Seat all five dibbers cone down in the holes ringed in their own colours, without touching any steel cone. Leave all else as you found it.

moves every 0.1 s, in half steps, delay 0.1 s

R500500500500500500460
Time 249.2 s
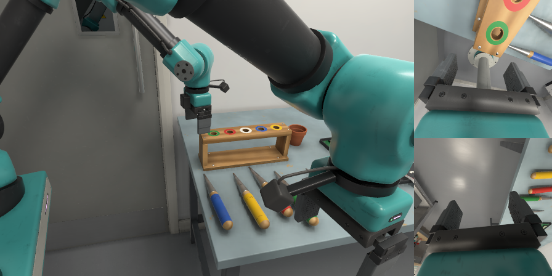C530 R543573310500600500460500592094 L494594433499600500540500408094

R499506514500492500460 L488492502
R496514535502482499460 L467480504
R491520552503472497460 L447466508
R491524560503466497468 L430458510
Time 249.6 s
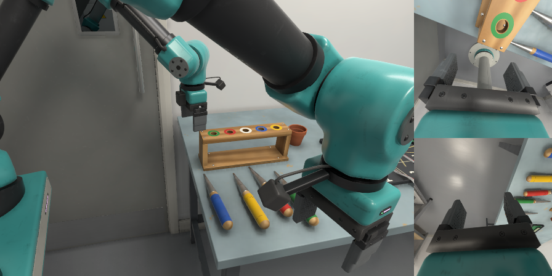C530 R542575315500600501452499588072 L489591433500600500540500408094

R490528566503464500500 L422454511
R492530567503464500500 L421454509
R492530567503464497500 L421456509
R490532566503464497500 L420458510
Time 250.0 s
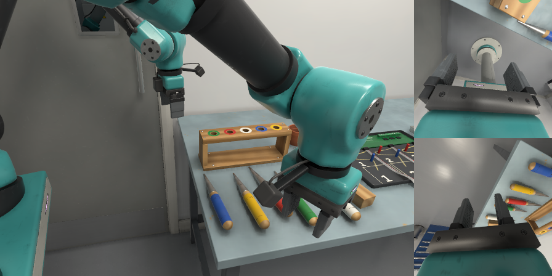C530 R540581329500600503430498571044 L472581435500600500540500408094

R491532563504466499500 L422462511
R490534566504464499500 L421462512
R492534562503464497500 L422464511
R492536562503464497500 L422466511
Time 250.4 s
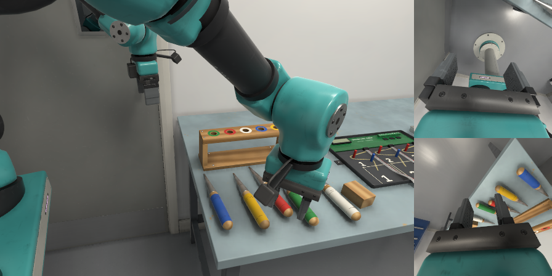C530 R538589343500600506413498549044 L455572438500600500540500408094

R491538563504464499500 L420466510
R491538560504466499500 L422470511
R489540559503464497500 L420472510
R492540559503464497500 L422474511
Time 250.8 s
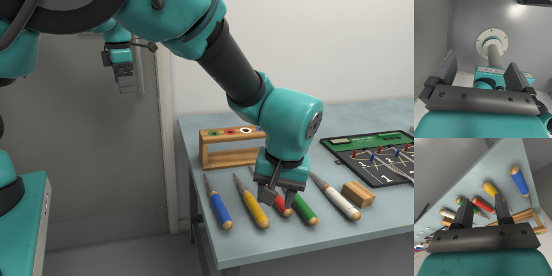C530 R536597356500600508403498524044 L437565440500600500540500408094

R491542560504464499500 L420472510
R492544556504464499500 L420474510
R492544556503464497500 L422478511
R492546556503464497500 L422480511
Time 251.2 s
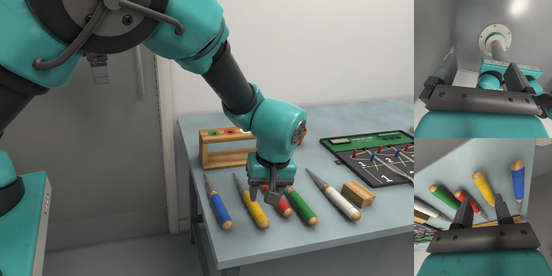C530 R534606369498599511400499496044 L420559442500600500540500408094

R492540546503470497500 L434482509
R495528531503480500500 L455488506
R497516518501488502500 L473494505
hold
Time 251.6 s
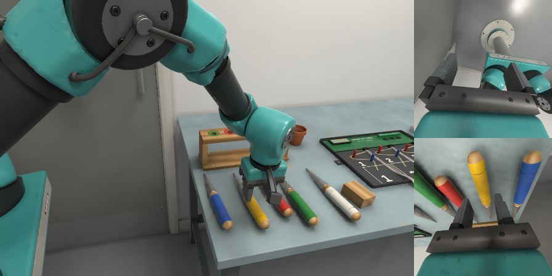C530 R533614378496599512403499477044 L407556444500600500540500408094

R500500500
hold
L500500500
R498514501
R497538503
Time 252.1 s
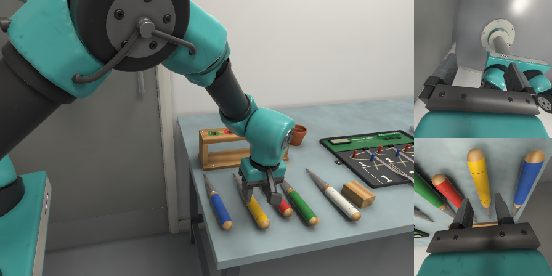C530 R533614378496599512403499476044 L407556444499600500540500408094

R496552501
R497552500
R500540500
R500528500
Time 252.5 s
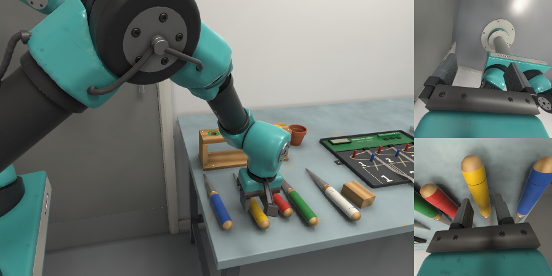C530 R532624379496599512403499476044 L407556444499600500540500408094

R500512500
hold
hold
R500500500500500500460
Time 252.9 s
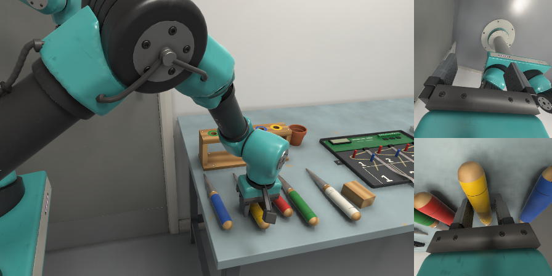C530 R532628379496599512403499476044 L407556444499600500540500408094

R500500500500500500460
R500500500500500500460
hold
hold
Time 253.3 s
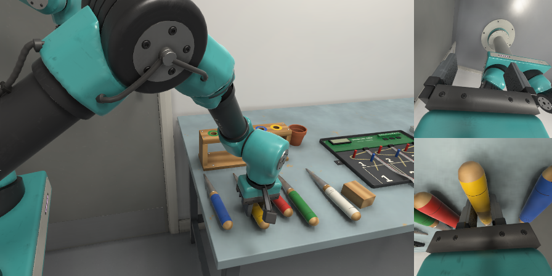C530 R532628379496599512403499476027 L407556444499600500540500408094

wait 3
R508474512492496494500
R515448524484490487500
R519434529481488484500
R522430529479488481500
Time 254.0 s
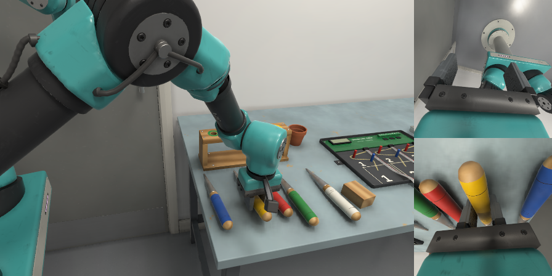C530 R534622381501600506404502472027 L407556444499600500540500408094

R523426530478486480500
R524426532475484479500
R524426532475484479500
R524426535475484479500
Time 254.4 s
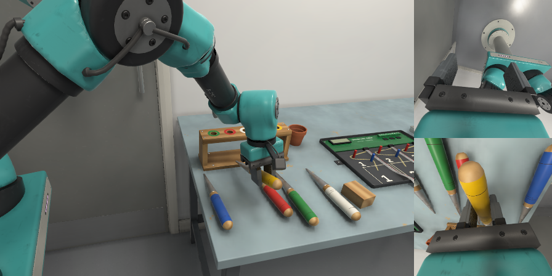C530 R539607387515598489408510461027 L407556444499600500540500408094

R527422535473484478500
R527424535475484479500
R527424538475484479500
R526426541473484478500
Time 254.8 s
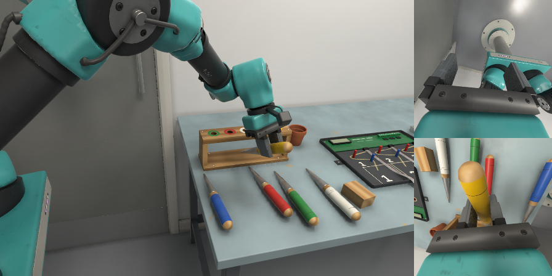C530 R544590395533590473416515448027 L407556444499600500540500408094

R526428541475484477500
R525430542476484478500
R526432546475484479500
R525436552473484478500
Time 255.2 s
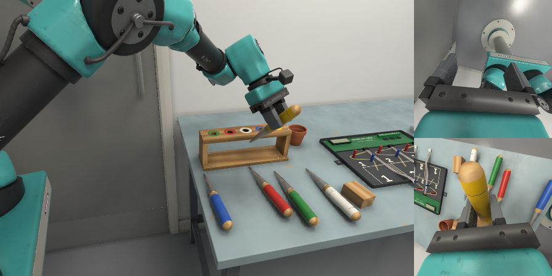C530 R550574403551577461426517435027 L407556444499600500540500408094

R522444554473484478500
R522450563473484478500
R521460568473484478500
R521468571473484478500
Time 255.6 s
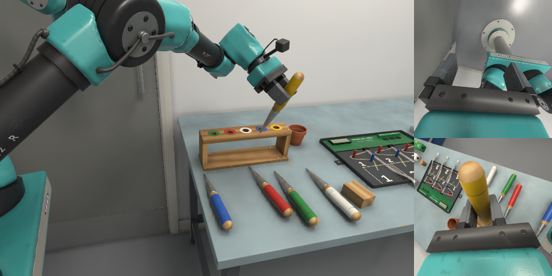C530 R555562416567559455437513424027 L407556444499600500540500408094

R518476577473484478500
R515486576476484478500
R514494572478484480500
R513500568477486483500
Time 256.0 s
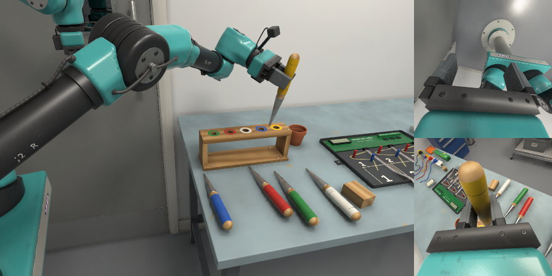C530 R559556432580538454448507415027 L407556444499600500540500408094

R511504556483490486500
R508506543488492489500
R504502526
R501500510497498497500
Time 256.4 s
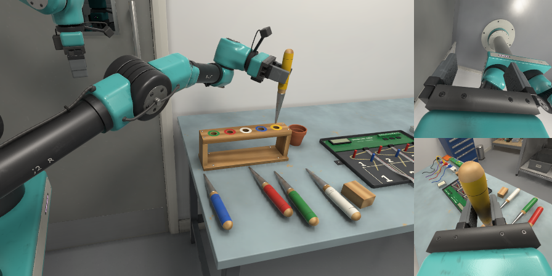C530 R562557444587523456455500411027 L407556444499600500540500408094

hold
hold
R502510496
R503520495
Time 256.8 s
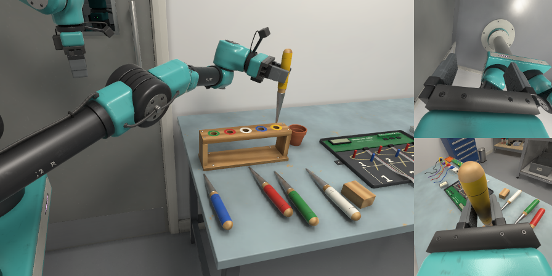C530 R562557446588521457456500410027 L407556444499600500540500408094

R505530496498500501500
R502538499
R500552500
R500564500
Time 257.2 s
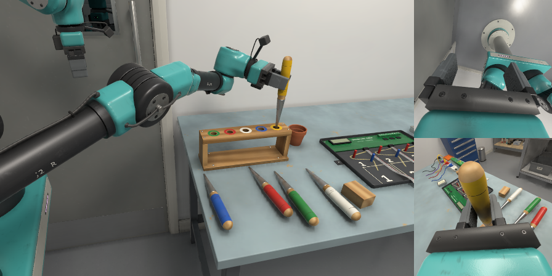C530 R562563445588521457456499410027 L407556444499600500540500408094

R500568500
R499560498
R500544500
R500530500
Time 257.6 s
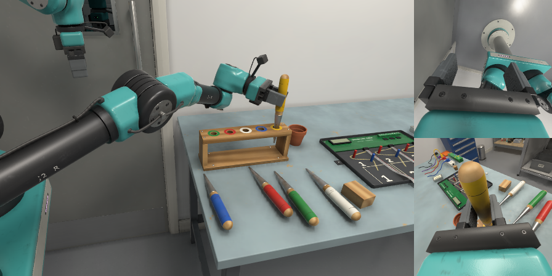C530 R562577445588521457456499410027 L407556444499600500540500408094

R500514500
hold
R500500500
hold
R500500500502500499513
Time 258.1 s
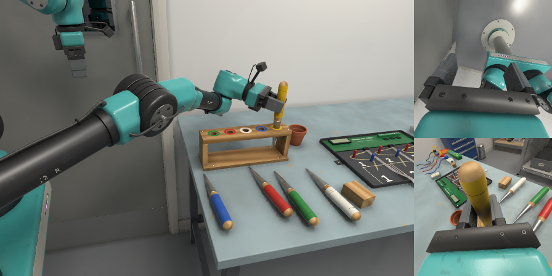C530 R562581445588521457456499410027 L407556444499600500540500408094

hold
R500500500500500500500
hold
R496502501
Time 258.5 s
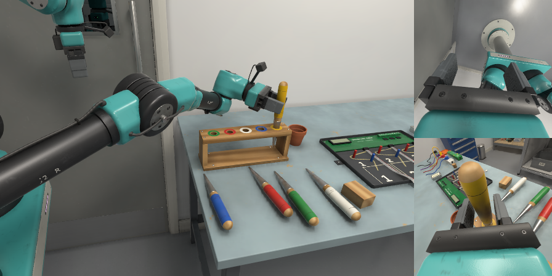C530 R562581445588521457456499410040 L407556444499600500540500408094

R475508511505504506500
R453514519513508512500
R443518517519510516500
R449518499521514519500
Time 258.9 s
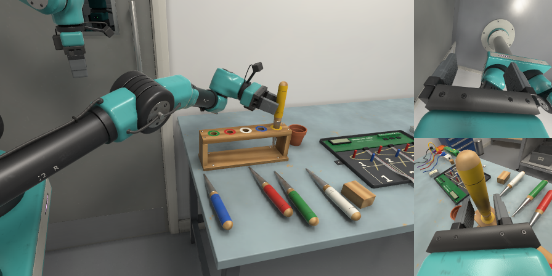C530 R557583447585527456453501412040 L407556444499600500540500408094

R450520482525514521500
R454520468525516521500
R458520454527516522500
R459524448528516524504
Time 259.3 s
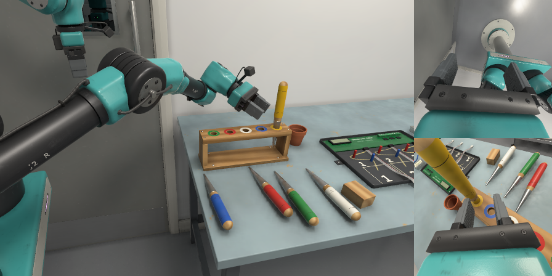C530 R546587443575547453444509418040 L407556444499600500540500408094

R461522441528516524500
R461524439525516523500
R463524432527516522500
R464526433528516524500
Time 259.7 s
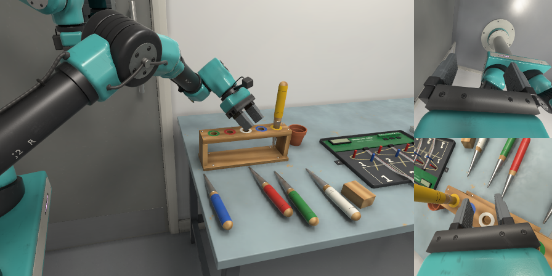C530 R537592431561567457433514428044 L407556444499600500540500408094

R465526430528516524500
R466526432527516522500
R465526430528516524500
R466528435526516525500
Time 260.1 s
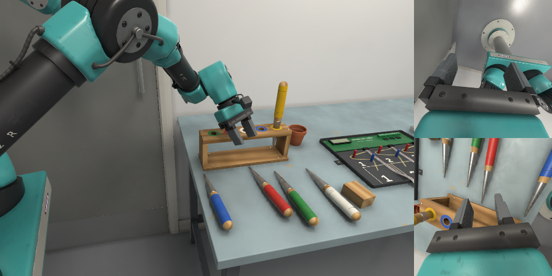C530 R529598416544583466422516440044 L407556444499600500540500408094

R467528433525516523500
R469528435527516522500
R467526436527516522500
R466526435527516522500
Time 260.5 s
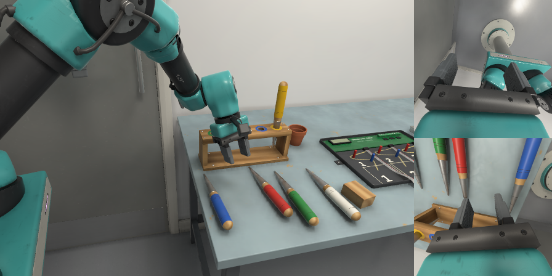C530 R522604402525595480413513452044 L407556444499600500540500408094

R468524438527514522500
R472522442527514522500
R473522447525514521500
R474520451521512519500
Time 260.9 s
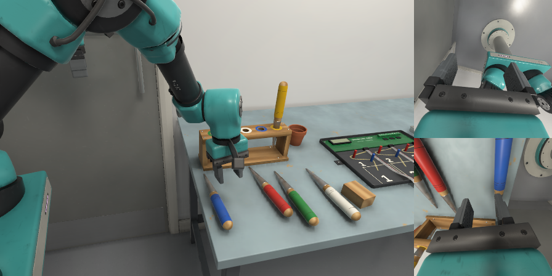C530 R515610388508600498407507465044 L407556444499600500540500408094

R477518454516510515500
R483514465511508509500
R490508479507504505500
hold
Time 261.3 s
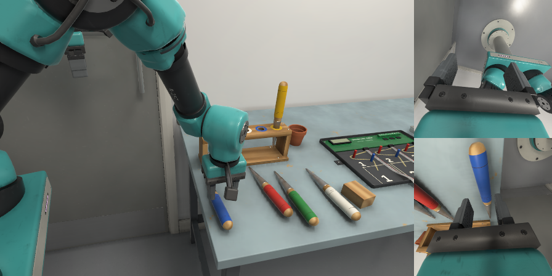C530 R510614378497599511404500473044 L407556444499600500540500408094

hold
hold
R498526501
R498554501
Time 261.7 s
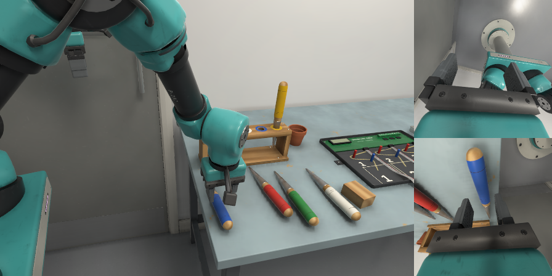C530 R510614377497599512404500474044 L407556444499600500540500408094

R498560501
R500546500
R500534500
R500522500
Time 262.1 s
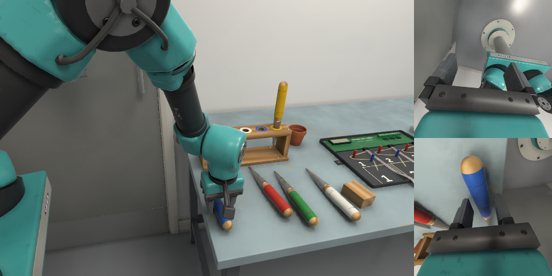C530 R509625378497599512404500473044 L407556444499600500540500408094

R500510500
hold
hold
R500500500500500500460
R500500500500500500460
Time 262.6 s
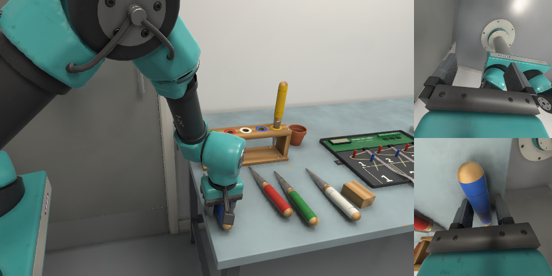C530 R510628378497599512404500473044 L407556444499600500540500408094

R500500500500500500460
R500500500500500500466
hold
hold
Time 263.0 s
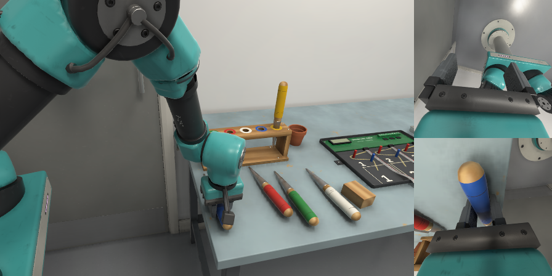C530 R510628378497599512404500473027 L407556444499600500540500408094

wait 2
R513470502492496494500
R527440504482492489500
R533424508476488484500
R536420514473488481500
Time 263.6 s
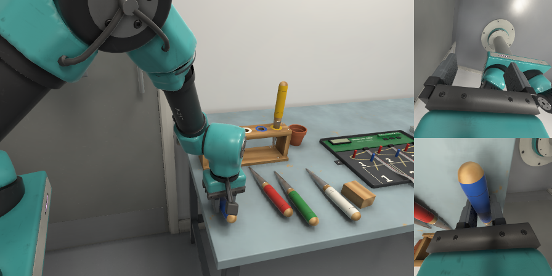C530 R512622378501600506405502470028 L407556444499600500540500408094

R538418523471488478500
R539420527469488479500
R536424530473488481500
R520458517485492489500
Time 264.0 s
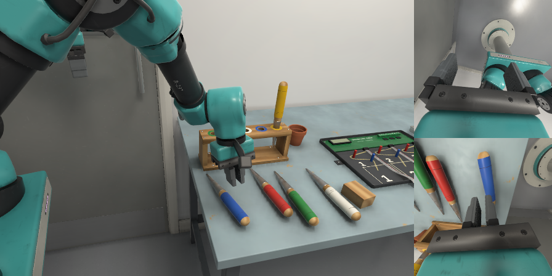C530 R520604382516598485409509460008 L407556444499600500540500408094

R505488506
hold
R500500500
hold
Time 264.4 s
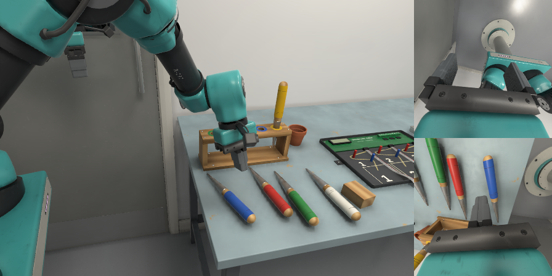C530 R523598385522595479411511456000 L407556444499600500540500408094

hold
R499514493509498508540
R497528487519496516540
R496536485522496520540
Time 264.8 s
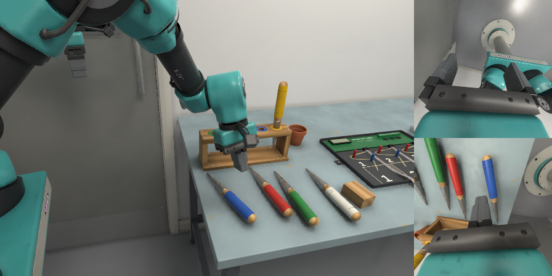C530 R523600384519596482411510456000 L407556444499600500540500408094

R495540488525494523536
R496544493525494523500
R496542495524494522500
R497534497519496516500
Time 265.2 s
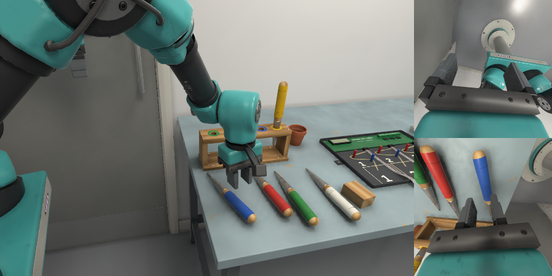C530 R522608382503600500411503454034 L407556444499600500540500408094

R499524498515498511500
R498512501
hold
hold
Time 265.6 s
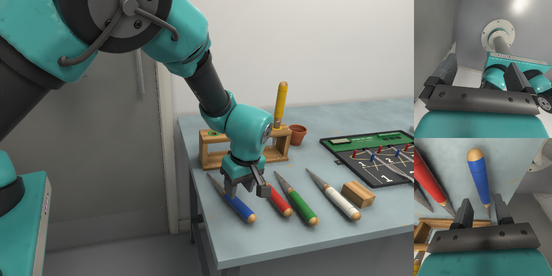C530 R521614381494599511412501452043 L407556444499600500540500408094

hold
R500528500
R500554500498498501500
R498558501
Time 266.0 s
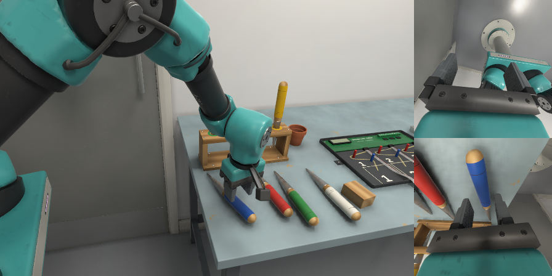C530 R521618381494599511412500452043 L407556444499600500540500408094

R500546500500500500500
R499536498
R500522500
hold
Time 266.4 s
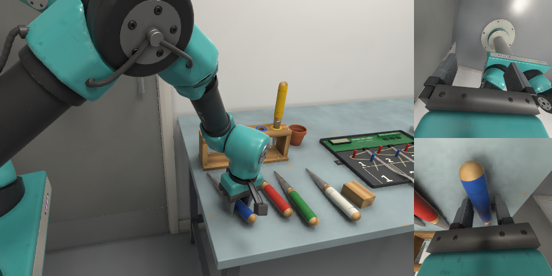C530 R521627381494599511413500452043 L407556444499600500540500408094

R500502500
R500500500500500500460
R500500500500500500460
R500500500500500500460
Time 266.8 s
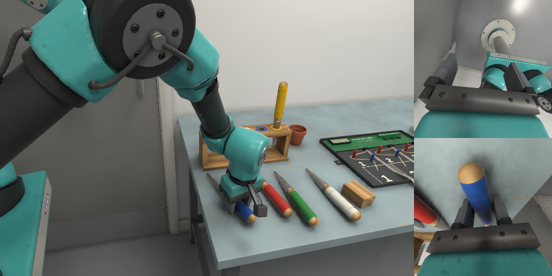C530 R521628382494599511412500452036 L407556444499600500540500408094

hold
hold
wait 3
R503472500494498492500
R504442502484494485500
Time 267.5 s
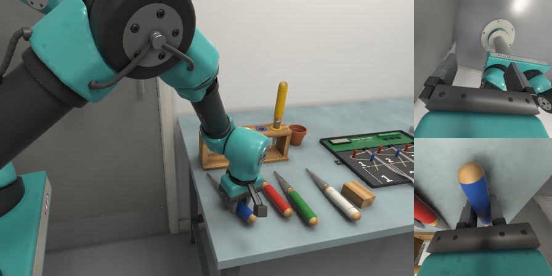C530 R521628381494599511412500452027 L407556444499600500540500408094

R507426505479492481500
R508420506478490480500
R510418512476490478500
R511414519474490475500
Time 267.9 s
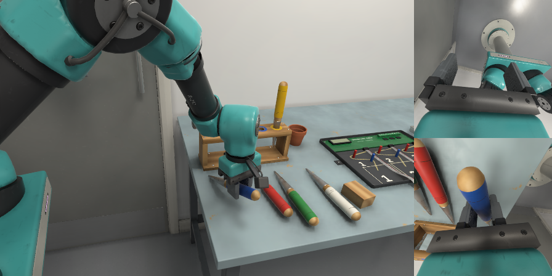C530 R523613382507600496416504446028 L407556444499600500540500408094

R515418524474490475500
R516418528477490475500
R518422534477490475500
R521420540474490475500
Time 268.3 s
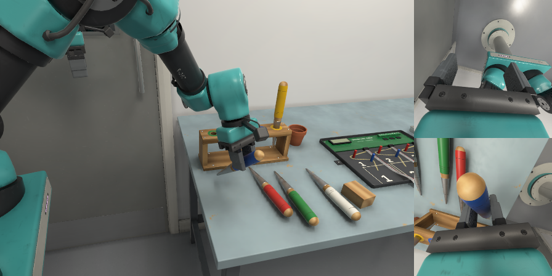C530 R526595387526594478421508439028 L407556444499600500540500408094

R520424546475490477500
R521426550475490477500
R525430552474490475500
R528432555474490475500
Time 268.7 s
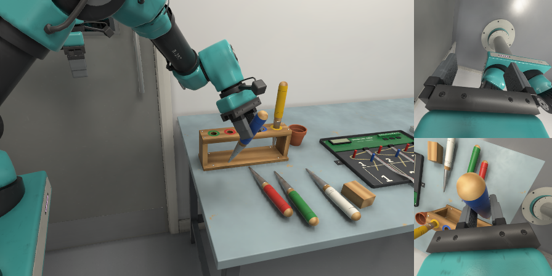C530 R530578397545582464428509431028 L407556444499600500540500408094

R528436558475490474500
R529442562475488474500
R531452565474488475500
R535458575472490474500
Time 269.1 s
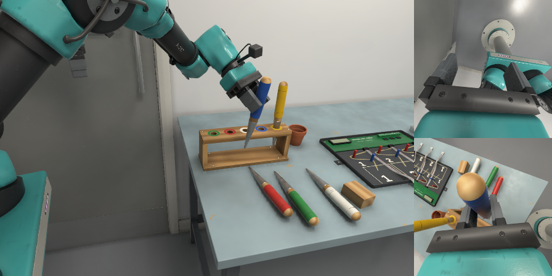C530 R536564409562563454436508424028 L407556444499600500540500408094

R533468582474490475500
R532478588474488475500
R531490583475488474500
R528498576478490477500
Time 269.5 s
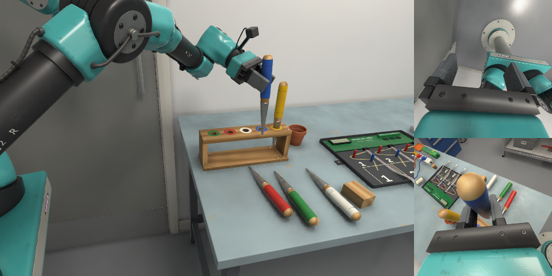C530 R544557427576540449443503418028 L407556444499600500540501408094

R522502563482492481500
R516504544487494488500
R511504522
R504502507497498497500
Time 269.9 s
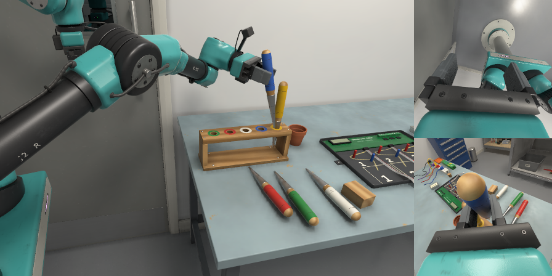C530 R548557440583522449448500415028 L407556444499600500540500408094

R501498502
hold
R500500500501500502500
R498500501505500509500
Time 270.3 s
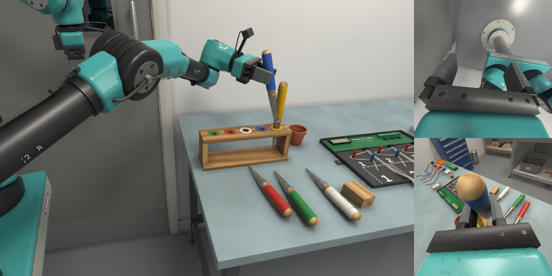C530 R549557441584521449448499414028 L407556444499600500540500408094

R497500503509500516500
R496502501511500519500
R497506500514500520500
R498512501514500520500
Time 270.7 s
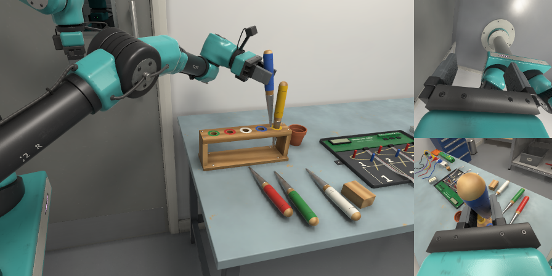C530 R548557442581532451448499414028 L407556444499600500540500408094

R498520504511500519500
R497528503506500513500
R498536501
R500552500
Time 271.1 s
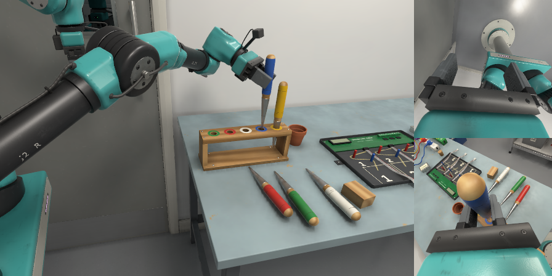C530 R548562442576547454449499414028 L407556444499600500540500408094

R500564500
R502566499
R500560500
R499546498
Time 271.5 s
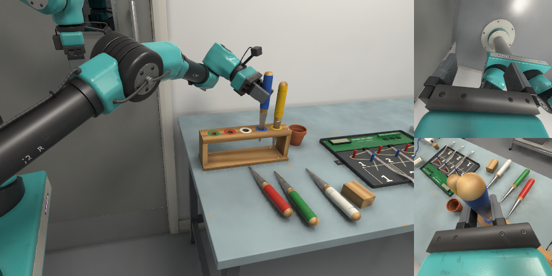C530 R548575442576547454448499414028 L407556444499600500540500408094

R497530500
R500512500
hold
hold
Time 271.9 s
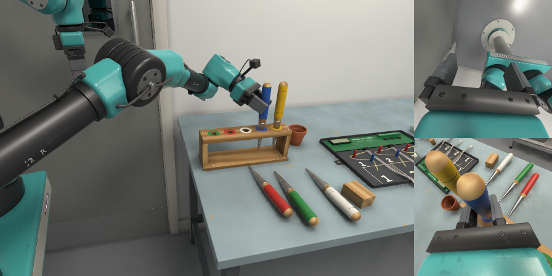C530 R548582442576547454448499414028 L407556444499600500540500408094

R500502500500500500512
hold
hold
hold
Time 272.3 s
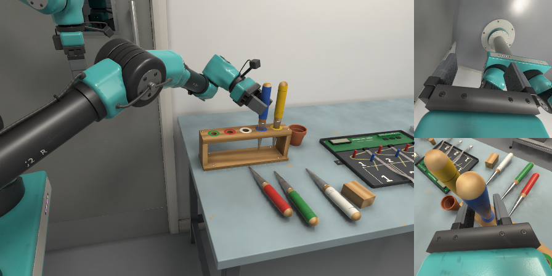C530 R548582442576547454448499414040 L407556444499600500540500408094

R488502508503502500500
R464506520508504504500
R446508522511506507500
R441510511513510510500
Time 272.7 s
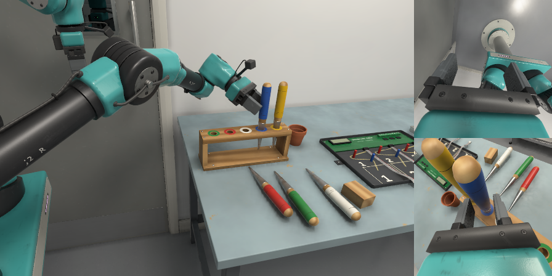C530 R543583445574550455447502415040 L407556444499600500540500408094

R447516490518512509500
R457518468520512512500
R477522448522514513500
R494526437524516513500
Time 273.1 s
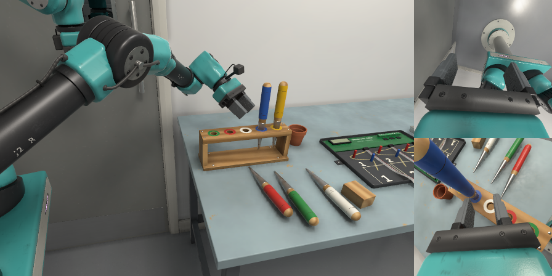C530 R533586441566561456439508421040 L407556444499600500540500408094

R513530429527516514504
R528528424529516515500
R543530424527516516500
R556532424529518515500
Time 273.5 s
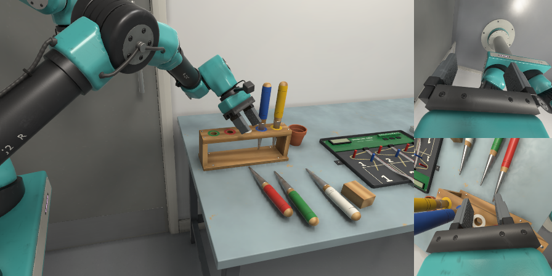C530 R536593425554575463429517431044 L407556444499600500540500408094

R563532429529518515500
R568530435529516515500
R576530438529516515500
R579530441529516515500
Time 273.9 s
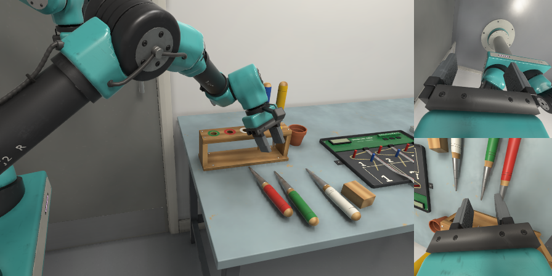C530 R551600410540588474419521446044 L407556444500600500540500408094

R580530443529516515500
R581530444527516514500
R581530447524516513500
R581528450523514512500
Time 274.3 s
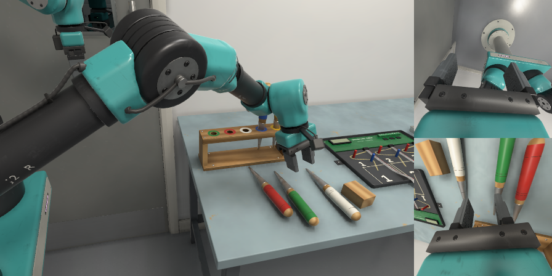C530 R568606398527596489410521461044 L407556444500600500540500408094

R576526451522514510500
R569522457519512510500
R560520465518510509500
R543516474514508507500
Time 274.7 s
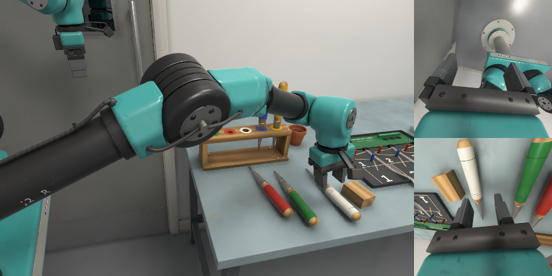C530 R585612388518598502405518473044 L407556444499600500540500408094

R529508481508506504500
R512504492
hold
hold
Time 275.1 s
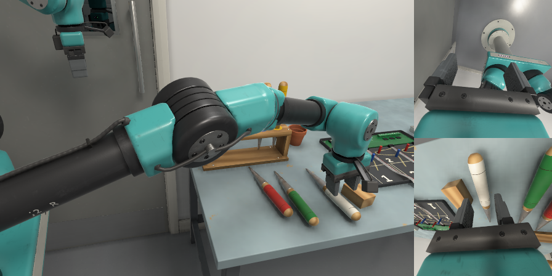C530 R590613385516598507404517478044 L407556444499600500540500408094

hold
R502512512
R502526521
R506548519
R511558507500500500488
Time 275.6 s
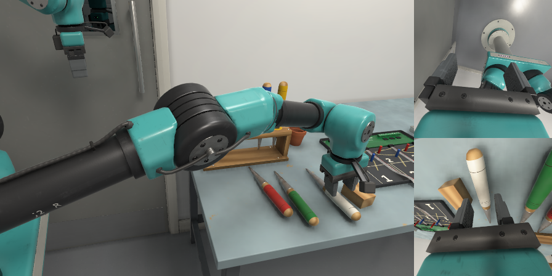C530 R590616387516598507404517478044 L407556444499600500540500408094

R510554502
R506530500
R503512500
hold
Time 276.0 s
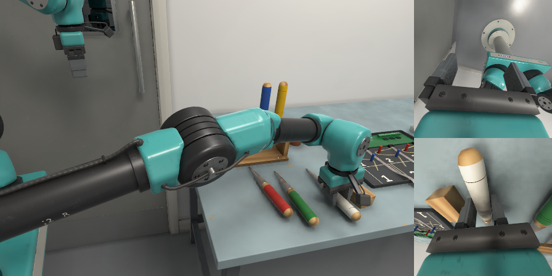C530 R592626388516598507404517477032 L407556444499600500540500408094

hold
R500500500500500500468
hold
hold
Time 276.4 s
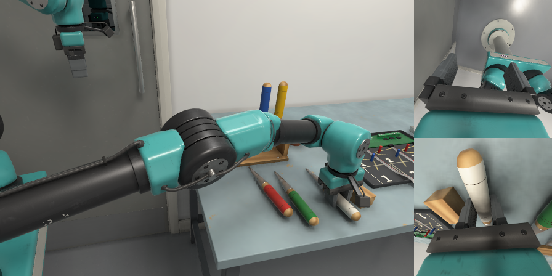C530 R592627388516598507404517477028 L407556444499600500540500408094

hold
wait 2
R485474507490496495500
R469448516481494490500
R460430521474492485500
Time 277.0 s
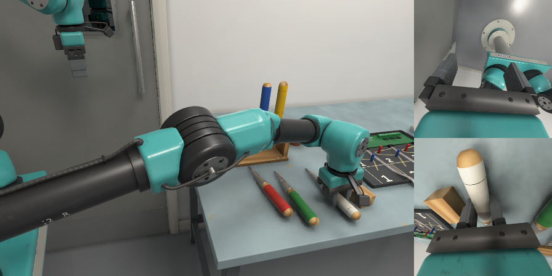C530 R591625388517598504405518476027 L407556444499600500540500408094

R457426521471490485500
R456420522469490485500
R454422523469490485500
R454422526469490485500
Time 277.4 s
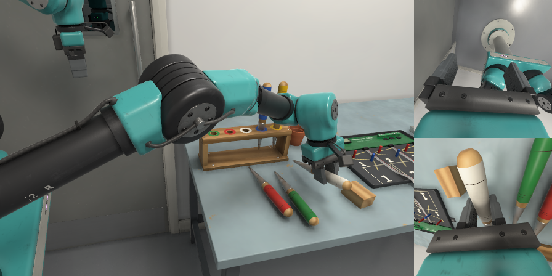C530 R581609393529594484409522465027 L407556444499600500540500408094

R452420527469490485500
R451420529469490485500
R451418529470488483500
R452420530470490483500
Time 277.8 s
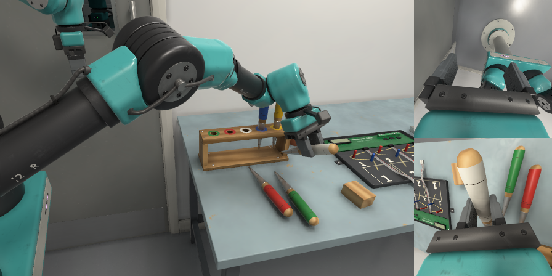C530 R571592398542584465415523452027 L407556444499600500540500408094

R451422531467490483500
R449424535467490483500
R451428539469490485500
R448434544469490485500
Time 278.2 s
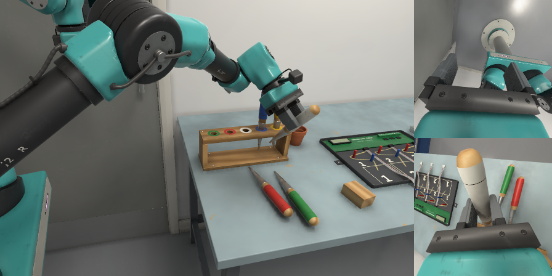C530 R560575405556567451423521440027 L407556444499600500540500408094

R449440548467490483500
R449450554467490483500
R450462561467490483500
R452472564469490482500
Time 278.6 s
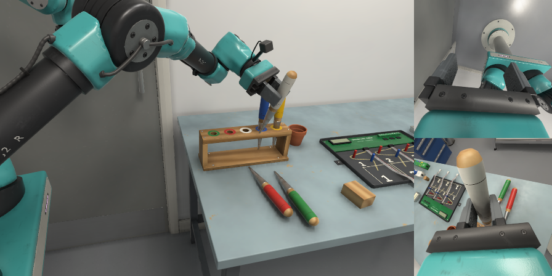C530 R549562416567546442430514430027 L407556444499600500540500408094

R455482564470490483500
R459490563471490485500
R465498561473492486500
R474504553478494490500
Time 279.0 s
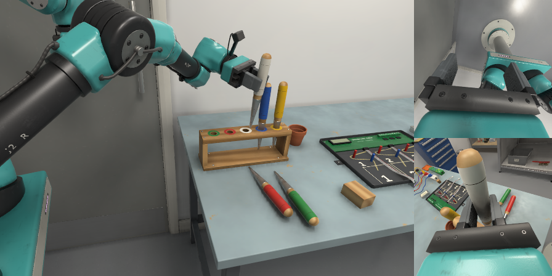C530 R539558430576524440437505422027 L407556444499600500540500408094

R485506541486494493500
R494504524493496495500
hold
hold
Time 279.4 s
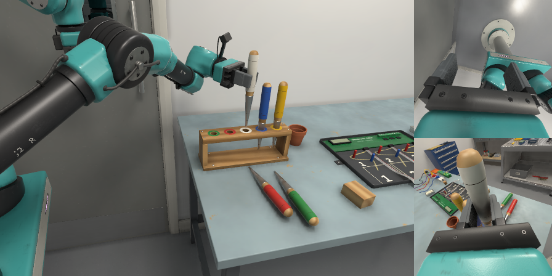C530 R535559439580512441440500420027 L407556444499600500540500408094

hold
R500520500
R500540500
R501560502499500498500
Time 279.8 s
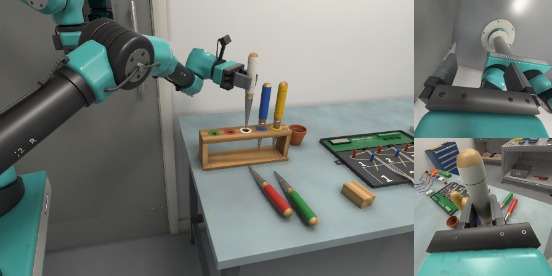C530 R535562439580512441441500420027 L407556444499600500540500408094

R500570500
R500576500
R500566500
R500554500
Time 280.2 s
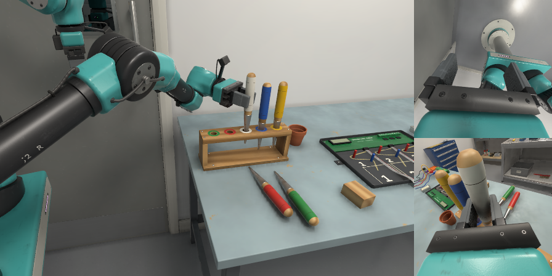C530 R535576439580511441441500420027 L407556444499600500540500408094

R500530500
R502516499
R502504499500500500500
hold
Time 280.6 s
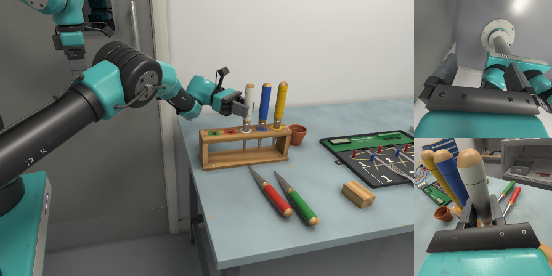C530 R535583439580511441440499420027 L407556444499600500540500408094

hold
R502502499500500500513
hold
hold
hold
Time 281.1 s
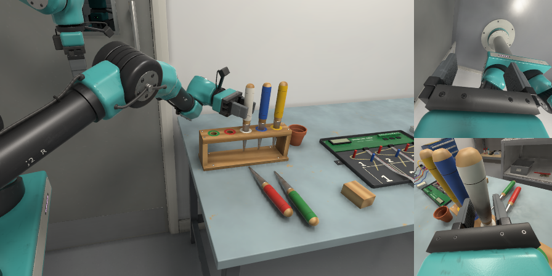C530 R535583439580512441440499420040 L407556444499600500540500408094

R488502508504502502500
R470506517511504507500
R456510522517506514500
R451512513523508517500
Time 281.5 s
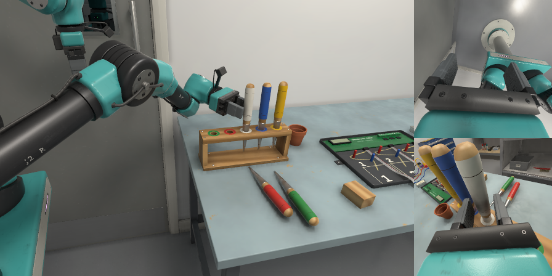C530 R531584441578517440439501421040 L407556444499600500540500408094

R453512498527510519500
R459514485527512519500
R467516473528512521500
R476518463531512521500
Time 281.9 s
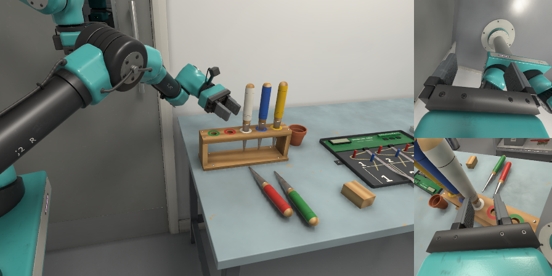C530 R521587440569540440432507427040 L407556444499600500540500408094

R490518454531512521504
R499520449529512522500
R507522447529510522500
R513522442531512521500
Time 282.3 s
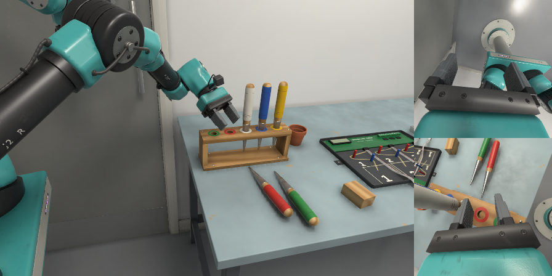C530 R519591429556563446425511435044 L407556444499600500540500408094

R521524441531512521500
R523526444528510521500
R527528443529512522500
R533528446529512522500
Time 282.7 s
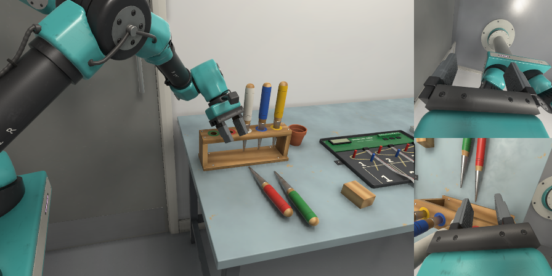C530 R524597417541581458418513444044 L407556444500600500540500408094

R537528451530510519500
R538528452530510519500
R540528451529512522500
R541526455529512522500
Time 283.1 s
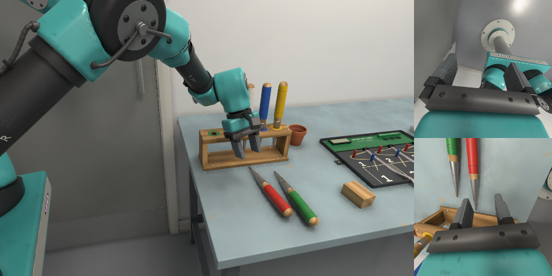C530 R532603406524594475412510454044 L407556444500600500540500408094

R539526459530510519500
R540528458530510519500
R537524461528510521500
R536522465527510519500
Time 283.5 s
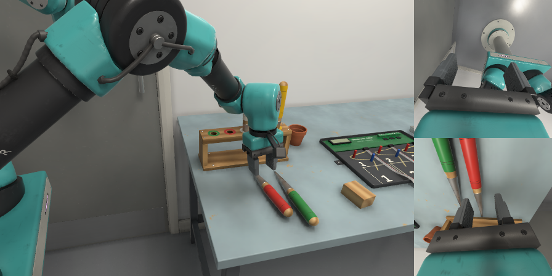C530 R541609396507600495407505464044 L407556444500600500540500408094

R534520469523508515500
R531520471518506511500
R522514479511504507500
R508506491
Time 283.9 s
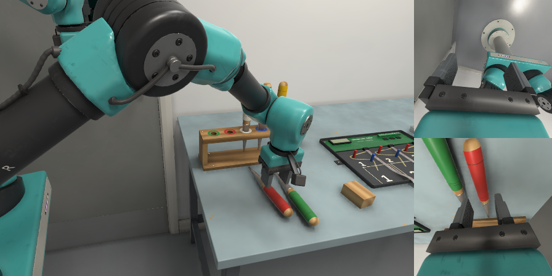C530 R548614390497599511405500470044 L407556444499600500540500408094

hold
hold
hold
R498526504
R497552505
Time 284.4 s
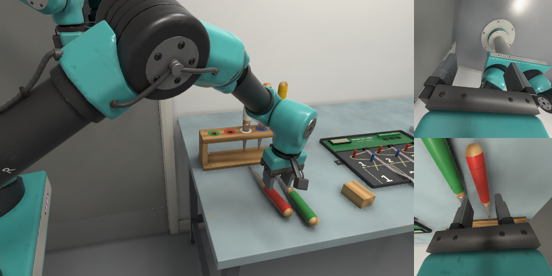C530 R548614389497599512405501470044 L407556444499600500540500408094

R497560505
R500546503
R500534500
R500520500
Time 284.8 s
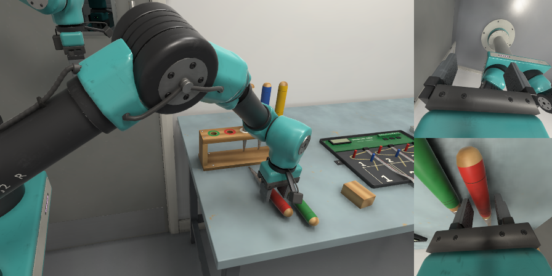C530 R548626390496599512405500470044 L407556444499600500540500408094

R500510500
hold
hold
R500500500500500500460
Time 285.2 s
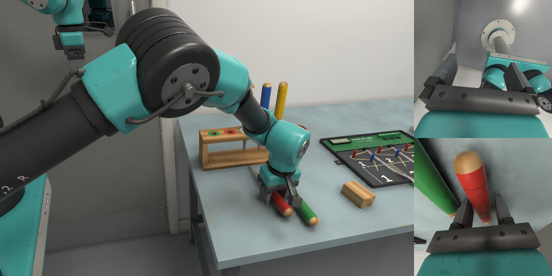C530 R548628390497599512405500470044 L407556444499600500540500408094

R500500500500500500460
R500500500500500500460
R500500500500500500467
hold
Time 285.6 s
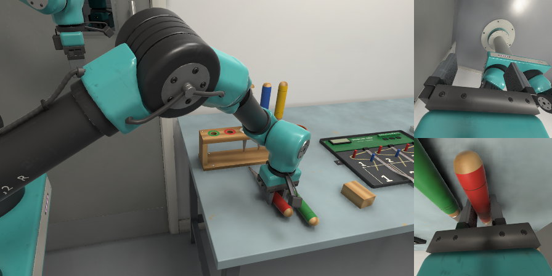C530 R548628390497599512405500470027 L407556444499600500540500408094

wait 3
R496470498492496494500
R490440498484492487500
R487424500477488483500
R487420503472488479500
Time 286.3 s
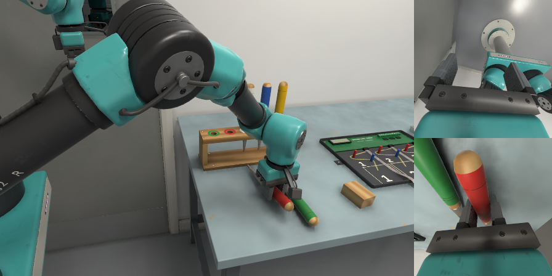C530 R547622390501600506406503467027 L407556444499600500540500408094

R485418510472488479500
R483420514472486479500
R482418516472486479500
R480420520473488478500
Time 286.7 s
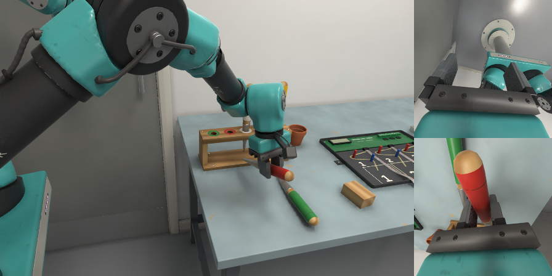C530 R543604391517597485411509456027 L407556444499600500540500408094

R480420522473488478500
R479422525472486479500
R481422527472486479500
R479424531472486479500
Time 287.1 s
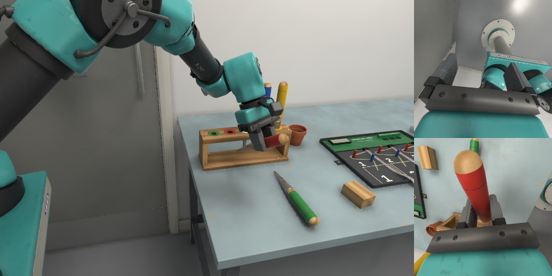C530 R539587396535588468417513445027 L407556444499600500540500408094

R477428535471488478500
R477432538471488478500
R475438545472486479500
R476446549472486479500
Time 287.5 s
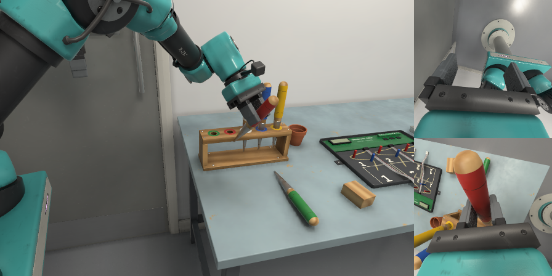C530 R534571403553572455426513434027 L407556444499600500540500408094

R474456556472488479500
R474464562473488478500
R475474566473486478500
R476482568472486479500
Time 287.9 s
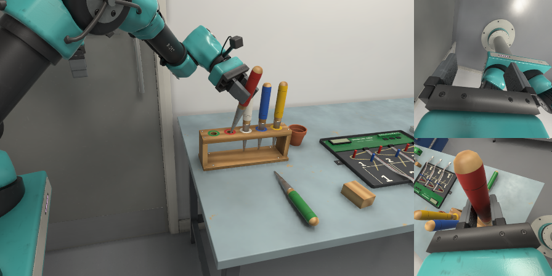C530 R529561415568552448435509425027 L407556444499600500540500408094

R477492566471488478500
R481496564472488479500
R486502554479490484500
R491504542487492490500
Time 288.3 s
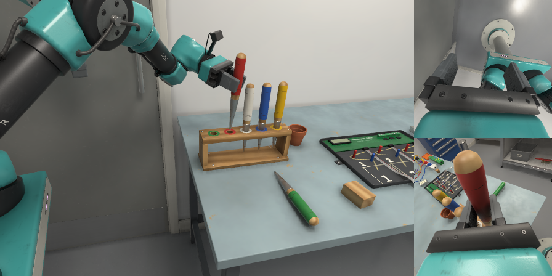C530 R524558430579528446443502418027 L407556444499600500540500408094

R497504524493496495500
hold
hold
R500500500
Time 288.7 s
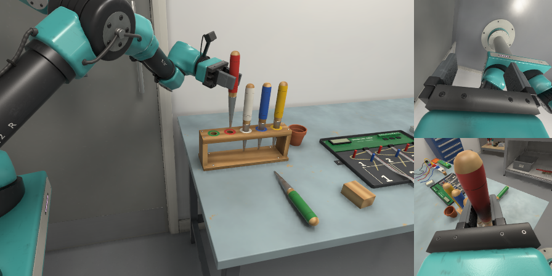C530 R522559436582521447446500416027 L407556444499600500540500408094

R500502500
R498518501
R498540501
R500560500
R502570499
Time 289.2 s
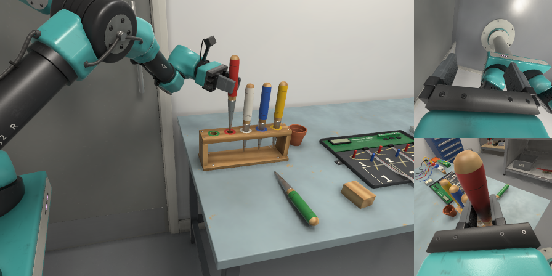C530 R522563436582521447446500416027 L407556444499600500540500408094

R500572500
R498566501
R498550501
R500532500
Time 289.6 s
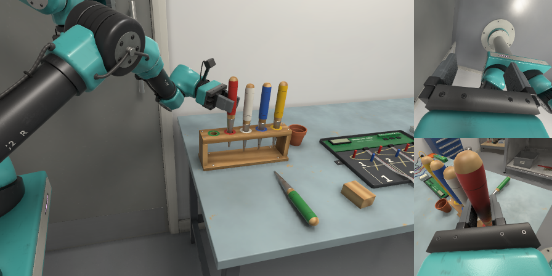C530 R522579436582521447446500416027 L407556444499600500540500408094

R500514500
hold
hold
R500502500500500500513
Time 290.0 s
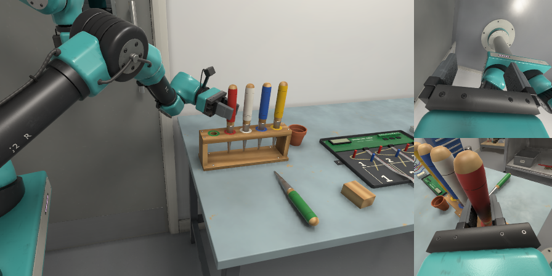C530 R522583436582521447446499416027 L407556444499600500540500408094

hold
hold
hold
R488502508504502502500
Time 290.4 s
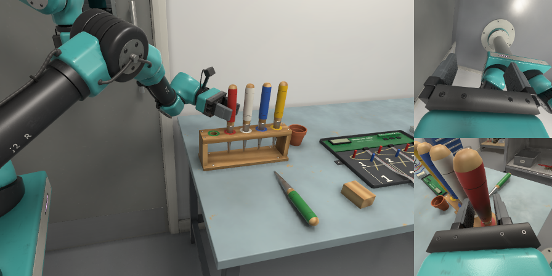C530 R522583436582521447446499416040 L407556444499600500540500408094

R466506521511506507500
R447510524516510513500
R441514511521512516500
R448516491525512518500
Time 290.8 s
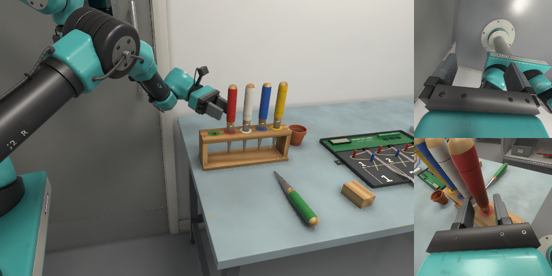C530 R514585439578531445442503419040 L407556444499600500540500408094

R455518472528514518500
R473520455527514519500
R488520442527514519500
R504522434530516519504
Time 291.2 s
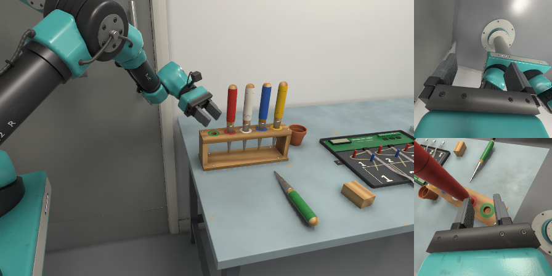C530 R506589432567552446433510427040 L407556444499600500540500408094

R516524429530516519500
R527526427527514519500
R537526426528514521500
R547526432528516521500
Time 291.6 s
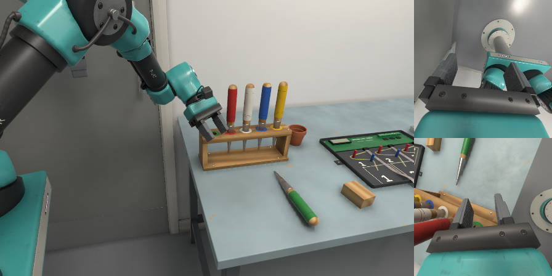C530 R510595416552571453424515437044 L407556444500600500540500408094

R556526439528516518500
R566528442530514519500
R570528446530514519500
R574526451530514519500
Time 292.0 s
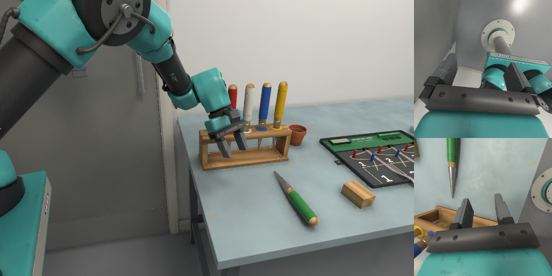C530 R524601403535587465415515450044 L407556444500600500540500408094

R575526455527514519500
R578524455528516518500
R576524459530516519500
R573524462528514518500
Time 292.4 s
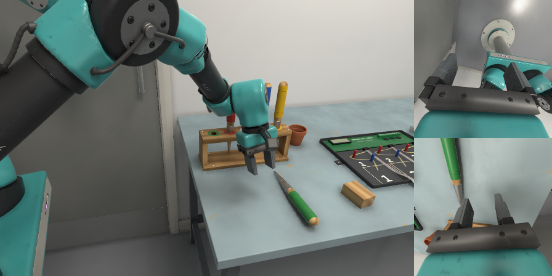C530 R540606393519597482408511464044 L407556444500600500540500408094

R571524466528514518500
R568522469528514518500
R562518471525512518500
R553516476520510514500
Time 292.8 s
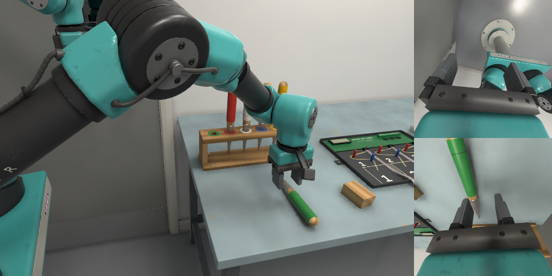C530 R555611386504600502403504475044 L407556444500600500540500408094

R543512479515508508500
R528510487510504505500
R513504494
hold
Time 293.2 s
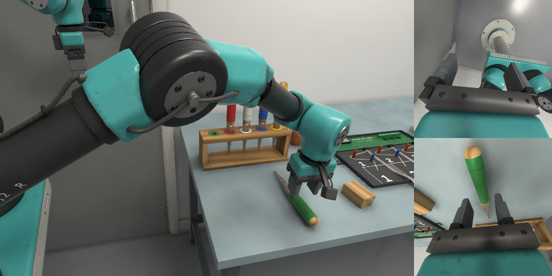C530 R564614382498599512402500480044 L407556444499600500540500408094

hold
hold
R498526507
R499550514
R501558510
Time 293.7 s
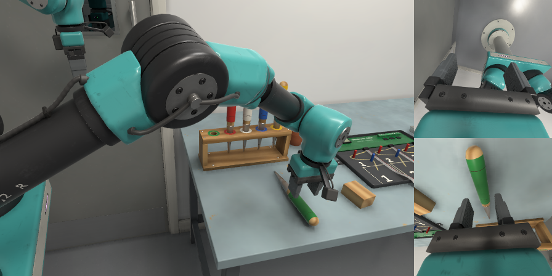C530 R564616383498599512402500480044 L407556444499600500540500408094

R500548503
R500534500
R500520500
R502510499
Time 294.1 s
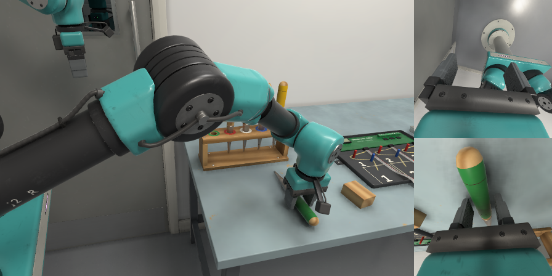C530 R563626384498599512402500480044 L407556444499600500540500408094

hold
hold
R500498500500500500460
R499500498500500500460
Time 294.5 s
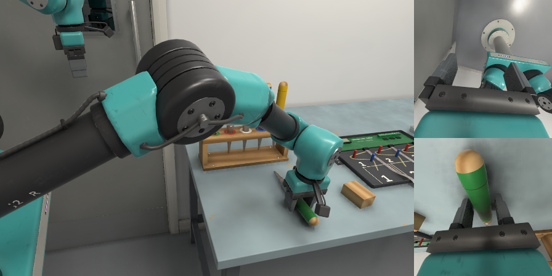C530 R564628384498599512402500480044 L407556444499600500540500408094

R500500500500500500460
R500500500
hold
hold
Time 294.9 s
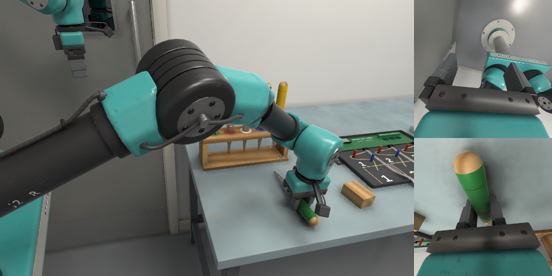C530 R563628384498599512402500480027 L407556444499600500540500408094

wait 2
R485474507490496495500
R469448513482492489500
R460430518476488484500
R460426518472488482500
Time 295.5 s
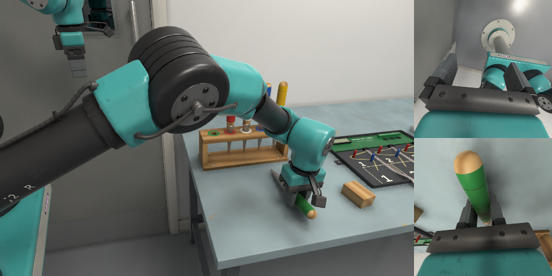C530 R560622385502600505403503477027 L407556444499600500540500408094

R457422521470488483500
R457420521470488483500
R456420522470486483500
R454418523469486482500
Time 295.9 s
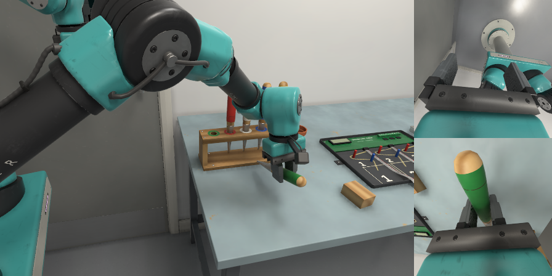C530 R551606389515597484406509467027 L407556444499600500540500408094

R453418524470486481500
R452418527470486481500
R452418527469488482500
R452422530470488483500
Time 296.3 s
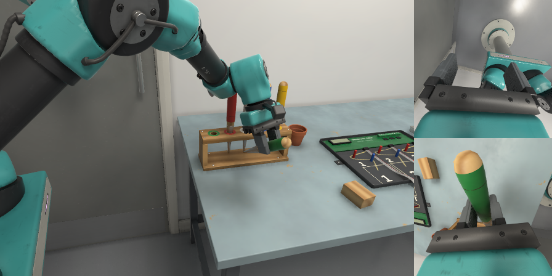C530 R541588394532588465412514454027 L407556444499600500540500408094

R452424533470488483500
R452430536470488483500
R451436541469486482500
R450440550469486482500
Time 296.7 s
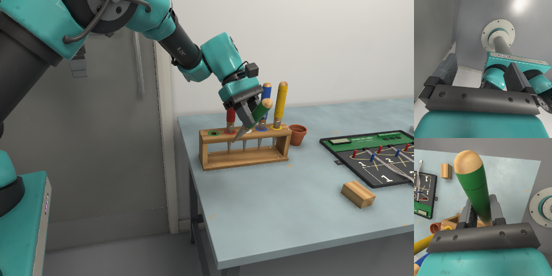C530 R530572401547573450419513443027 L407556444499600500540500408094

R452454554472488482500
R450462561470488481500
R454474563469486482500
R455482567469486482500
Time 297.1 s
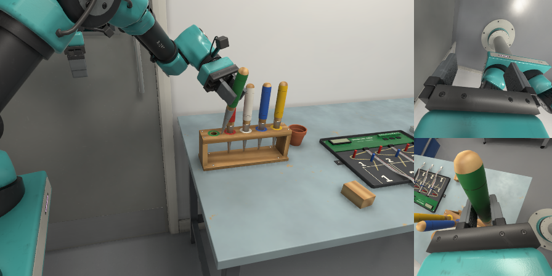C530 R520561413561552441427509432027 L407556444499600500540500408094

R460490568469488482500
R468498561470488481500
R477502551477490485500
R485504541485492492500
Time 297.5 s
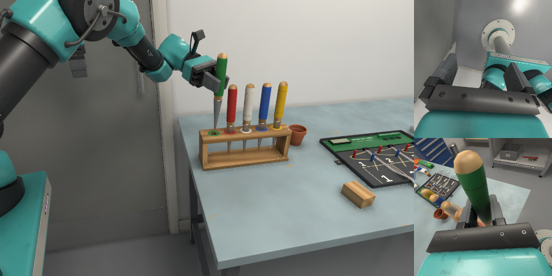C530 R511558427573528438435502424027 L407556444499600500540500408094

R494504524492496496500
hold
hold
hold
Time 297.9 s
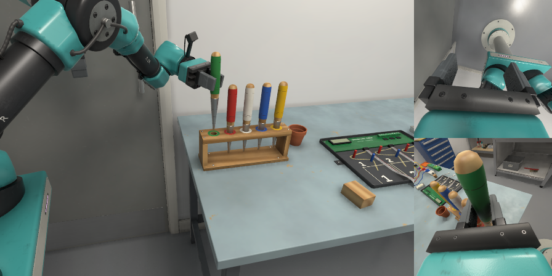C530 R509559432576521439438499422027 L407556444499600500540500408094

R500518500
R500540500
R501562502
R500572500
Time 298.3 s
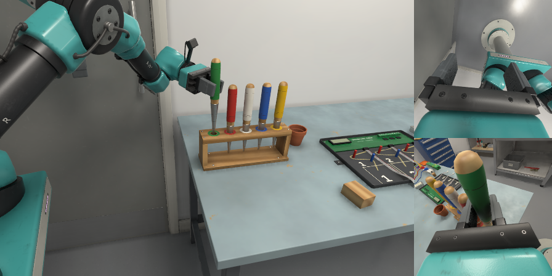C530 R509565432576521439438499422027 L407556444499600500540500408094

R500576500
R500566500
R498548501
R498530501
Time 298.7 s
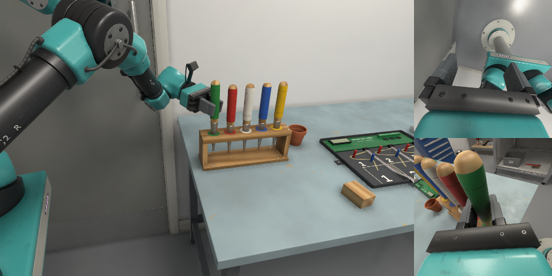C530 R509580432576521439437499422027 L407556444499600500540500408094

R500514500
hold
hold
R500502500503500500513
hold
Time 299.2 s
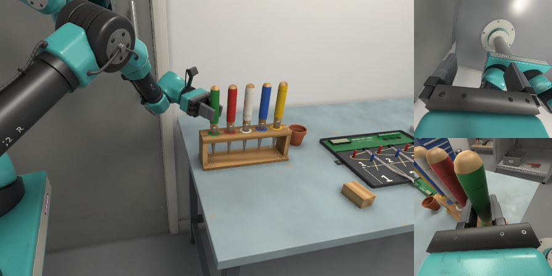C530 R509583432576521439437499422027 L407556444499600500540500408094

R500500500500500500500
hold
R491496508
R474490522
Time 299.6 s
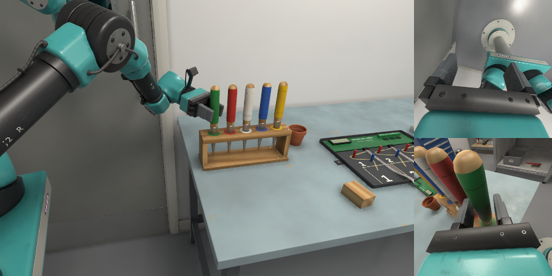C530 R509583432576521439438499422040 L407556444499600500540500408094

R459470532
R454444536
R459422532498500501520
R468406527
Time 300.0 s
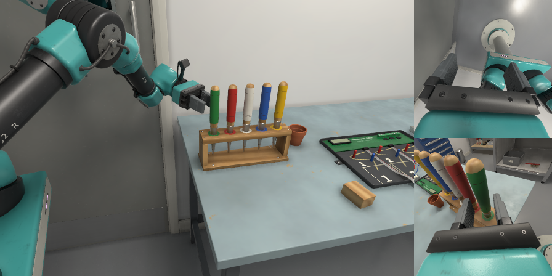C530 R501576438576521439438499422040 L407556444499600500540500408094

R482412516
R491430508
R495454504
R498480501
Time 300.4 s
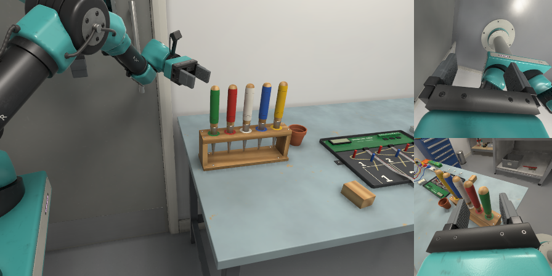C530 R496558442576521439438499422060 L407556444499600500540500408094

hold
hold
hold
hold
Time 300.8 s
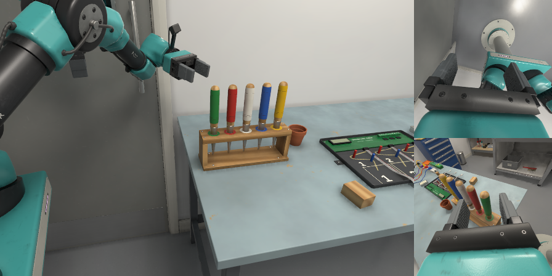C530 R496556443576521439438499422060 L407556444499600500540500408094

hold
hold
hold
hold
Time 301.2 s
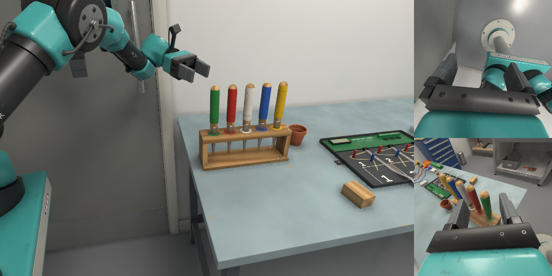C530 R496556443576521439438499422060 L407556444499600500540500408094

hold
hold
hold
hold
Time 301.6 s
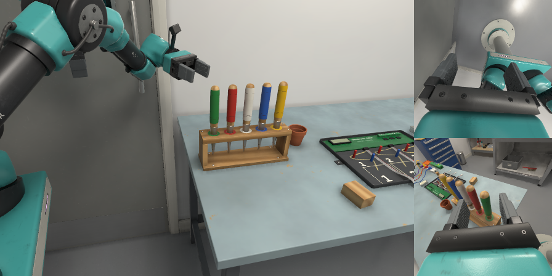C530 R496556443576521439438499422060 L407556444499600500540500408094

done
